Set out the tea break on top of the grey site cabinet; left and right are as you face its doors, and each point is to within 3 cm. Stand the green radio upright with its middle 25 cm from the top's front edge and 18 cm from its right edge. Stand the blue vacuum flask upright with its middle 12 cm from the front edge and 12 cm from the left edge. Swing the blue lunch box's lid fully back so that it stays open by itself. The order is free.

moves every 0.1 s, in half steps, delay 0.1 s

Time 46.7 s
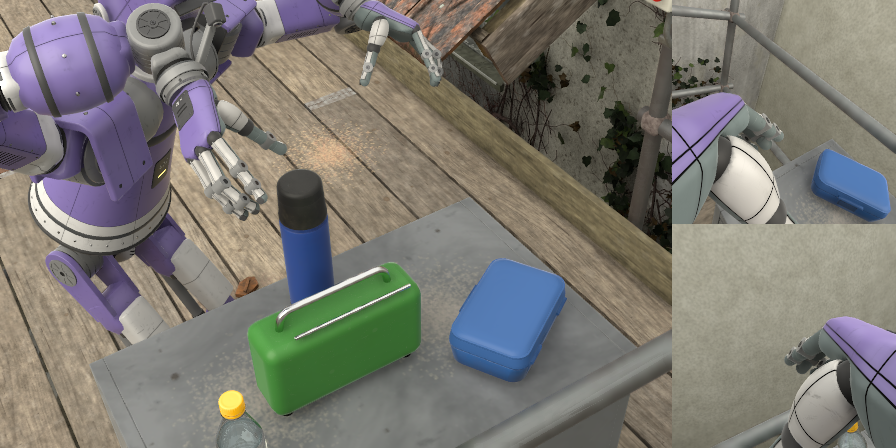C541 R467662464572566479482488402096t515488623i521606624m504606625r487607622e365645479 L513698567500565424400493493096t515512623i521394624m504394625r487393622e494713660

hold
R503514503500496500500t500506501i500494501m500494500r500494500
R506536505497492500500t500511501i500489501m500488500r500488500
R509562508497486500500t500511501i500488501m500488500r500488500
R514582512497482503500t500512500i500488500m500488500r500488500
R514592512499478507500t500512500i500489500m500488500r500488500
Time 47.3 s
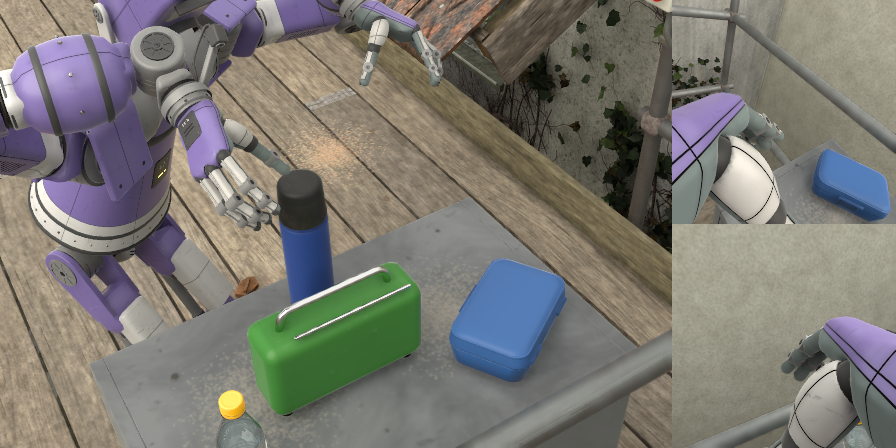C541 R469671466573566483490486401080t515499624i521593626m504594625r488594622e365648476 L513698567500565424400493493096t515512623i521394624m504394625r487393622e494713660

R515594513501474508500t500512500i500489500m500488500r500488500
R515592513504472511500t500505500i500498500m500498500r500494500
R513590513506472515500t501516499i500492500m500496500r500496500
R511582512506474518500t500502500i500498500
R508574512507474519500t500510499i500493499m500494499r500499500
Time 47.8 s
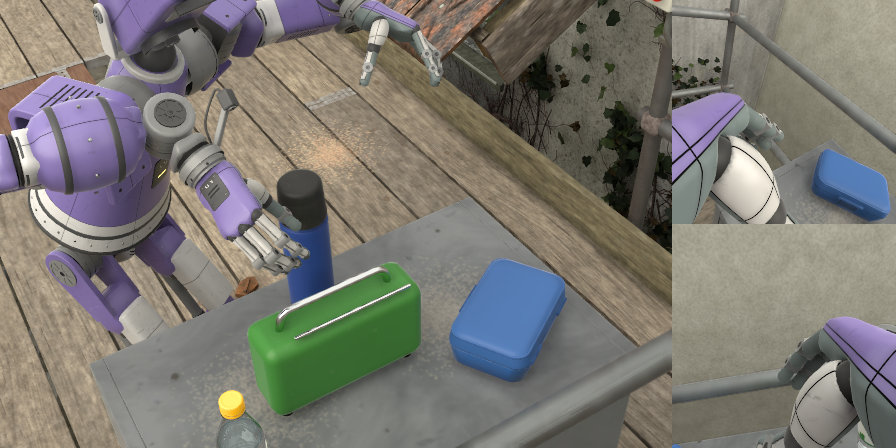C541 R472696470568574502515489402050t515517624i521580626m504583625r488581622e366660467 L513698567500565424400493493096t515512623i521394624m504394625r487393622e494713660

R507564511510474519500t499495500i500501500m500499500
R506556508512474517500
R505544507510478516500
R503530505507486511500
R502516504505492507500
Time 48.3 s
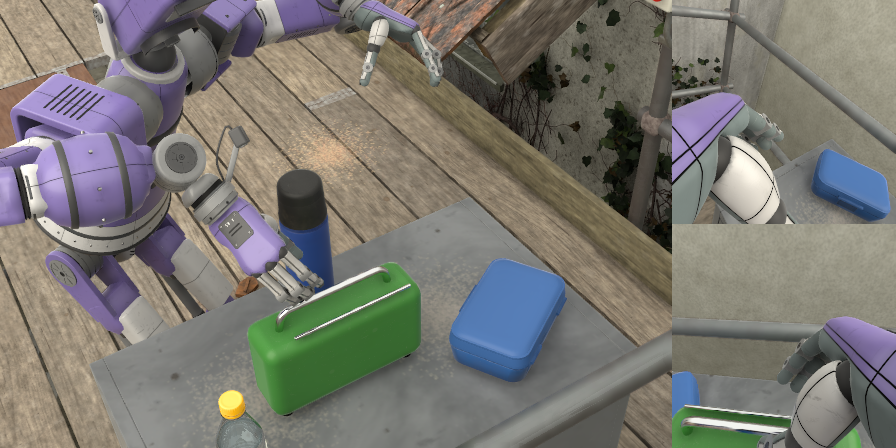C541 R474712473552582522537501407052t515514624i521580626m504580625r488581622e367667463 L513698567500565424400493493096t515512623i521394624m504394625r487393622e494713660

hold
hold
R503504500t501501500i500499500m500499500r500499500
R515522504501502498500t501505500i500495500m500494500r500494500
R526540509m500490500r500490500
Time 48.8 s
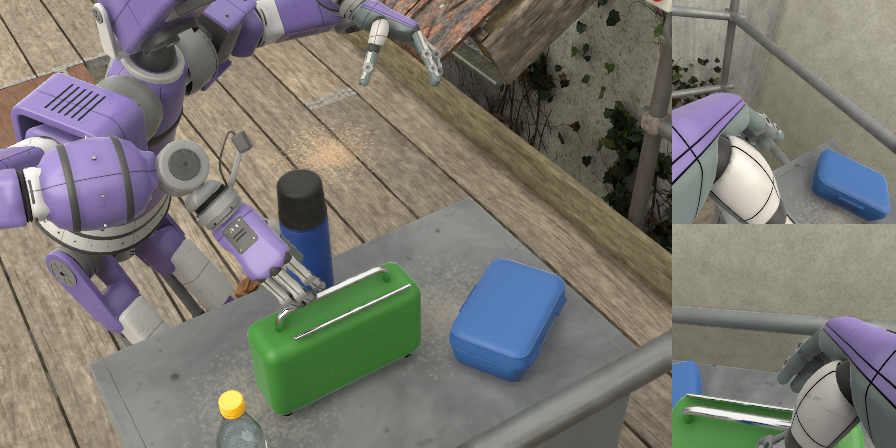C541 R474714473550583525539504408051t515514624i521579626m504580625r488580622e368667463 L513698567500565424400493493096t515512623i521394624m504394625r487393622e494713660

R532550511501502498500t500505500i500494500m500495500r500495500
R529546512t500504500i500494500m500495500r500495500
R524538512t500503500
R518528510t500503500
R509516505t499500500i500498500
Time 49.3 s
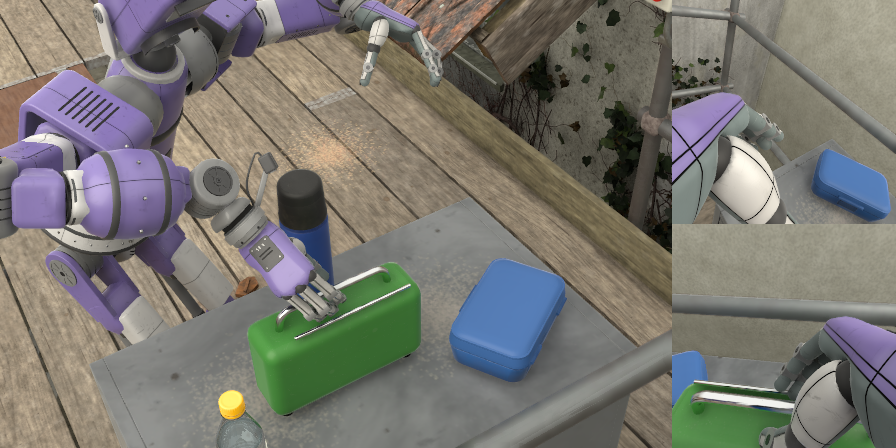C541 R482725476551582525538504408035t515521624i521571626m504570625r488571622e379664462 L513698567501565424400493493096t515512623i521394624m504394625r487393622e494713660

Rt500506499i500496499m500498499
Rt501512498i500493498m500496499
Rt501515497i500492498m500496499
Rt500498501i500500501m500499501r500497500
Rt499498502i500500502m500497501r500495500
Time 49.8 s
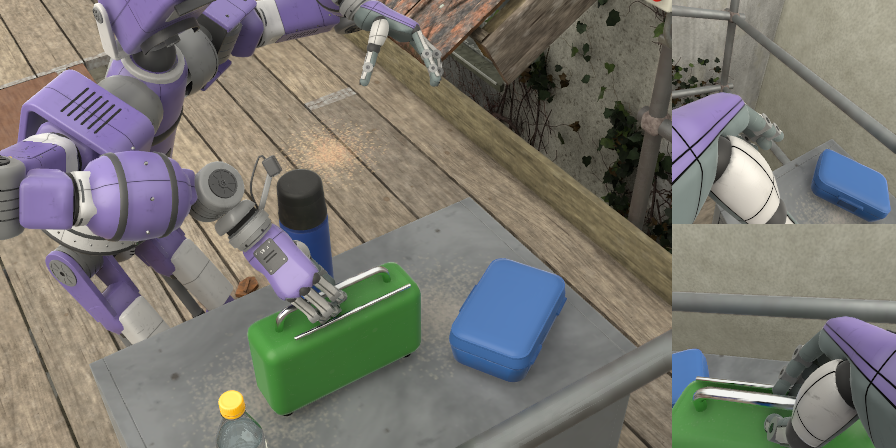C541 R482726477551582525538504408016t516533622i521563624m504566624r488570622e381663462 L513698567500565424400493493096t515512623i521394624m504394625r487393622e494713660

Rt499498502i500499501m500496501r500495500
Ri500495500m500495500r500495500
Rt500505500i500494500m500494500r500495500
Rt500505500i500495500m500494500r500495500
Ri500498500m500494500r500495500
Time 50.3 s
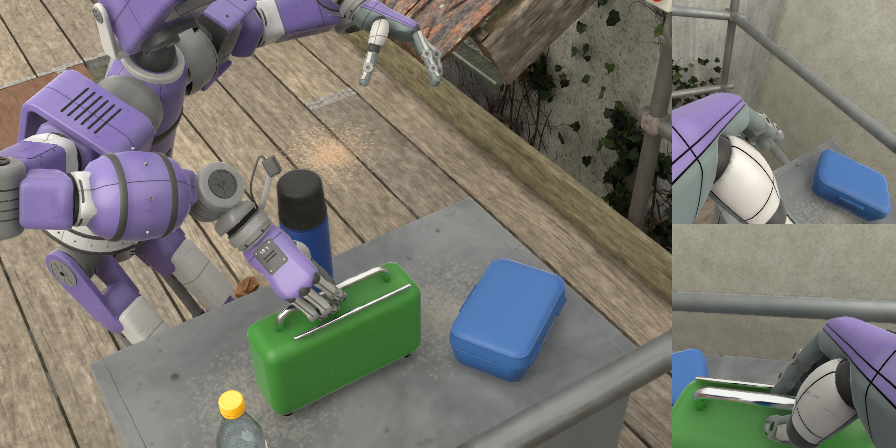C541 R482727477551582525538504408013t515532624i521560626m504560626r488562622e381664462 L513698567500565424400493493096t515512623i521394624m504394625r487393622e494713660

Rt500504500i500499499m500494499r500495500
Rt500504500i500500499m500494499r500495500
Rt500505500m500495500r500495500
Rt500505500r500495500
Rt500505500r500496500
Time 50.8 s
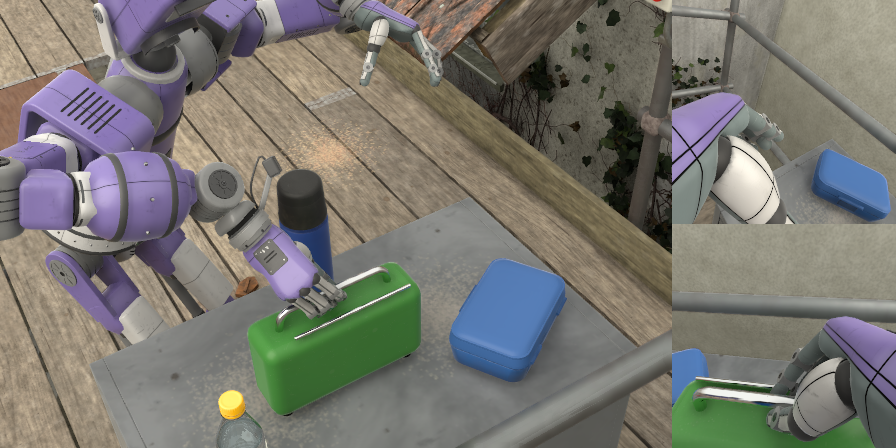C541 R482727477551582525538504408003t515538625i521560625m504552625r488554622e381664462 L513698567500565424400493493096t515512623i521394624m504394625r487393622e494713660

Rt500506498i500496499m500498499
Rt502517492i499489496m500495497r500498500
Rt504528486i499483493m501492495
Rt504529485i499482493m501492495
Ri499482493
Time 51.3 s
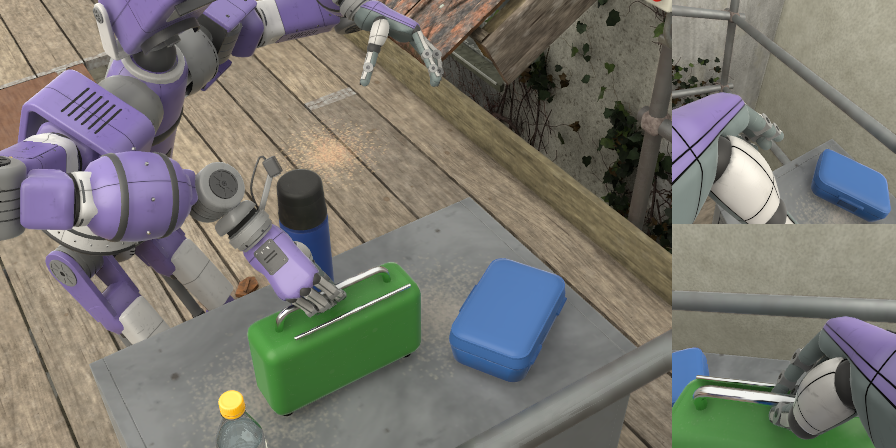C541 R482727477551582525538504408000t515542623i521559625m504549624r488550621e382664462 L513698567500565424400493493096t515512623i521394624m504394625r487393622e494713660

hold
hold
R500478500501500498500m500493497
R497458497503500500500
R483452489501502498500
R463460479501506498500t506527486i500482492m501492496r501495497
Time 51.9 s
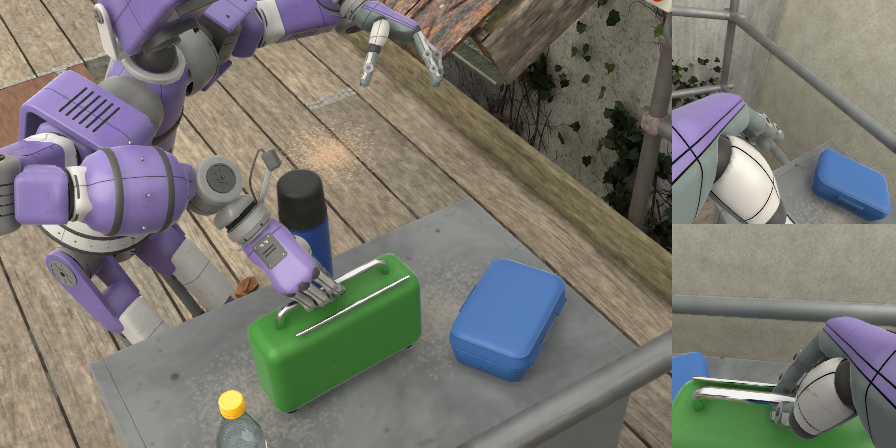C541 R482722476551582525538505408000t514542623i520559625m504550625r488551622e380662463 L513698567500565424400493493096t515512623i521394624m504394625r487393622e494713660

R452474470501508498500
R450486466500510500500
R451494465499512502500r500499500
R453494466497512500500
R457494470498512499500
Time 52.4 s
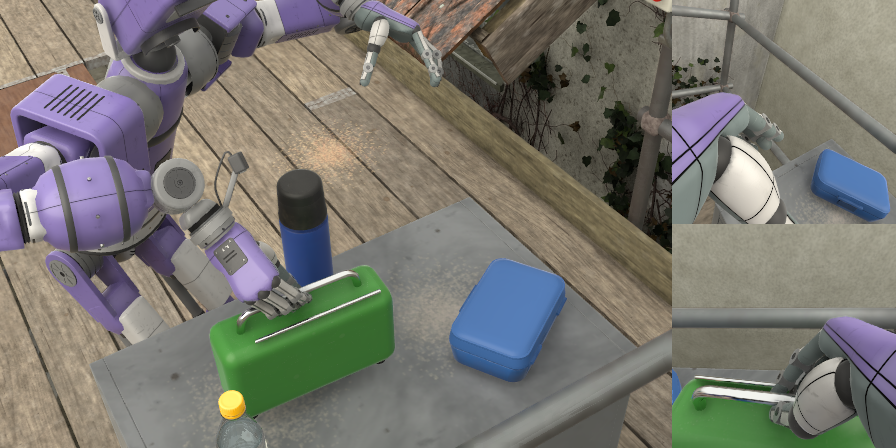C541 R471719469553582522530506405000t515542623i522559625m505549625r489548620e365673461 L513698567500565424400493493096t515512623i521394624m504394625r487393622e494713660

R466494475500510500500
R470494477499510502500
R468494479499510502500e520660488
R459496474500512500500e520658501
R447502469500514500500e502618517
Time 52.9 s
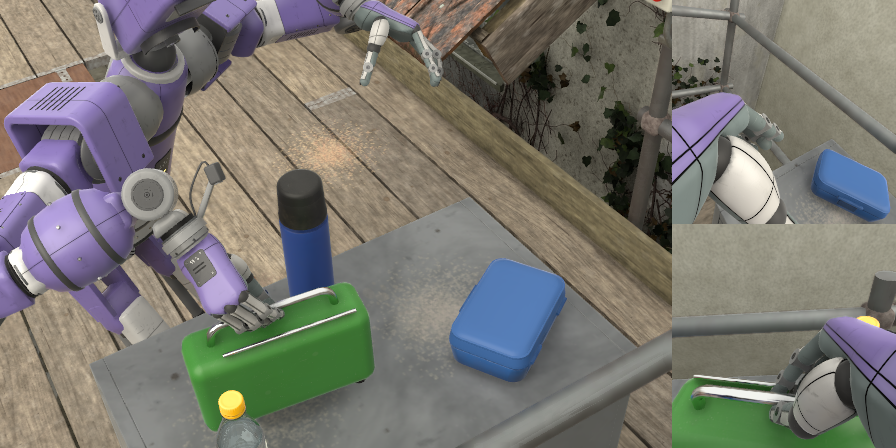C541 R461718461556582516520506402000t515542623i522558625m505549625r488549621e361704458 L513698567500565424400493493096t515512623i521394624m504394625r487393622e494713660

R446502471499512502500
R460506480499508502500
R478514489
R490520497497502500500
R496520499
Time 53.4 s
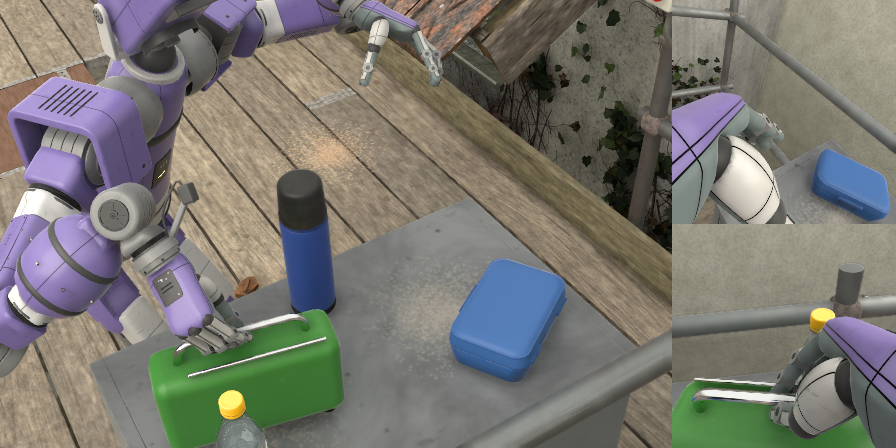C541 R451722455556582512513506401000t515542623i522559625m505549625r488548621e361727463 L513698567500565424400493493096t515512623i521394624m504394625r487393622e494713660

R497520500
R499520502
R499512502t506527486i498481492m500493496r500498499
hold
R497504500
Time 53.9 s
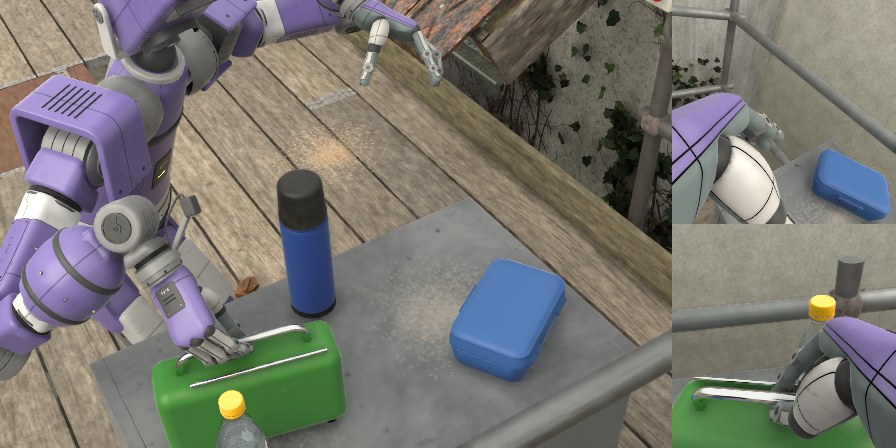C541 R451727455557582511513505401000t516543623i521558625m505549624r488547620e360732466 L513698567500565424400493493096t515512623i521394624m504394625r487393622e494713660

R497504500
R497494500500500500500
R497494500
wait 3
R497494500
Ri499480491m500493496
hold
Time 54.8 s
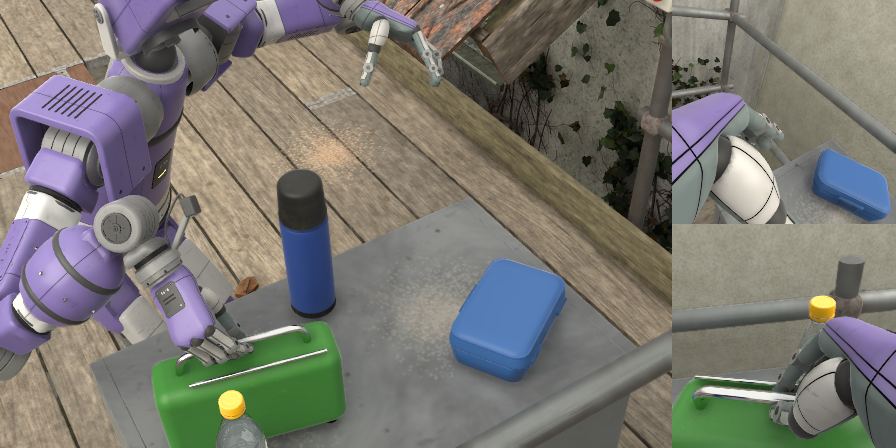C541 R451727455557582511513505401000t515543623i521559625m505548624r488548620e360732466 L513698567500565424400493493096t515512623i521394624m504394625r487393622e494713660

hold
R500502503t503518493i497487495m501496498
R502506501500500500500t501504499i499497499m500499500r500500501
R499508502502502501500t500499500i499501500m500501500r500501500
Ri500502500m500502500r500503500
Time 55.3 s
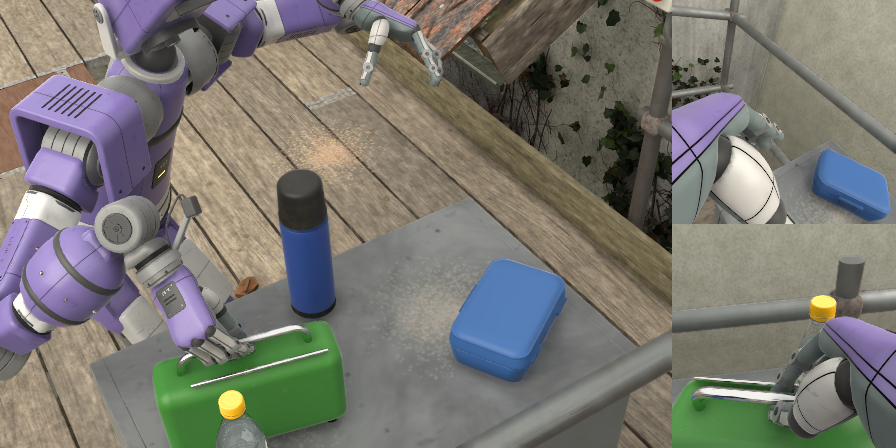C541 R451727455557582511513504401000t516541624i522559625m504548624r488547620e360732466 L513698567500565424400493493096t515512623i521394624m504394625r487393622e494713660

R499508502502500501500t500499499i500502500m500503500r500504500
Rt500498500i500502500m500503500r500504501
Rt499492501i500506500m500510501r499512502
Rt499486501i500513500m500515501r499518502
Rt499482501i500519499m500519501r499525502
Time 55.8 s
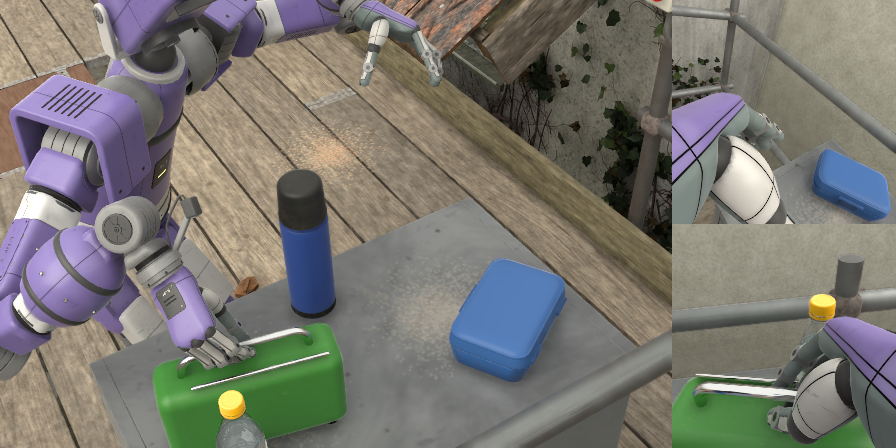C541 R451727455557582511513505401010t515536624i523566626m504556624r488553619e360732466 L513698567500565424400493493096t515512623i521394624m504394625r487393622e494713660

Rt500480500i499519499m500519500r500530502
Ri499509500m500515500r500527501
Ri499501500r500523500
Ri499496500r499520499
Ri499496500
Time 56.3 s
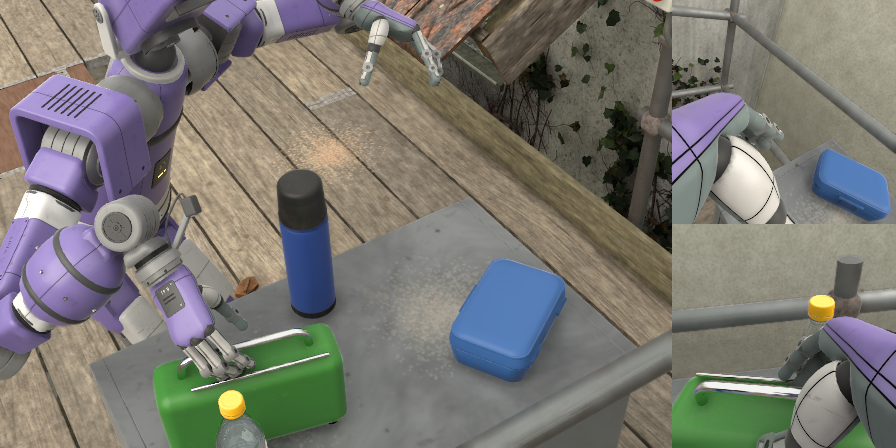C541 R451727455557582510512504401052t515514624i521584625m504580625r490584619e360732466 L513698568500565424400493493096t515512623i521394624m504394625r487393622e494713660

Rr498513500
R501508498r498508501
R500506497r498504501
R500506497r498500502
R503506497r497497502
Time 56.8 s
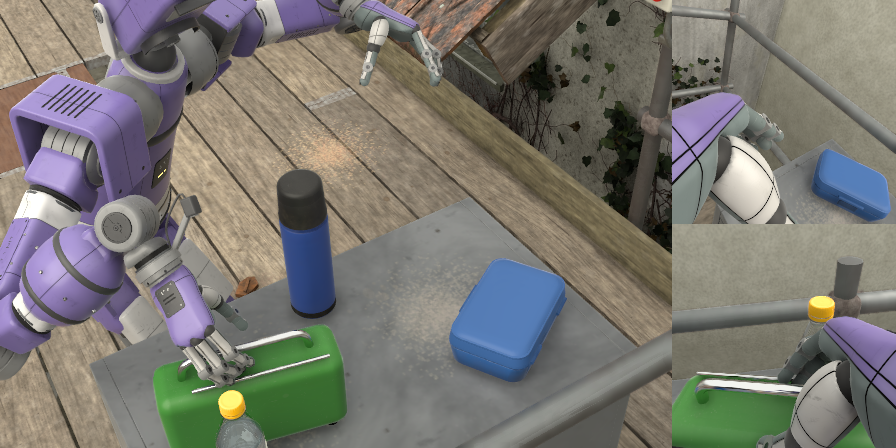C541 R451727455557582510512504401052t515514624i521580625m504580625r489596619e360732466 L513698568500565424400493493096t515512623i521394624m504394625r487393622e494713660

R503506497r497496502
R501506498r497494502
R501506498r497493501
R498504499r497492501
R493496499r498489501
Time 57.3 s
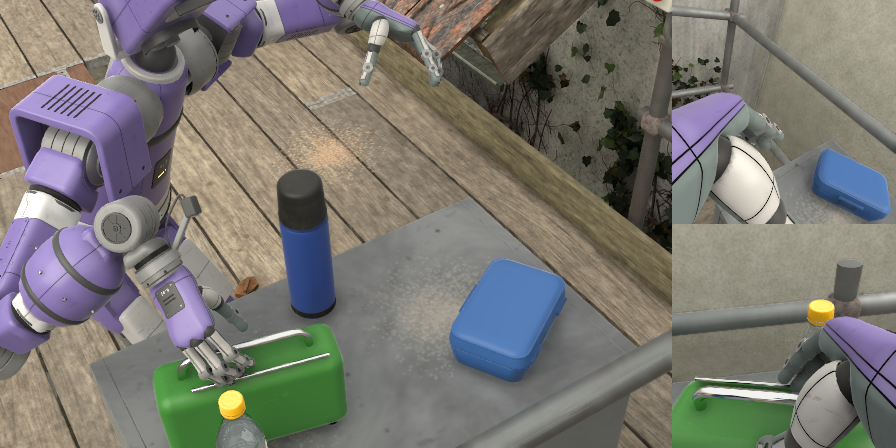C541 R451726454557582510512504401052t515514624i521580625m504580625r487591621e360731466 L513698567500565424400493493096t515512623i521394624m504394625r487393622e494713660

R486488498r499489501
R484480497r500492500
R484474497r501498499
R483462496
R483454496r501502500
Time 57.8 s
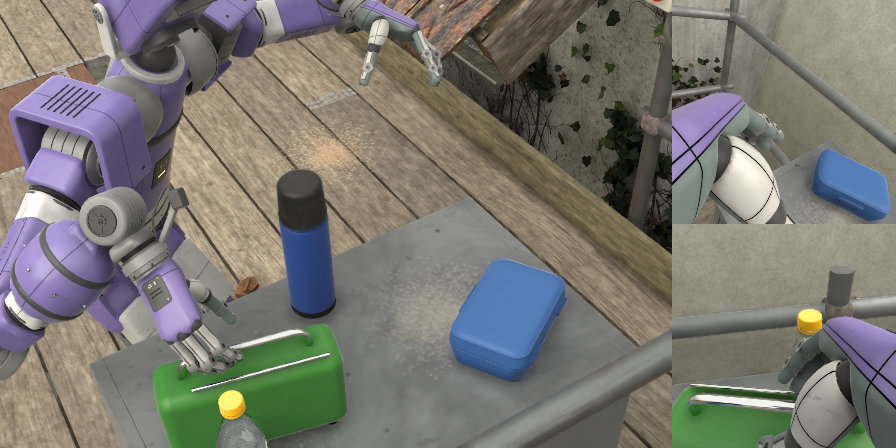C541 R448721453557582511513505401052t515514624i521580625m504580625r486579622e360731465 L513698567500565424400493493096t515512623i521394624m504394625r487393622e494713660

R484454497
R488462498
R493480499
hold
R500500500
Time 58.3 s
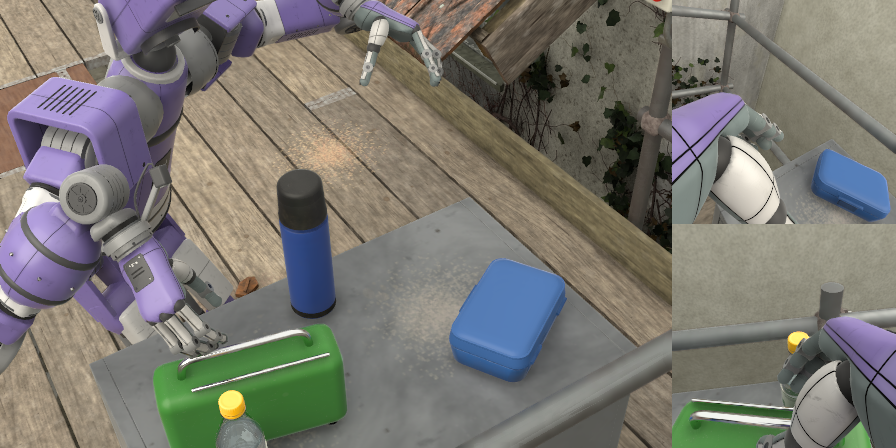C541 R444712453557582511512505401052t515514624i521580625m504580625r487581622e361725463 L513698567500565424400493493096t515512623i521394624m504394625r487393622e494713660

hold
L497500495500502500500
L483500480501510498500
L468504460504518498500
L458514441505526497500
L451526431504530495500
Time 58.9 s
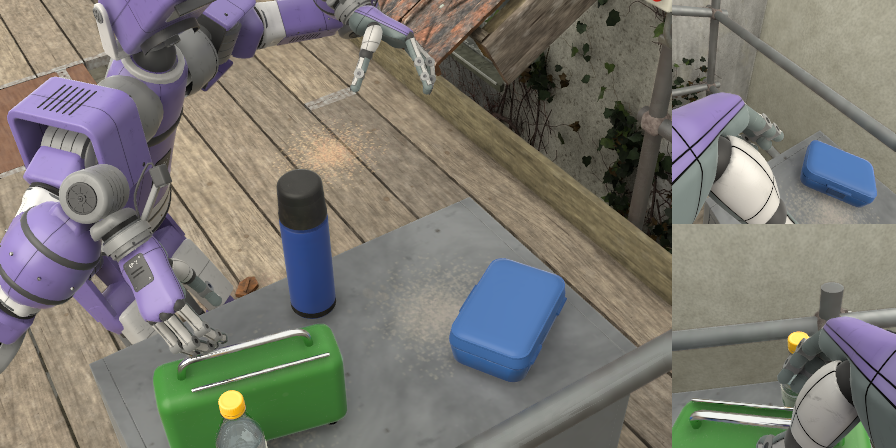C541 R444712453556582511513505401052t515514624i521580625m504580625r487581622e361725462 L508698562494566425400494502096t515512623i521394624m504394625r487393622e497714656

L449534427504532495500
L451538428503532497500
L450538429500532497500
L444538430497530497500
L439534433496528499500
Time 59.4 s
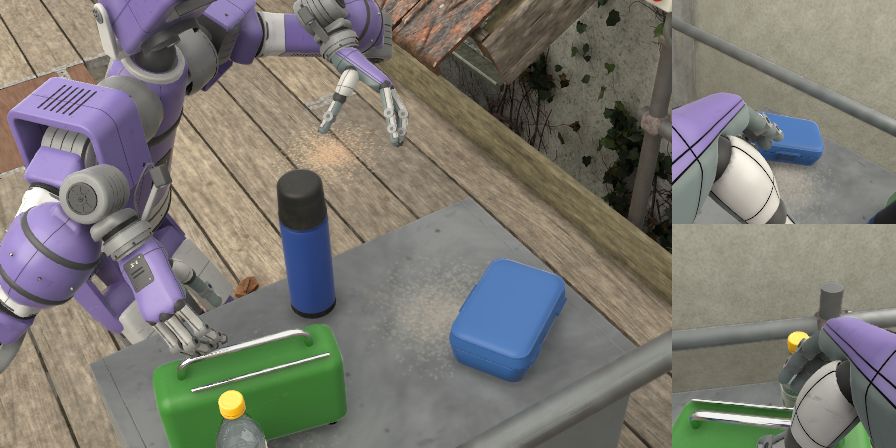C541 R444712453556582511512505401052t515514624i521580625m504580625r487581622e361725462 L494708542475569432405497532096t515512623i521394624m504394625r487393622e502720641

L442526441496526499500
L453516456497520497500
L467510470497514497500
L483504486
hold
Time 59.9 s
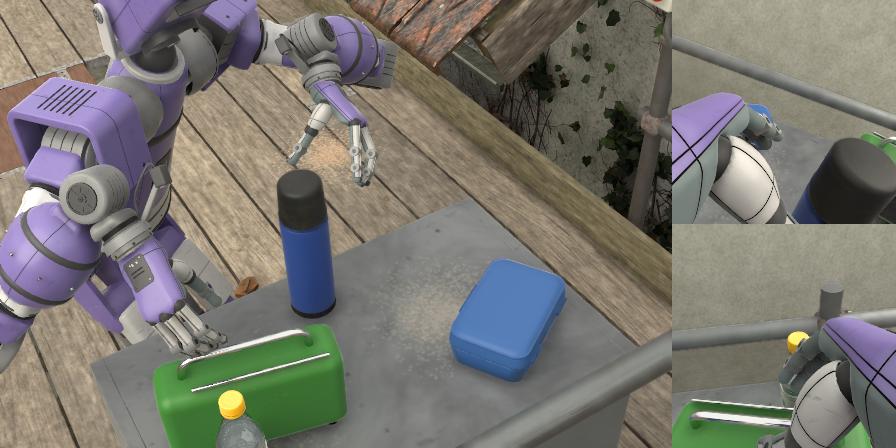C541 R444712453556582511513505401052t515514624i521580625m504580625r487581622e361725462 L481713530464567435413500549096t515512623i521394624m504394625r487393622e502727628

hold
hold
L492514488t500499500i500501500m500501500r500501500
L483528473502498501500t500497501i500502501r500504500
L478534464t500484504i500510503m500507501
L479534462500498500500t500498501i500502501m500503500r500502500e494518466
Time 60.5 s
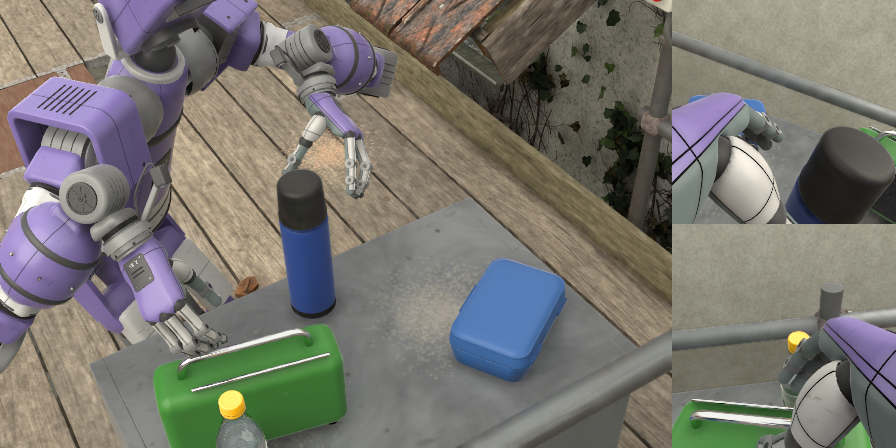C541 R444712453556582511513505401052t515514624i521580625m504580625r487581622e361725462 L478717526464567435412500548096t515510624i521396625m504395625r488396622e502729625

L480538465e492520470
L481536466e490524471
L483530470e489522475
L486524476e491516480
L490522481e493514484
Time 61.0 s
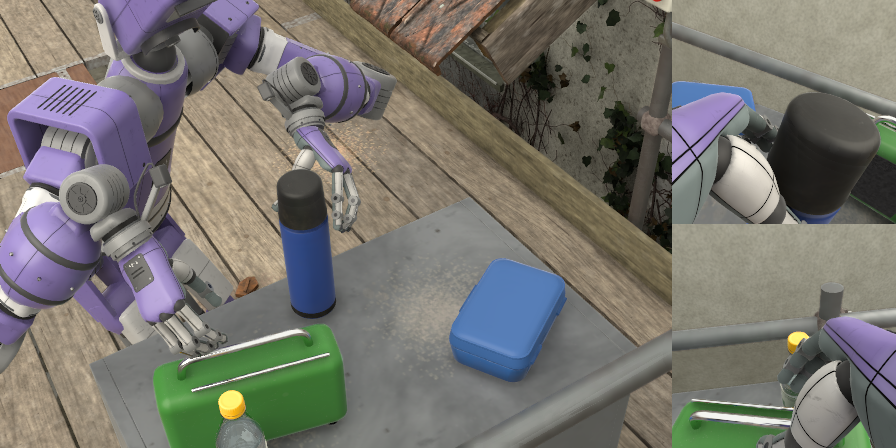C541 R444712452556582511512505401052t515514624i521580625m504580625r487581622e361725462 L473726517464567435412500548096t515508624i521398625m504397625r488397622e499735617

L491518482e493512486
L493510489
hold
hold
hold
Lt500495500i500503500m500505500r500505500
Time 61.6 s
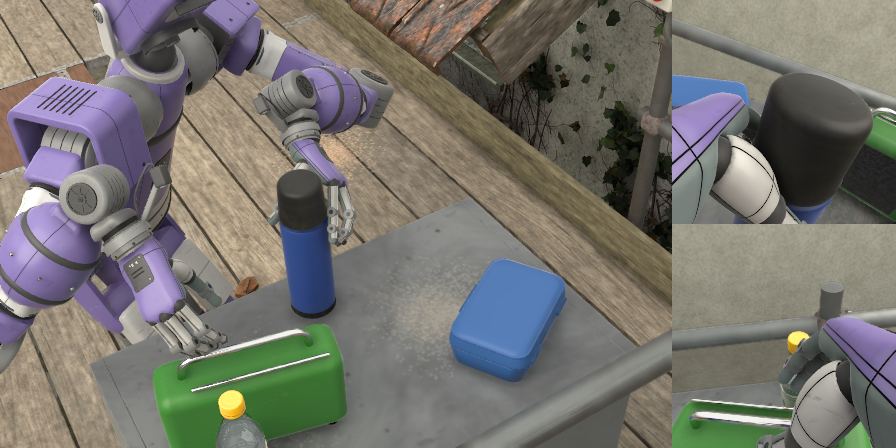C541 R444712453556582511513505401052t515514624i521580625m504580625r487581622e361725463 L472729514465567435412500548096t515508624i521398625m504397625r488397622e498737614

hold
Lt500496500i500504500m500505500r500505500
Lt500502500i500504500m500505500r500505500
Lt500503500i500504500m500505500r500505500
Li500504500m500505500r500505500
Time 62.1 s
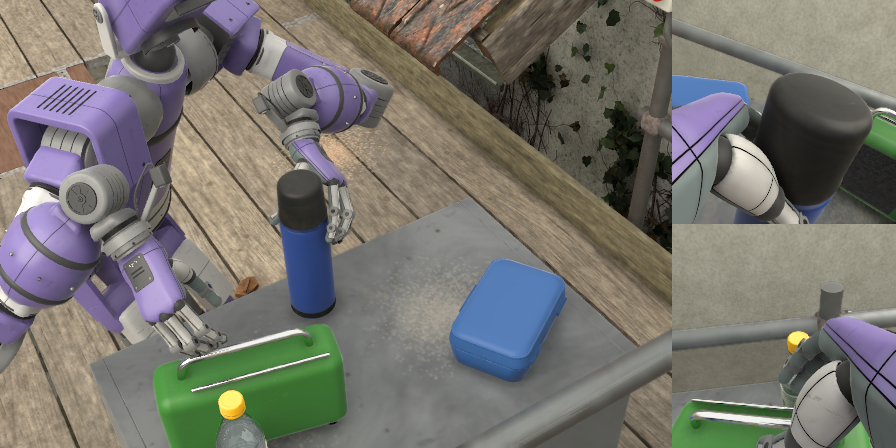C541 R444712453556582511513505401052t515514624i521580625m504580625r487581622e361725463 L472729514465567435412500548087t515506624i521404626m504405625r488404622e498737614

Li500503500m500505500r500505500
Li500504500m500505500r500505500
Lm500505500r500505500
Lt500501500i500503500m500505500r500505500
Li500504500m499500500r500505500
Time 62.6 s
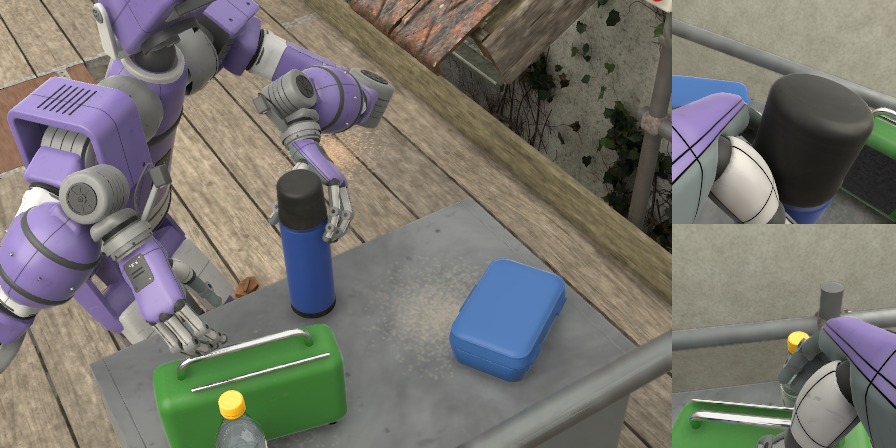C541 R445712453556582511513505401052t515514624i521580625m504580625r487581622e361725463 L472729514465567435412500548082t515508624i521410626m504411625r488412622e498737614

L500500500m500499500r500505500
Li500504500r500505500
Lt500492502i500502500m500503500r500501500
Lt500480503i500508500m500507499r500502500
Lt501468502i500515499m500510498
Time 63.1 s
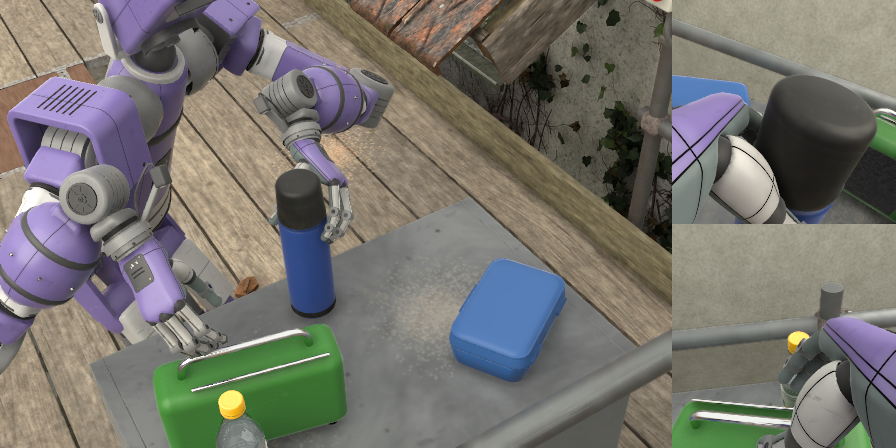C541 R445712453556582511513505401052t515514624i521580625m504580625r487581622e361725463 L472729514465567435412500548077t515504625i521413626m504413625r488417622e498737614

Lt501469501i499517499m500509499r500503500
Lt501474499i499519498m500512499r500507499
Li499519498
Lm501512498
Lt500473498
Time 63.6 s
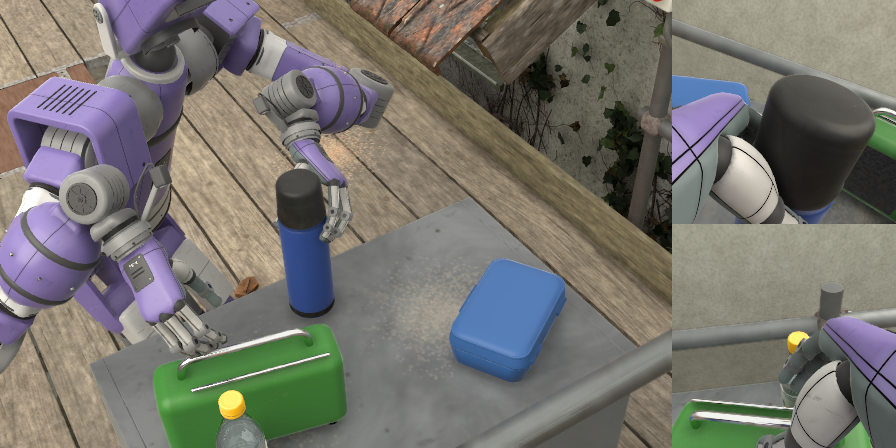C541 R444712453556582511513505401052t515514624i521580625m504580625r487581622e361725463 L472729514465567435412500548066t515497626i521416626m503415625r487419621e498737614

hold
Lt500472499m500509499r501503500
L502488501499498502500
L504470501
L516456506500494500500t502472499i500516498r500505500
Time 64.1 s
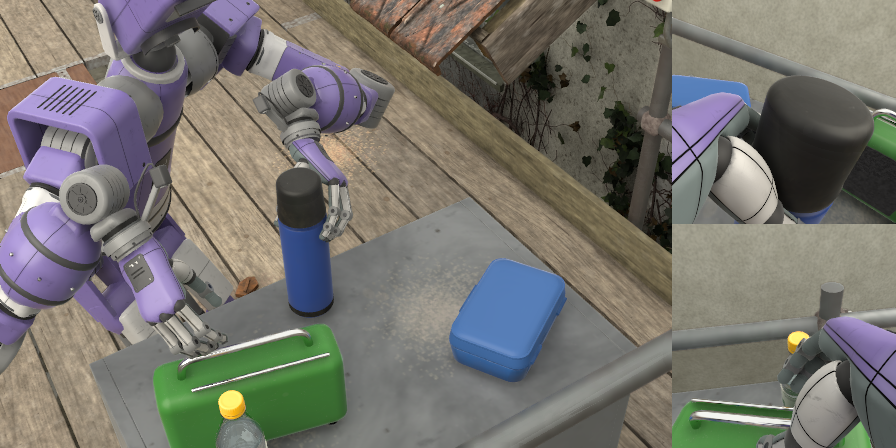C541 R445712452556582511513505401052t515514624i521580625m504580625r487581622e361725463 L472728514465567435412499547066t513497626i521416626m503416625r488419621e498737614

L538456516500488500500
L562464528500482500500
L578476534500478500500
L587486536500478500500t503472499r501503499e507486550
L588494535500478500500e505488554
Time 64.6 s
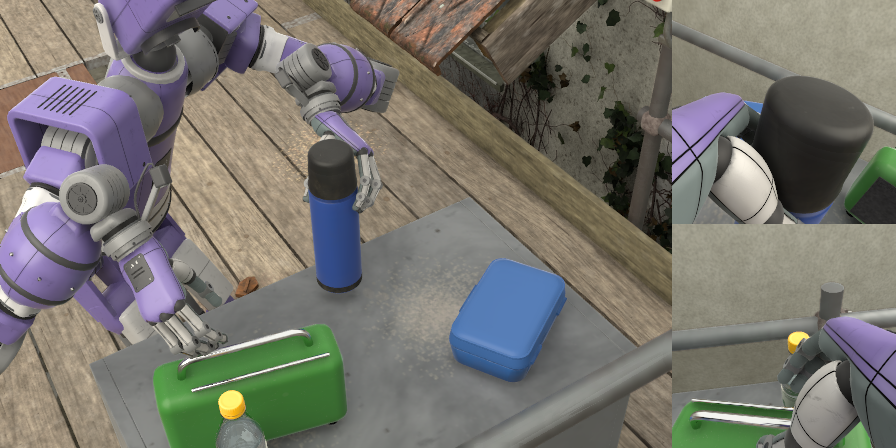C541 R445712453556582511513505401052t515514624i521580625m504580625r487581622e361725463 L487720520474567430406499534066t514497626i521417626m503416625r487419622e501732617

L588496535498478499500e500492550
L587500533498480499500i499516498r500505500e497496544
L588504535500480500500e495496543
L588506535500480500500e495496537
L588506535500480500500t504472499r501503500e495496535
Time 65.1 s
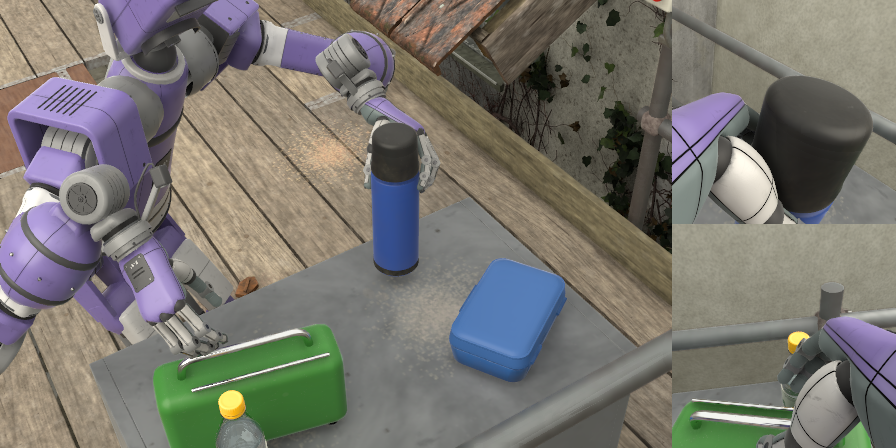C541 R445712452557582511513505401052t515514624i521580625m504580625r487581622e361725462 L511720529488567426401499515066t514497626i520417625m503416625r487419622e501730630

L586508535500480500500e495496527
L578508531500482500500e495496525
L558514525501486498500e496500517
L536516517501490498500e494504513
L516520508500494500500e494510508
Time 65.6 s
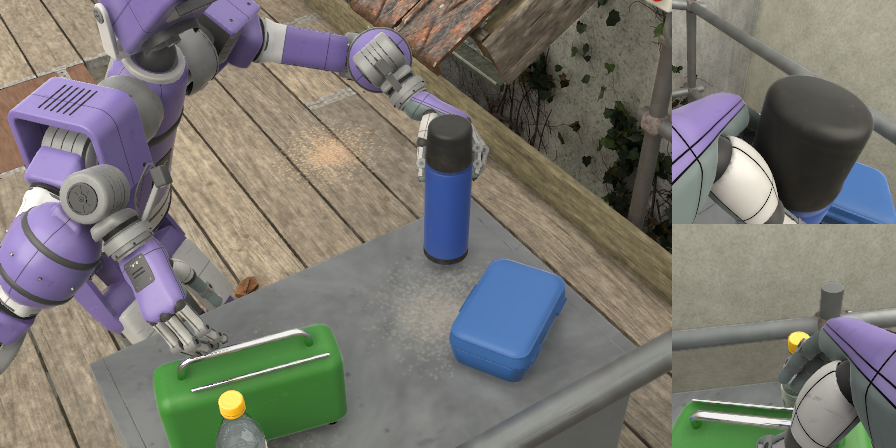C541 R445712453556582511513505401052t515514624i521580625m504580625r487581622e361725463 L532724537500567426400500500066t515497626i520416625m503416625r487419622e499730637

L506520502e494510508
L500522500e494510508
L499516502
hold
Lt501472499
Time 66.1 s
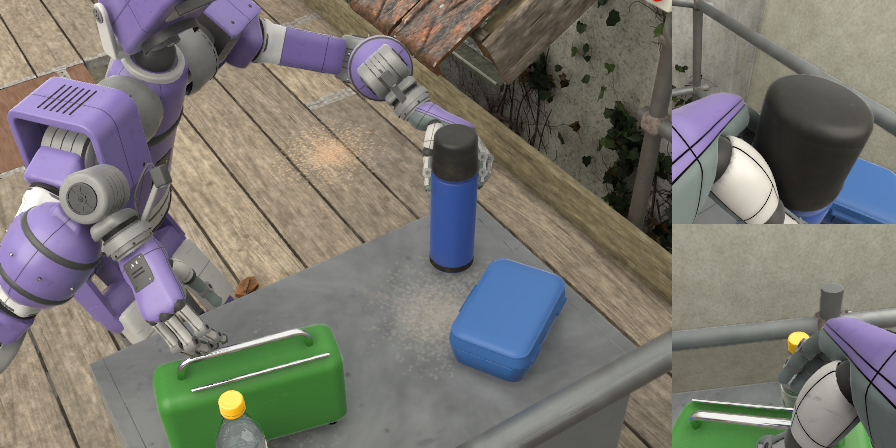C541 R444712452556582511513505401052t515514624i521580625m504580625r487581622e361725463 L533729537501567425400500499066t516497626i521416625m503416625r488419622e498732639

hold
hold
L502498501500500500500
R500500500 Lt499472499m501509498
hold
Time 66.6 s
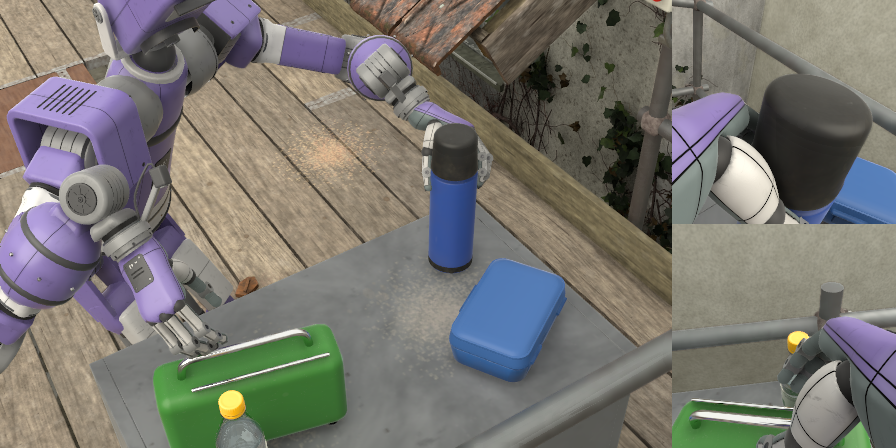C541 R444712453556582511513505401052t515514624i521580625m504580625r487581622e361725463 L533729537501567426400500499066t517497626i521416625m503416625r488419622e498732639

L500498500
hold
Lt498472499r500502499
hold
hold
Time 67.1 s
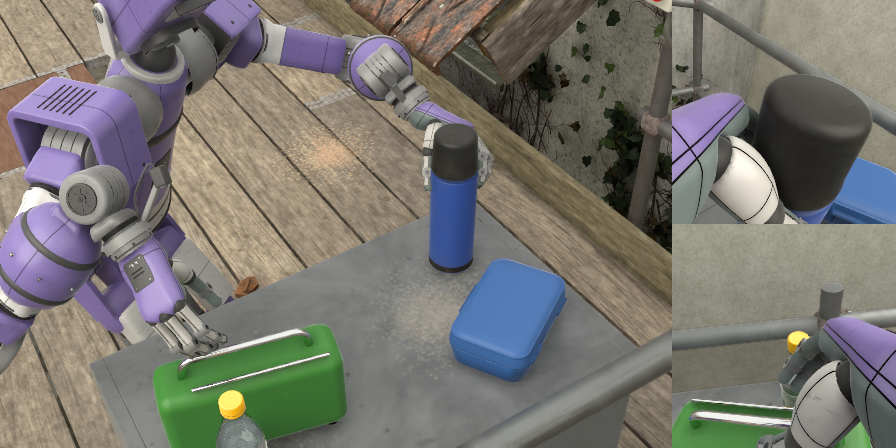C541 R444712452556582511513505401052t515514624i521580625m504580625r487581622e361725463 L533729537501567426400500499066t516497626i521416625m504416625r487419622e498732639

L500498503r500504500
L502500501t499486501i500508500m500505500r500502500
L500500500t501500500i500501500m500501500r501500500
Lt500501500i500499500m500499500r500499500
Lt500501500i500498500m500498500r500498500
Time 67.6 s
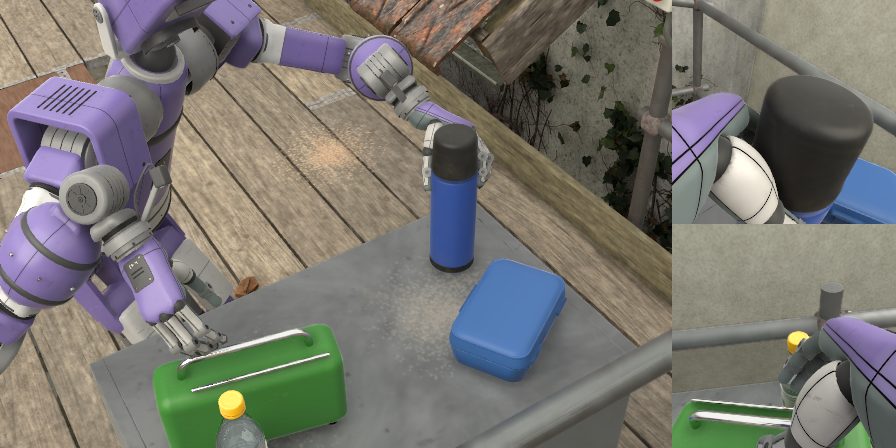C541 R444712452556582511513505401052t515514624i521580625m504580625r487581622e361725463 L533729537501567426400500499069t515499626i521416626m504415625r488419621e498732639

Lt500501501i500498500m500498500r500497500
Lt500501501i500497500m500497500r500497500
Lt500508499i500487500m500488500r500487500
Lt500510497i500482499m500481500r500478500
Lt500511497i500488499
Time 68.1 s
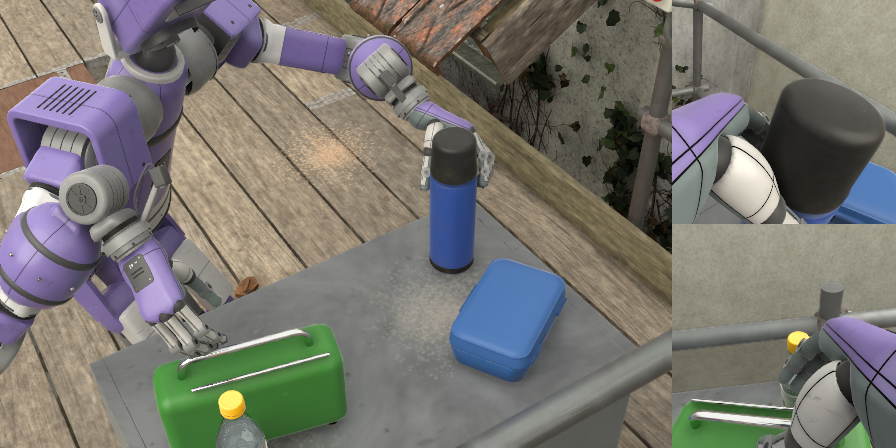C541 R444712452556582511513505401052t515514624i521580625m504580625r487581622e361725463 L533729537501567426400500499084t515505625i521405626m504406626r487409622e498732639

Lt500505498i500493498
Lr500497500
Li500496499
Lr500499500
hold
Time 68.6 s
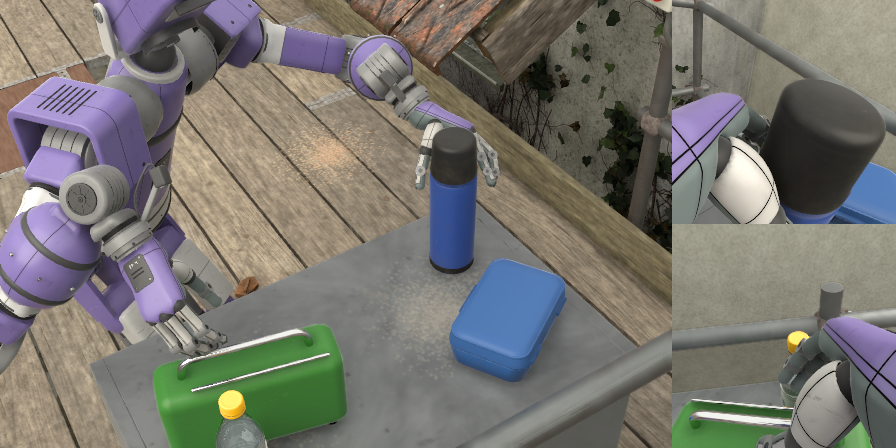C541 R444712453556582511513505401052t515514624i521580625m504580625r487581622e361725463 L533729537501567426400500499096t516512623i521396625m504394625r487393622e498732639

hold
hold
hold
hold
hold
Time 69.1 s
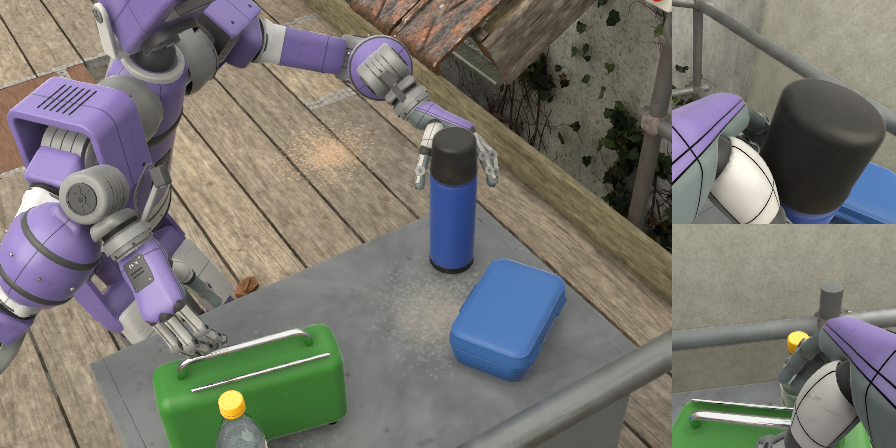C541 R444712453556582511513505401052t515514624i521580625m504580625r487581622e361725463 L533729537501567426400500499096t515512622i521394624m504394625r487393622e498732639

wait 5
L501494508
L499484523
L499470538502502501500
L498460546
L500456550
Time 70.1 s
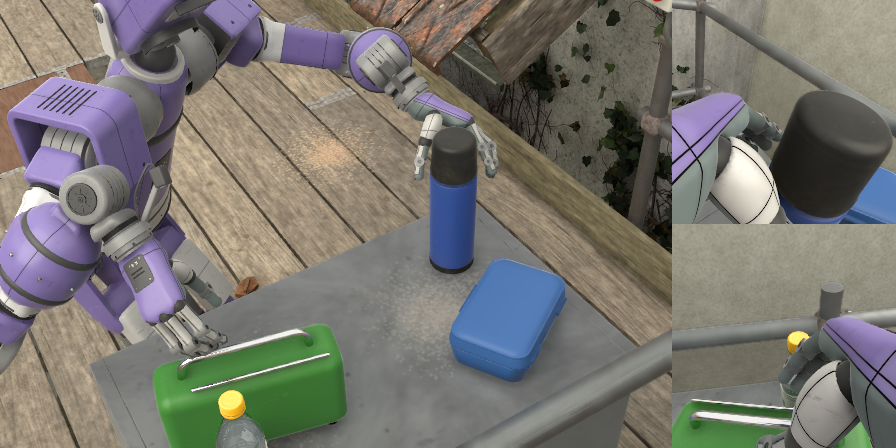C541 R444712452556582511513505401052t515514624i521580625m504580625r487581622e361725463 L533725542501567426400500499096t515512622i521394624m504394625r487393622e497730643

L499456548
L500458547
L501466540
L501474527
hold
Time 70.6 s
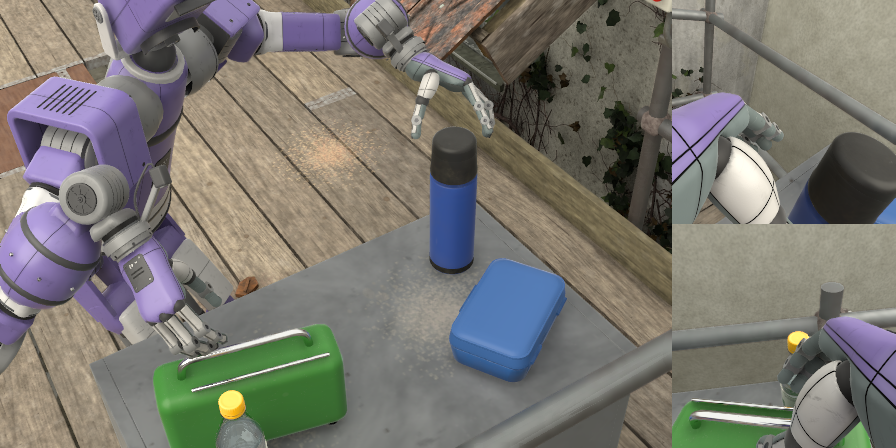C541 R444712453556582511513505401052t515514624i521580625m504580625r487581622e361725463 L533714554500567426400500499096t515512622i521394624m504394625r487393622e496723653

L500498503
hold
hold
hold
hold
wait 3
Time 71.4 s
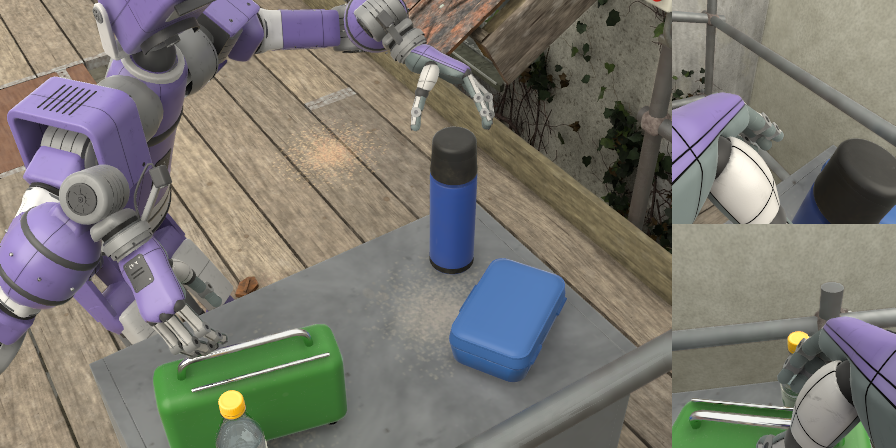C541 R444712453556582511513505401052t515514624i521580625m504580625r487581622e361725463 L533713556500567426400500499096t515512622i521394624m504394625r487393622e496722654

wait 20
R500490500e506498499 L498488499e500510487
R500476500e513492500 L498474499498500499500e497520469
R500470500e513486503 L500468500e491522461
R500478500e512490505 L502480501e489524460
R501496498e510502503 L501498498502500501500e491530464
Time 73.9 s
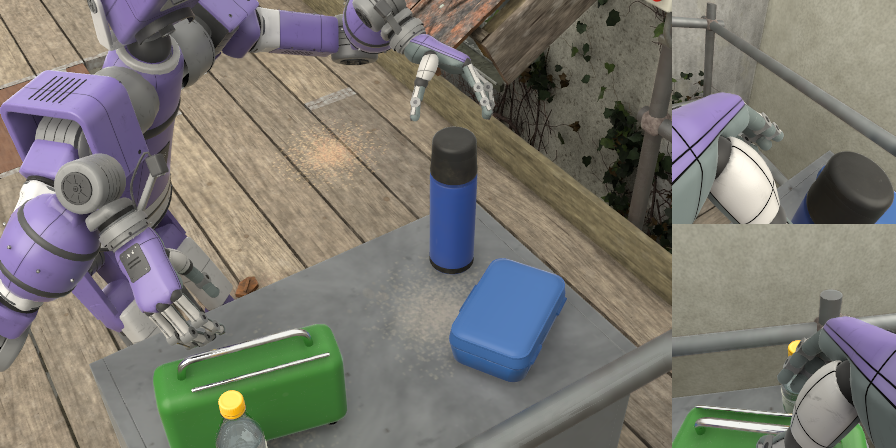C541 R444707453557582511513505401052t515514624i521580625m504580625r487581622e363723463 L533707556501567425400500500096t515512622i521394624m504394625r487393622e495725648

Re507508501 L501508498e496522476
hold
hold
hold
hold
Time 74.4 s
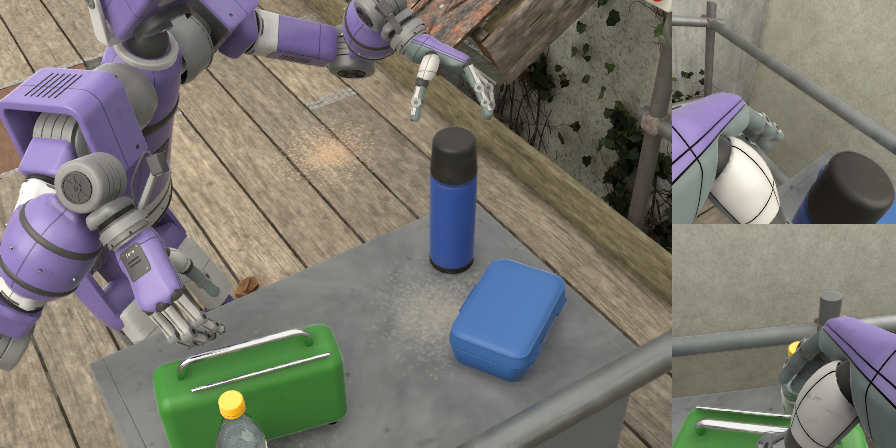C541 R445707452556582511513505401052t515514624i521580625m504580625r487581622e365723463 L533708555500567426400500499096t515512622i521394624m504394625r487393622e494729643

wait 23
Lt504500501i500498499m500499500
Lt532476502i501492497m500491499r500497499
Lt556446490i503477487m500478494r499488496
Lt553419470i505470480m501464485r497476488
Lt516413454i504474479m501469483r496473484
Lt483433461m501480487r497481487
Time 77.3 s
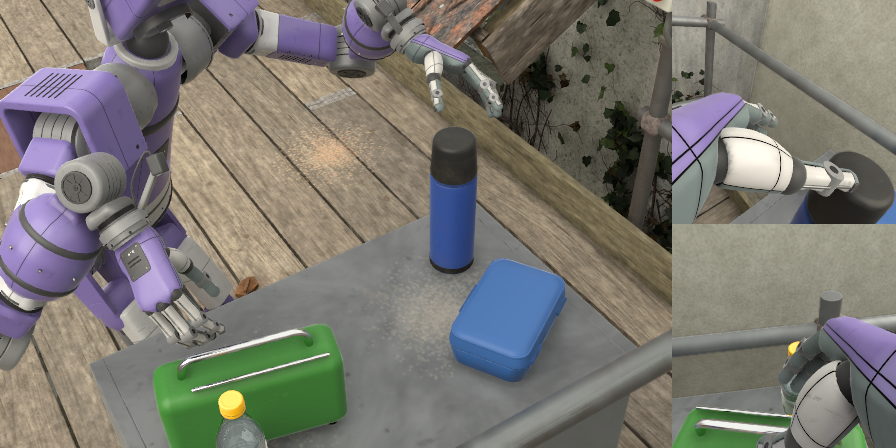C541 R444707452556582511513505401052t515514624i521580625m504580625r487581622e365723463 L533708555500567426400500499076t573463613i524372612m504371619r486380617e494729643

Lt482466479m500489490r498490492
Lt485487493i501497496m500493494r499492492
Lt493496499r499494493
Rt500499500i500501500
Rt500493501i501508501m500504501r501494498 Lm500500499
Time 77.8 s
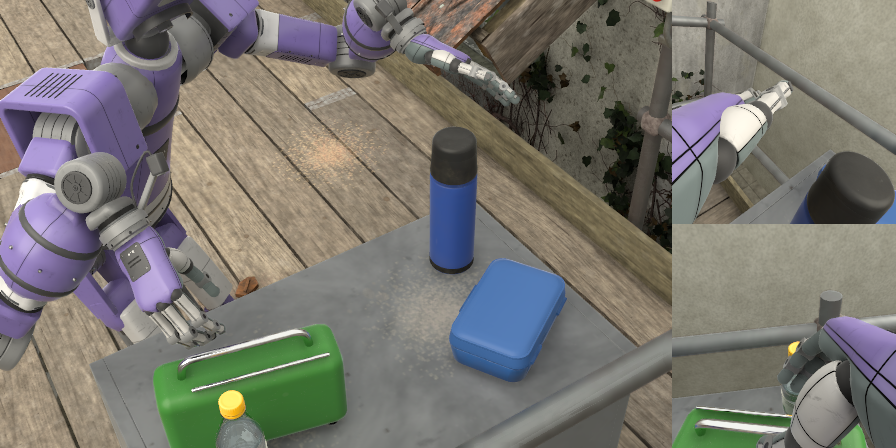C541 R444707452556582511513505401052t515514624i521580625m504580625r487581622e365723463 L533708555500567426400500499030t558397575i527357597m504346602r483357599e494729643

Rt500485501i502517501m501513501r501477488 Lt501500500m500501500
Rt500479500i502518500m502521501r502461465 Lm500500499
Rt500481498i502516498m502521499r502468452
Rr502485460
Ri501505499r501499483 Lt498499500
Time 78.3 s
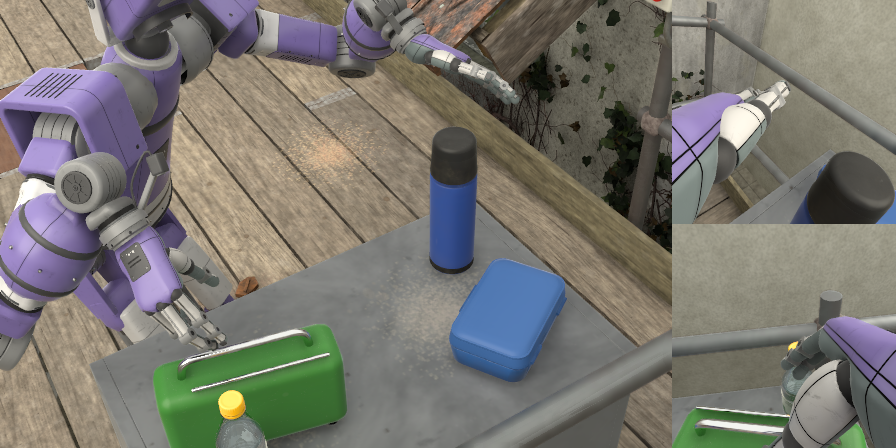C541 R444707452556582511513505401094t515492624i523601626m506601626r489542587e365723463 L533708555500567426400500499030t557397575i527357597m504347602r482355597e494729643

Rr500500494
Rr500500497
R512500507501502498500t500505501i500492501m500494500e494484495 L501504498499500504500t501500500
R532498518504506495500t500511501i500487500m500488500e483454486 L502510494497502513500
R547500528504506493500t500512501i500490500m500487500e494444482 L506516489495502519500
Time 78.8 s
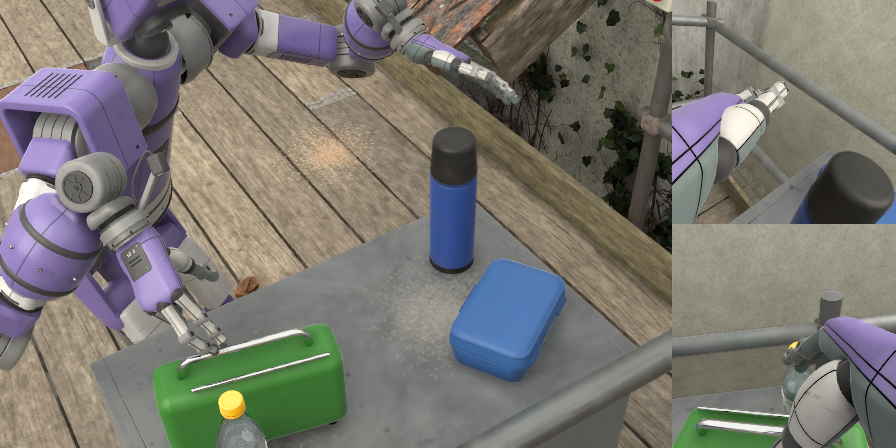C541 R445707453557581511512505401096t515489623i524602625m506605625r490540566e364722463 L533708555499567426400499499029t556396575i527357597m504347601r482355597e494729643

R553502534504506493500t500512500i500495498m500488500e508446481 L506518487493504520500t499500500
R551504535505508491500t500505500i500499499m500495500e513440482 L506518487492504522500t498499500
R551506535505510491500m500499500e531460482 L506516487492502522500
R558516540503508490500t500510500i500494500m500495500r500500499e571514486 L507520485492502525500t500499500
R567518545503508487500t500501500i500499500m500499500r500501500e597544493 L510524482493504528500t500500499
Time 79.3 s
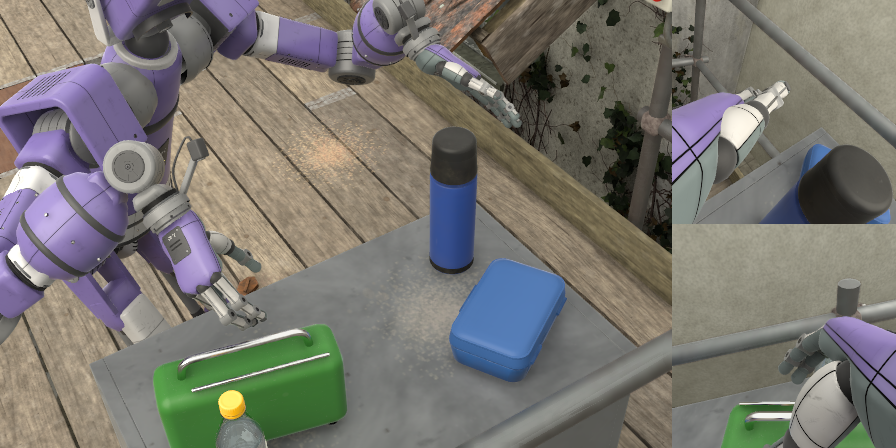C541 R459708461563577510505509400073t515503624i523591625m506590625r490540566e367707458 L534713552485561422402479503029t556396574i527357597m504347601r482355597e494731640

R573528550505508488500t500509500i500495500m500495500r500500499e598542498 L512526479491504529500t501500500
R575536554503506487500t500497500i501500500m500501500r500500501e591534506 L512526476490504534500t499500500
R573544553500506487500t500498500e582542514 L512526476490504534500
R573552550500504487500i500501500e577552523 L515528476489504535500
R572558545500502487500e562554528 L518526476487504534500t498499500
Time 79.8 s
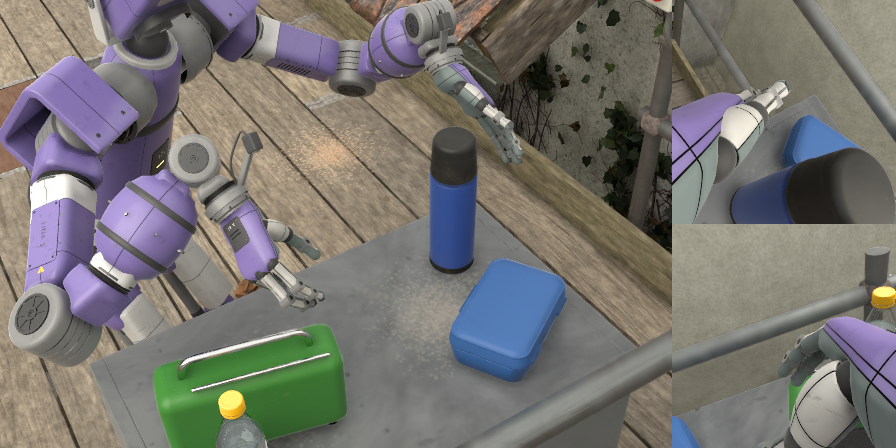C541 R478716475572569507499511401065t515507624i524587625m506587625r490540566e392718458 L536719546466547418413452510030t557397574i527357597m504347601r482355597e494734633

R569564539500502487500e547554531 L516528477489504532500
R565568531500500487500 L516524477489504532500
R563574524499498486500 L518524478487504534500
R565580515499496486500 L521524478487504534500
R564582504496494486500 L524524481487502534500
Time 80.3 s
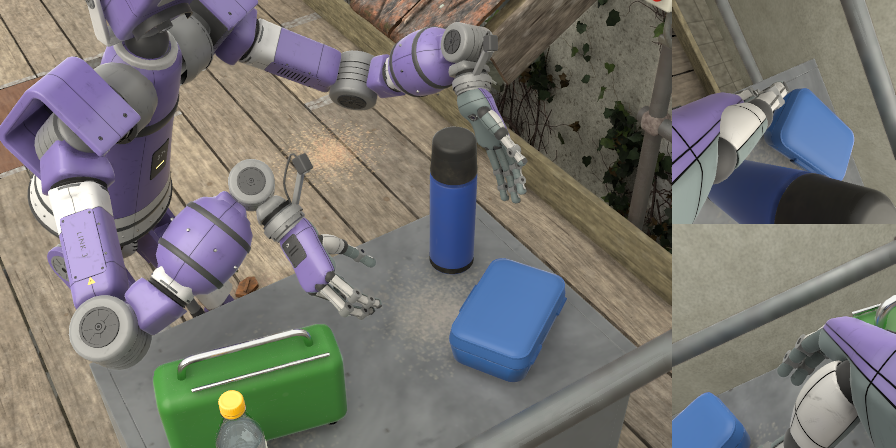C541 R497733484580560506500510401067t515506624i524588625m506588625r490540567e404732466 L540725540451523416433429520029t555396574i527357597m504347601r482355597e495735624

R560584490496494486500 L524524484487502534500
R554582479496492486500 L523522485487504534500
R540564476496492489500 L524520486489504532500
R528546476497494495500 L527518489489502532500
R514524483498496496500 L522514492491502526500
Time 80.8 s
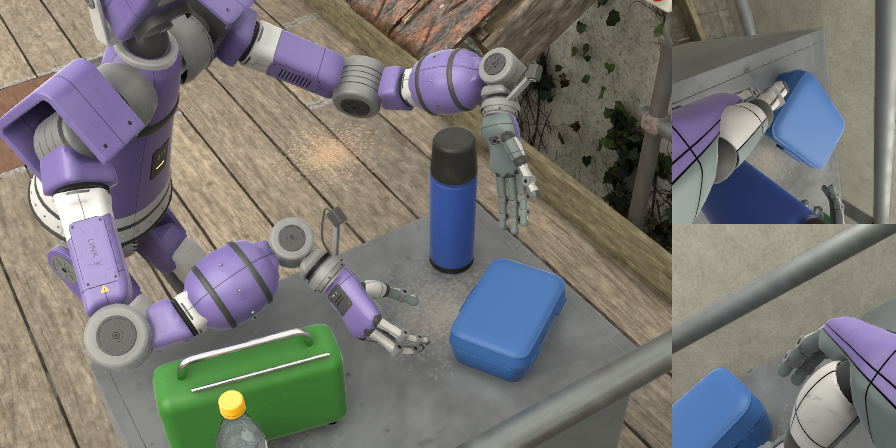C541 R513753482586551509507507400067t515506624i524588625m506588625r490540567e403742473 L546730535444496417459414531029t555396574i527357597m504347601r482355597e497731614

R505512491 L515512497492502519500
L508506499497500510500
hold
R498498499
hold
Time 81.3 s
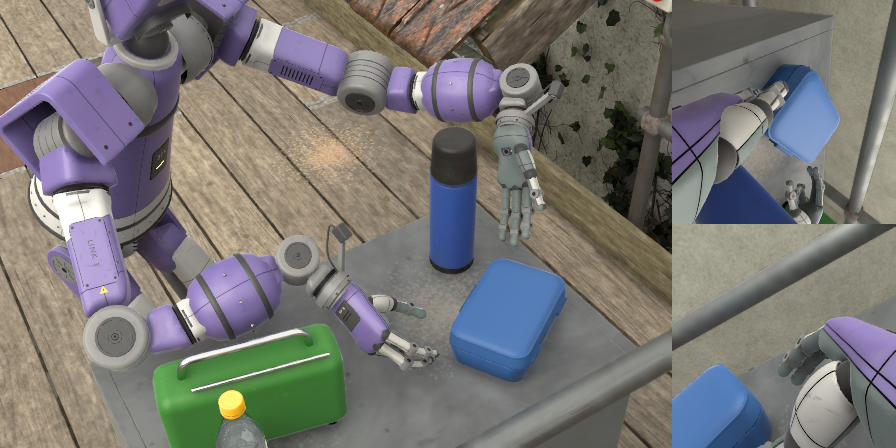C541 R515757480586549511509506401067t515506624i524588625m506588625r490540567e402743473 L550732534445483418473411537029t555396574i527357597m504347601r482355597e499726609

R500500500 L500502500
R517510501e514498502 L500512487499500502500
R537522502500498500500 L497524472
R544526503 L497532463500498503500
R541524503 L495530465
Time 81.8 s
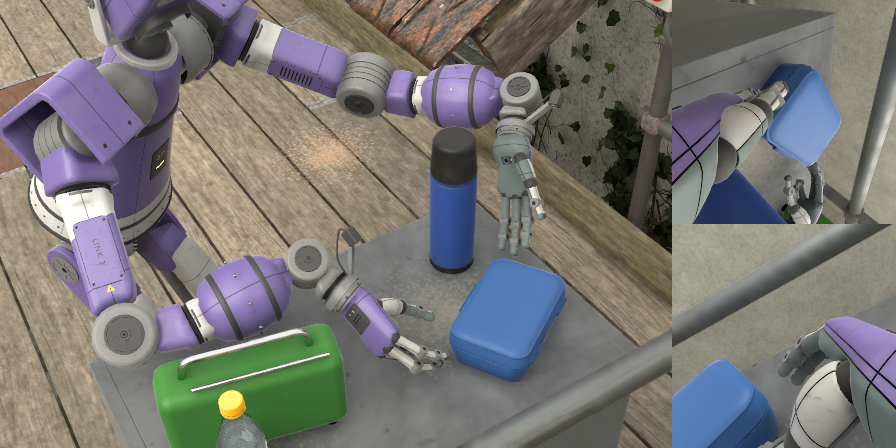C541 R520760481586549511510506401067t515506624i524588625m506588625r490540567e405743474 L550735530445482419474411537029t555396574i527357597m504347601r482355597e499726607

R536520504 L496526471
R530518504 L498520475
R522512505 L497514479
R511506506500498500500 L496504486
R507502511 L493498489
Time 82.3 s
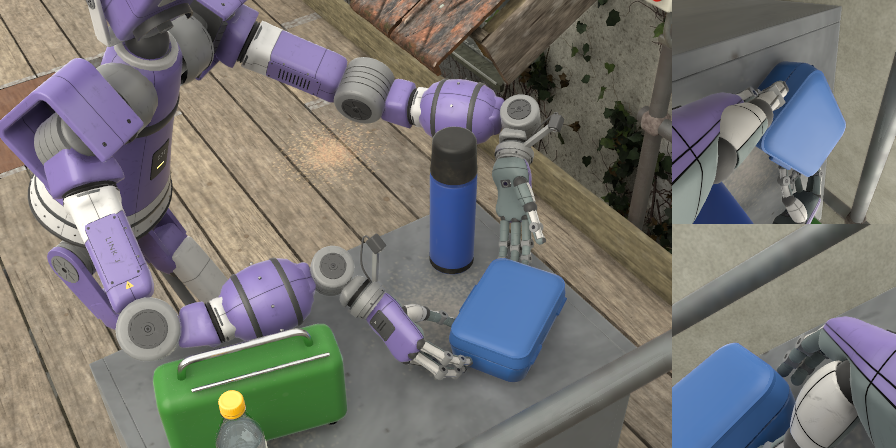C541 R528764482586549511510506401067t515506624i524588625m506588625r490540567e412745479 L549741523446482418474411537029t555396574i527357597m504347601r482355597e498725601

R505502512500498500500 L491498490m500501501
R509502518 L489496485m500501502
R512502523 L487496481m500501502
R515504528502504501500i500492501e526504519 L484496476
R522504534502512501500i500488502m500497500e537506531 L481498473m500504506
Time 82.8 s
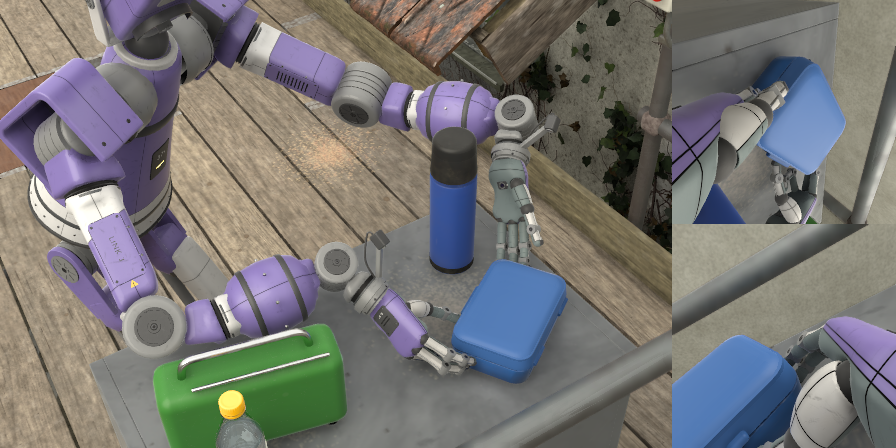C541 R529764484586550510509505401074t515506624i524598624m506591625r490540567e414746481 L547740521447484417472410535032t555396574i527356595m505342596r482355597e497727601

R525506539501514498500i500484502 L477498471i499501502m499505507
R528506544501512498500i500480503m501491501 L474498468i499502503
R524506540503504500500i500475503m501488501 L476500470i498505507m498509512
Ri499470503m501483501 Li498506507
Ri499466502m500480500 Li497507509m497512516
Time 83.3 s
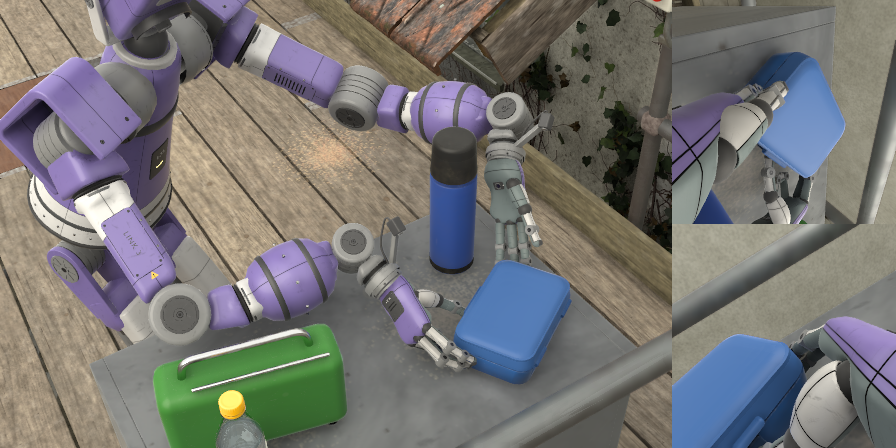C541 R532765487587550496493504400082t515506624i525605623m507600625r490540567e422748489 L546739518449490415468410530037t555396574i529350589m506337589r482355597e496730602

Ri498463501m500478500 Lm497514518
R517504530i498461500m500477500 Li496508510m496515519
Ri498460499m500477499 Li496508511m496517521
Ri497459498m499477499 Li495509512m495519523
Rt500502500i498479502m499492500r500500499 Li495510513m495521524
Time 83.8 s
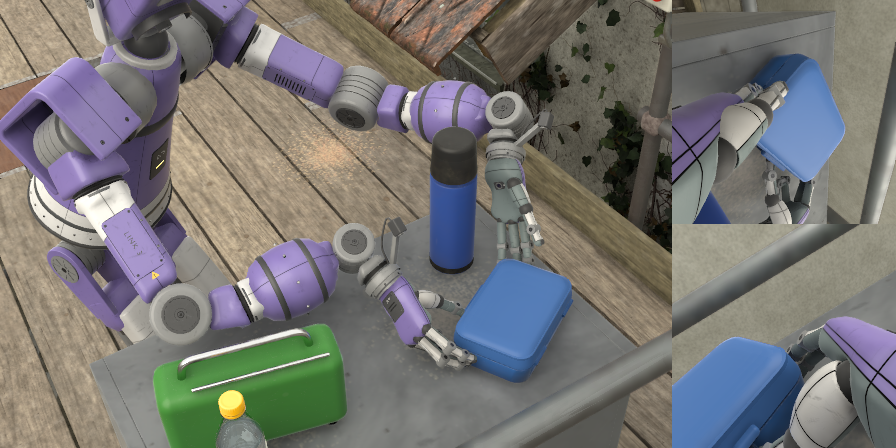C541 R532765486586550495492504400075t515505624i525598624m507592625r490540567e423748489 L547739518450492414466410528037t555396574i529351589m506338589r482355597e496730602

R519502534509492495500t500503500i499490502m500499500r500500498 Li495513515m495522525
R520502532514496493500i500493502m501500500r500500497 Li494514516m495524526
R518500525516496490500i500489502m500496500 Li495515515m495525526
R515498523516494490500i499485503 Li495513514m496526525
Rr500501499 Li496513513m496527525
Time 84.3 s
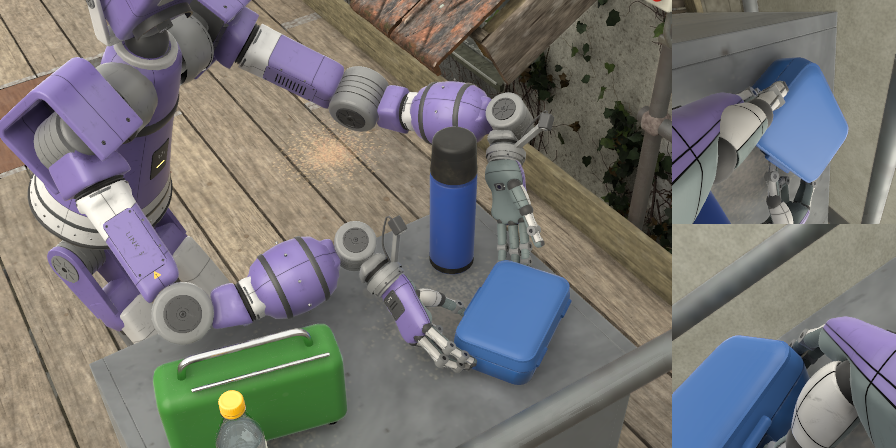C541 R533764487589546496490510401082t511510624i525609622m507605623r490540564e423749490 L547740518450492414467410528032t555396574i527356596m504343597r482355597e496730602

R514500524508492496500 Lm497525522
Lm497525522
R515502526 Lm498526522
R517502527
R518500531508494496500 L471496473i497509508
R520500532511496493500 L469498469i497508508m498526522
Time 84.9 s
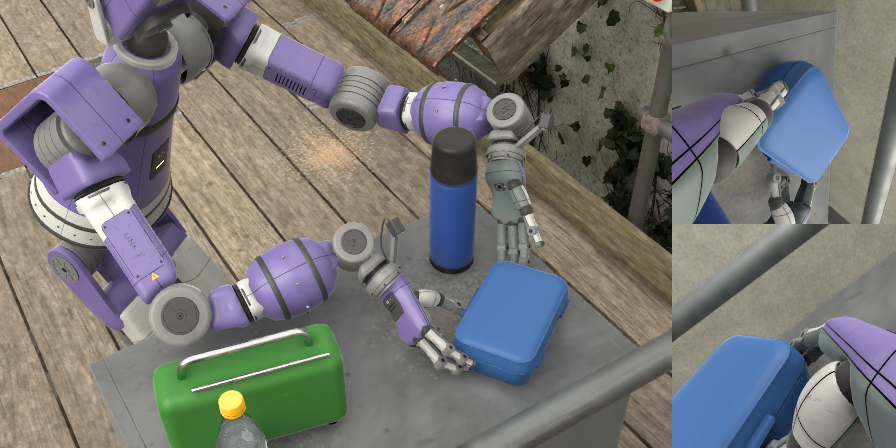C541 R532764487589545497490513401083t509511624i525610621m507607623r490541563e422749490 L547740518449491414467410529029t555396574i526358599m503345600r482355597e496730602

R520498535513496490500 L467498467i497508507
R522496536516496490500 L466498466i497507507
R522496534518494491500 L467500467m498527523
R520494532519494490500 L466500469
R518494531520494488500e502512520 L467500470
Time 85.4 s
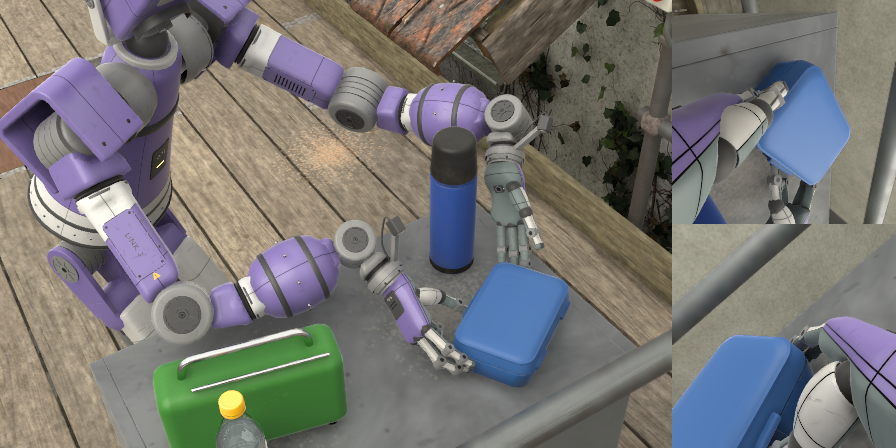C541 R533763487591542497488520403088t507510624i527614620m508612621r490541563e423750492 L546741517450493414466410527030t555396574i527357598m504344599r482355597e495730602

R518494528522494487500e501516524 L469502472i496507507m498528524
R518492528523494485500i496478506e501516524 L468504473
R518492528522494487500t511497501e501514521 L468504473
R518492531517492488500r500499501e503508518 Li496505505
Rt513496502m497479505 Li496504504
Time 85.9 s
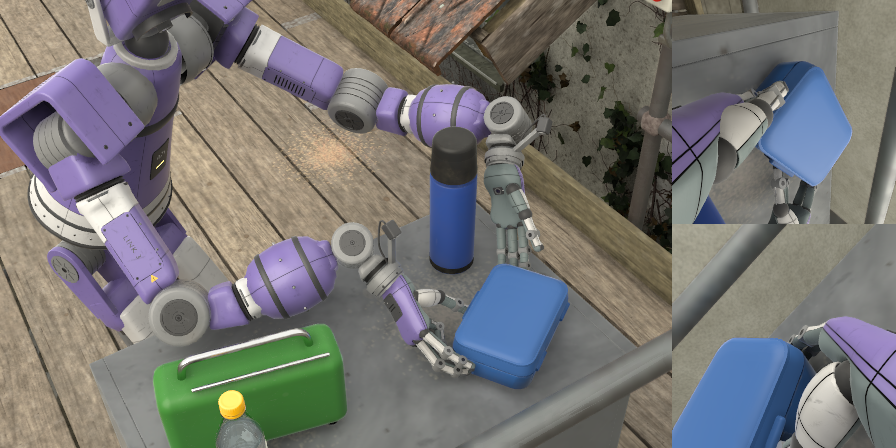C541 R533762486593536498486531406088t502511623i529614620m510614621r490541563e421753495 L546741517450493414465410528028t555396574i527359600m505346601r482355597e495731601

Li496503503
Rt514495502r500500501 Li496502502
Ri495478506 L468502473
R522494536516492493500 L466502469i495501501
R525492539519492493500e512510526 L464504465
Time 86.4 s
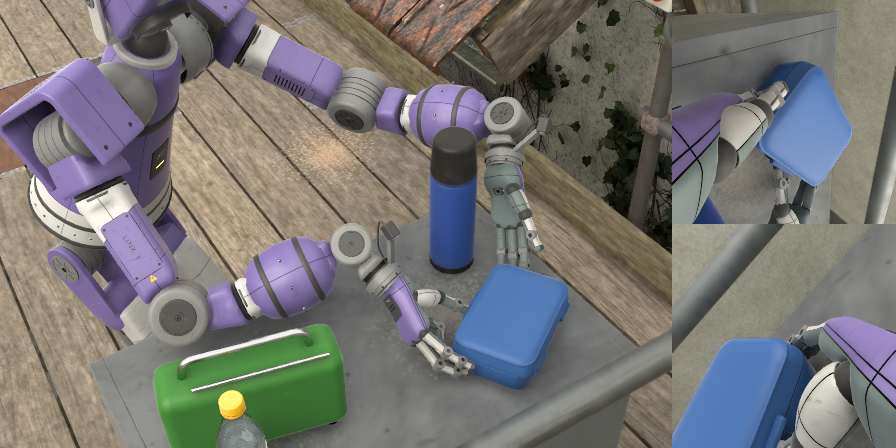C541 R533762486594535498486532406089t501511623i529614619m510615621r490540564e421753495 L546741516450493414465410528028t555396574i527359599m505346601r482355597e495730601

R525490539520492491500e511512530 Li495501501m497527522
R523490538522492489500e509510526 L464506468i495501501
R523492535525492489500t511495501r500500501e509506520 L464506468
R522496534523490491500i495478507m497472507r500500502 L466508469i495501501m495529523
Rt501499500i494474507m496465506
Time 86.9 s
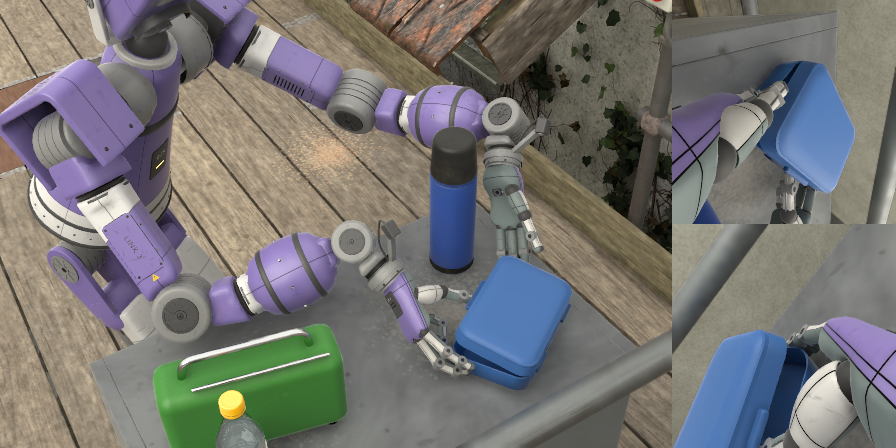C541 R534760487595533499485541410096t514506625i529617618m511619619r490540565e422755499 L546742516451494413464410527029t555396574i527358598m506345600r482355597e495731601

Ri494471507m495461505 Li495500501
Ri493467507m495457505 Lm495529523
Rt501499500i493465507m495455504 Li495500500
Ri492462506m495453503 Li495499499m494529523
Ri492460505m494451501 Li495500500
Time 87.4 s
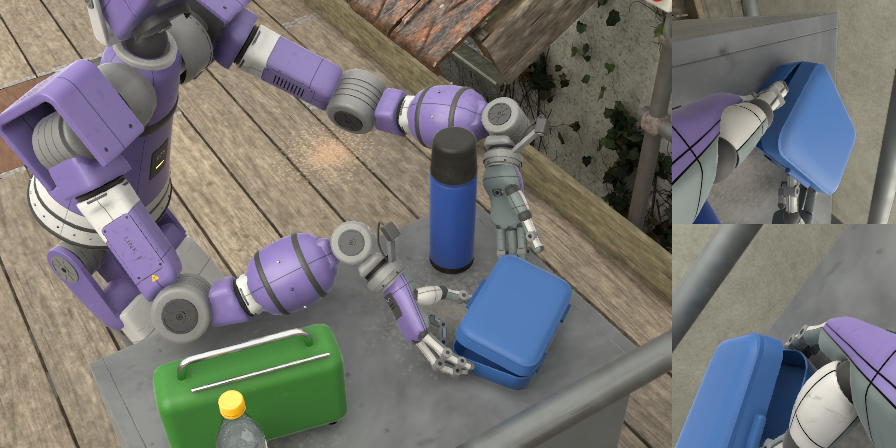C541 R533760486594533499484543411095t515505625i529613620m510616621r490540566e422755499 L546742516451495413464411526029t555396574i527358599m506346601r482355597e495731601

Ri492459504m495451502 Li495500499m494530523
R503502500500500500500i493457503m495448498 L503502500500500500500
Ri493457501m496451498 L501502498i496500499
Ri496464496m499464493 Li498498497
Rm500477493 Li503497496m499523517
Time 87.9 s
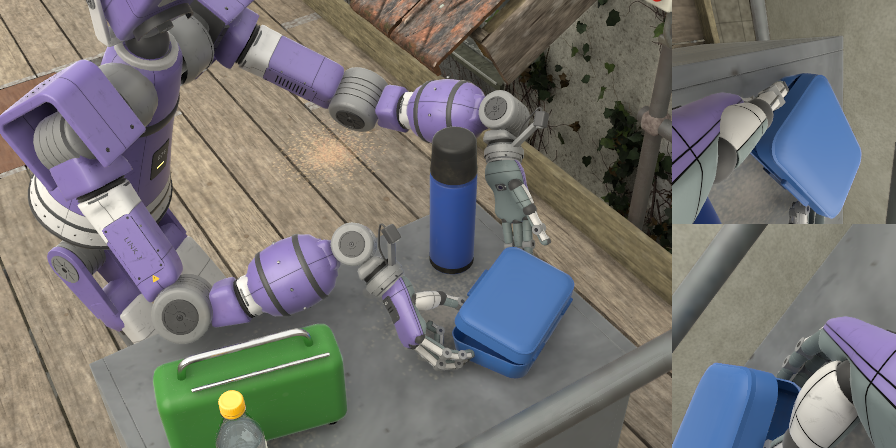C541 R532761483594535494480540410061t515504625i521579625m504582624r490540566e422755499 L549743518455504411457411518025t555396574i522360601m501351607r482355597e495732604

Rt501500499 Li504497496m499522516
Rt501504500i499484497m500481495 Li503497497m500523517
R510496516t501499500i500492499m500488498 L483496486483510514500i504497497m500522517
R503492505i500496500m500491499 L485496493479512516500i503498497m500523518
R501484496503492500500i500499501m501494500 L488494498479514516500i502498497m500522518
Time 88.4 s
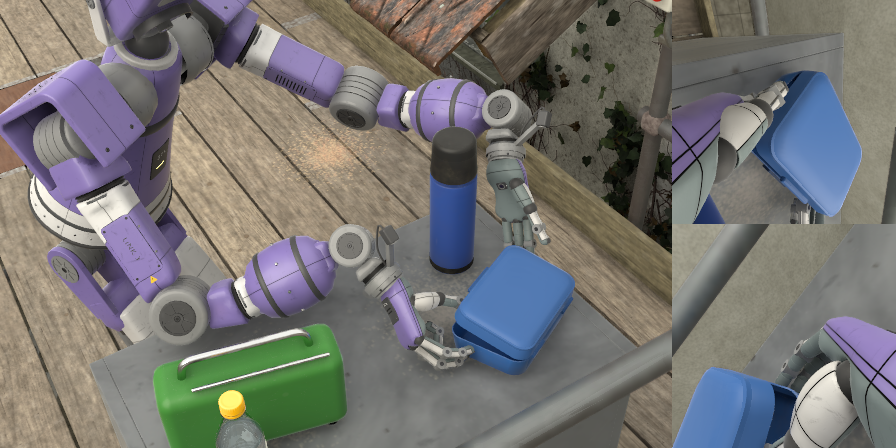C541 R532760482594534496481541411057t515504624i521573625m504577623r490540566e421755498 L549742519453501412460410520028t555396574i527357598m502349604r482355597e496731604

R503478490497488503500i500502501m501496500 L492492504479514516500i500498497m500521517
R506472487494488508500i500504500m501498500 L494492508480510515500i500498497m501520515
R504472485492488509500t499500500i501505500m501499500e504478470 L497494510483510512500m502516511
R503472484491488508500i501505500m501501501e503476469 L501492514484508510500m502510506
R503472481491488508500i501507500m501502501 L502490517487508510500m502503502
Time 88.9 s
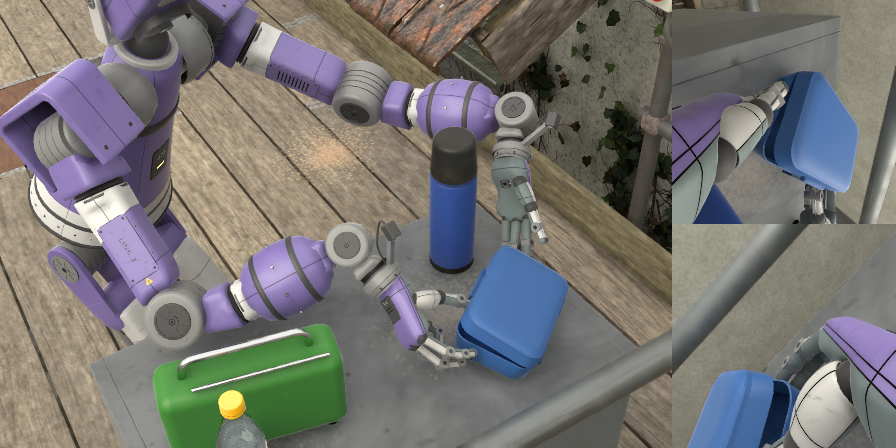C541 R532754478592540501486535407063t515503624i522581626m505580625r490540566e421752493 L549741522447487416470410533018t555396574i527359600m503368620r482355597e497727602

R502472478491490511500i501508500m501504501 L505482528m502500500
R504472480491492511500m501507500 L509468539m501487491
R507474482491494514500t501500500m500508500 L512460549m500483487
R510476485493496515500 L512458551499500502500m500485488
R512476489493498515500i500501500 L511460546m500491492
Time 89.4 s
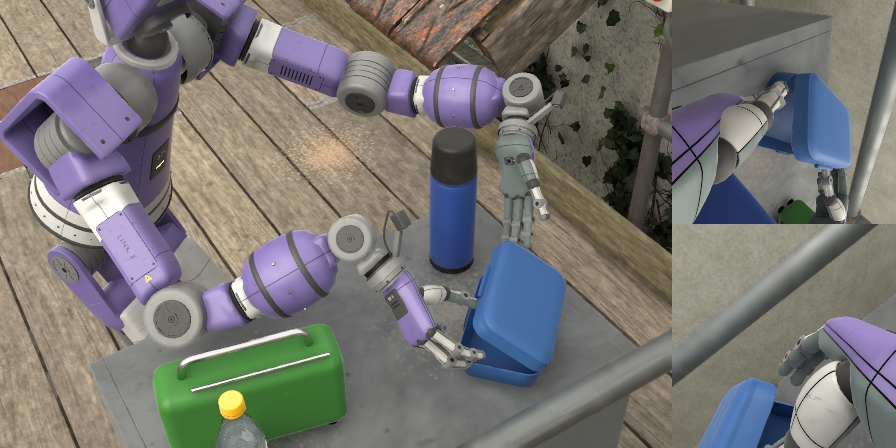C541 R533747473587549505491525404071t514503624i524589626m506588625r490540566e423746487 L551733532446482418474411537024t556396574i527359600m504355611r482355597e499724606

R515476492493498515500 L509464539m500493493
R520472491494498513500 L505476525m500496495
R527470486497500510500 Lm500497496
R533470483496498505500 Lm500499498
R535472480493494502500e527466496 Lm500500499
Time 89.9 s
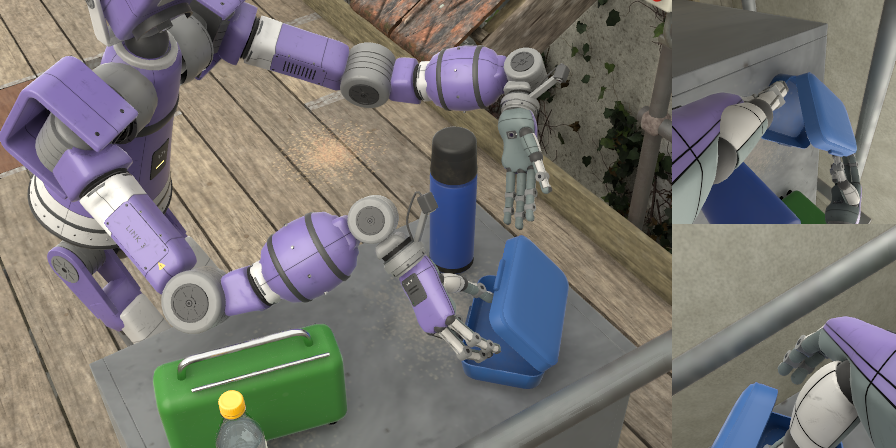C541 R538740470580559503490519402072t515503624i524590626m506590625r490540566e432738486 L553727539446481418474411538028t555396574i527359600m504346602r482355597e501723610

R537474481490492499500e521468494 Lm500501501
R537476481488492498500
R535480483487490500500
R535480483487488500500
R534484481488490498500
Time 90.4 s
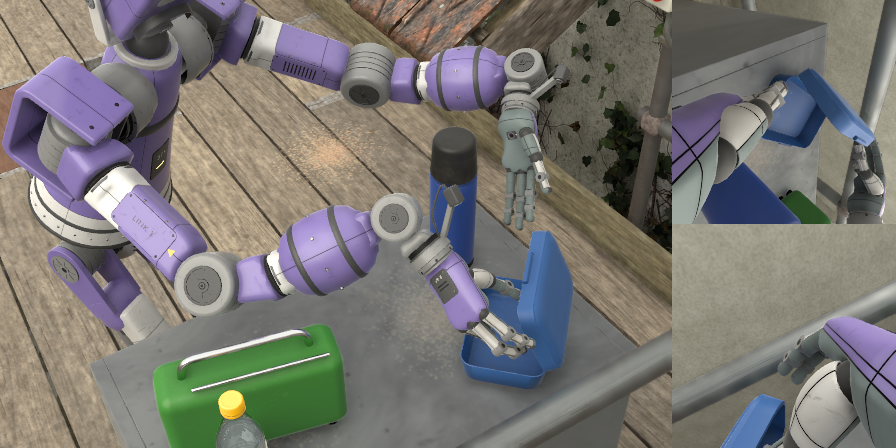C541 R548734465580560504498509400072t515503624i524590626m506590625r490540566e439729486 L553727539446481418474411538028t555396574i527359600m504347602r482355597e501723610

R530488483491492498500
R527492486491494498500
R525492489493494499500
R523494488493494499500
R520494488493496499500
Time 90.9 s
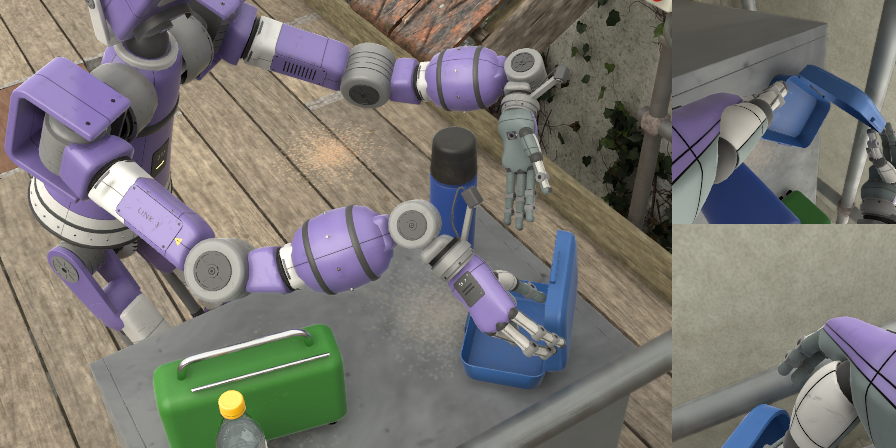C541 R556731461580560505505501400072t515503624i524590626m506590625r490540566e443724487 L553727539446481418474411538028t555396574i527359600m504347602r482355597e501723610

R494498495
R463500503498498499500
R445504506500498500500e453530466
R447502508e456524469
R466500506
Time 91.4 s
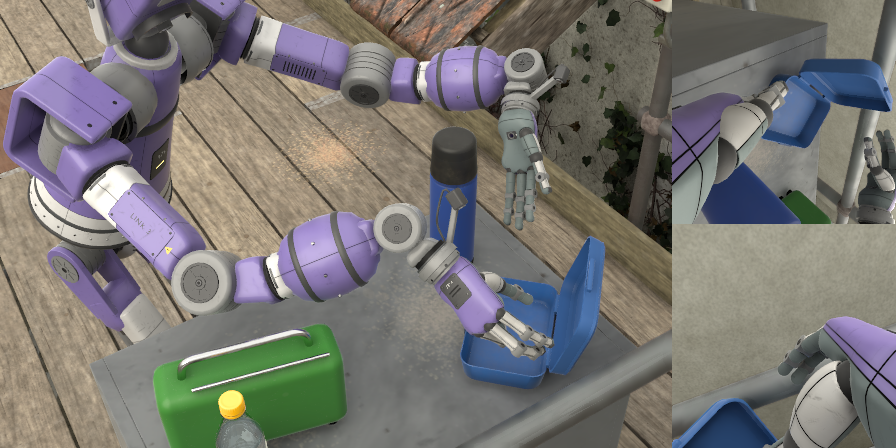C541 R549730461580559505507498400072t515503624i524590626m506590625r490540566e438726484 L553727539446481418474411538028t555396574i527359600m504347602r482355597e501723610

R486502504
hold
hold
R499482504t500498500i500502500m500502500 L503484521
R499460510t500493500i500508500m500508500 L507466542
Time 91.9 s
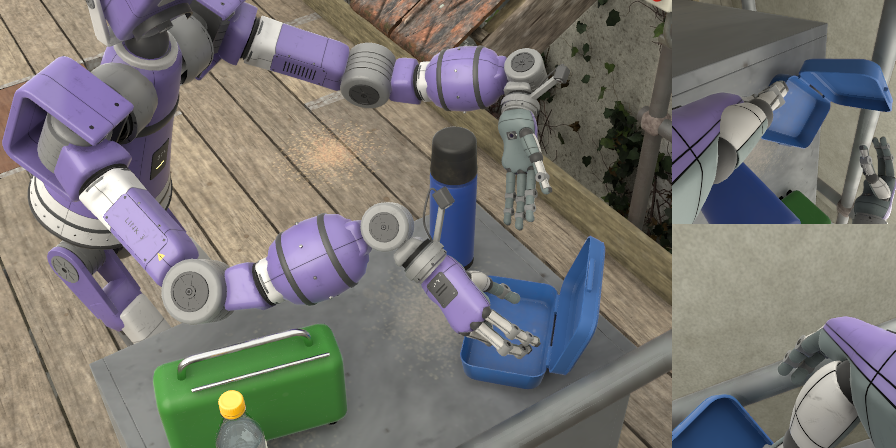C541 R546730461580560505507499400072t515503624i524590626m506590625r490540566e435728481 L553726539446481418475411538028t555396574i527359600m504347602r482355597e501723610

R497442516t500488500i500511500m500513500 L509452557
R497434519t500487499i500512499m500514500 L510448563
R496432517i500507498 L508454556
R497434516e515466497 L507466542
R498444512e514468496 L504482524
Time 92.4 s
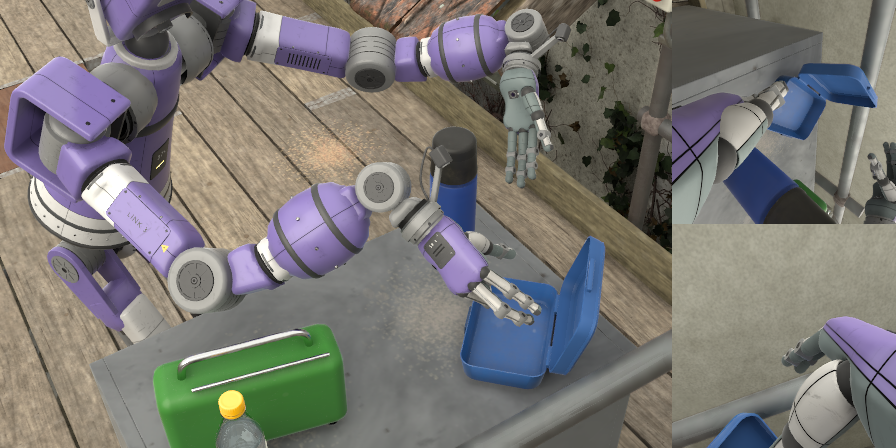C541 R545714466580559505507499400096t515488623i523603625m506606626r490540566e438723481 L555715553446481418474411538028t555396574i527359600m504347602r482355597e503719618

R499460510
R499482507
R500492503
hold
hold
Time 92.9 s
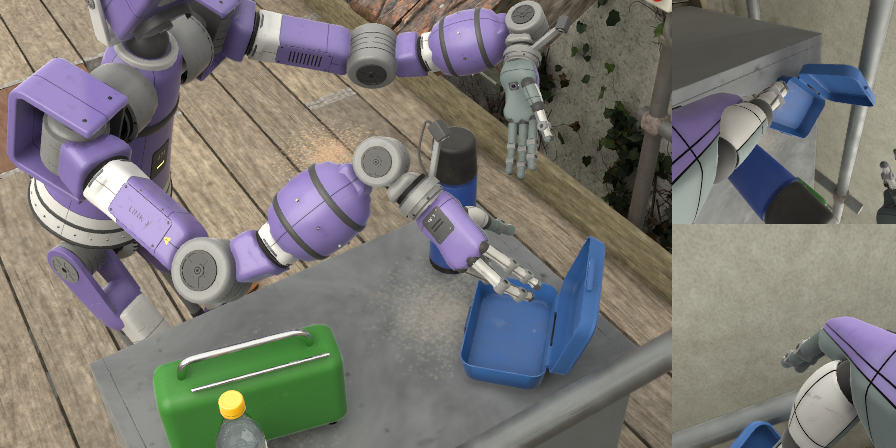C541 R545707467580560505507499400096t515488623i523601626m506607626r490540566e441718481 L555713555446481418474411538028t555396574i527359600m504347602r482355597e503718619

hold
hold
hold
hold
hold
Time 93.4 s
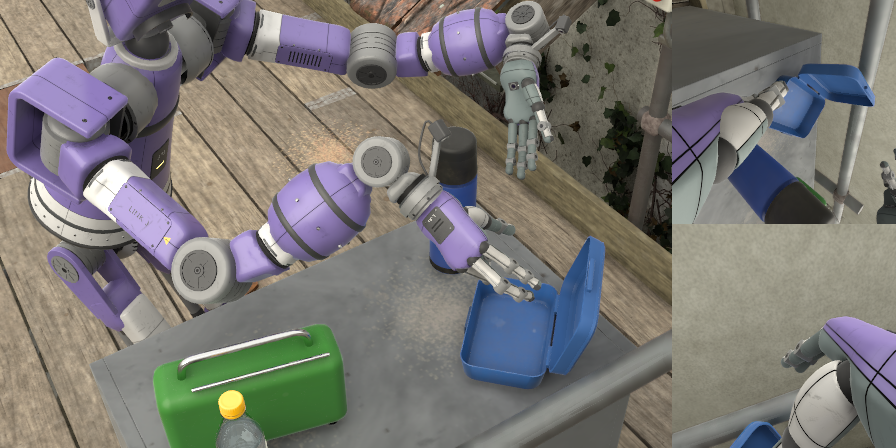C541 R545707467580559505507499400096t515488623i523601626m506607626r490540566e441718481 L555713555446481418474411538028t555396574i527359600m504347602r482355597e503718619

hold
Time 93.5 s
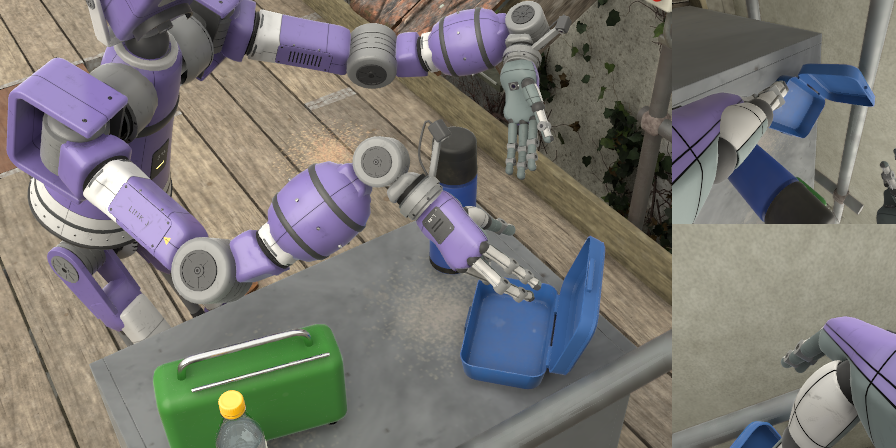C541 R545707467580559505507499400096t515488623i523601626m506607626r490540566e441718481 L555713555446481418474411538028t555396574i527359600m504347602r482355597e503718619

hold
hold
hold
hold
hold
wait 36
done
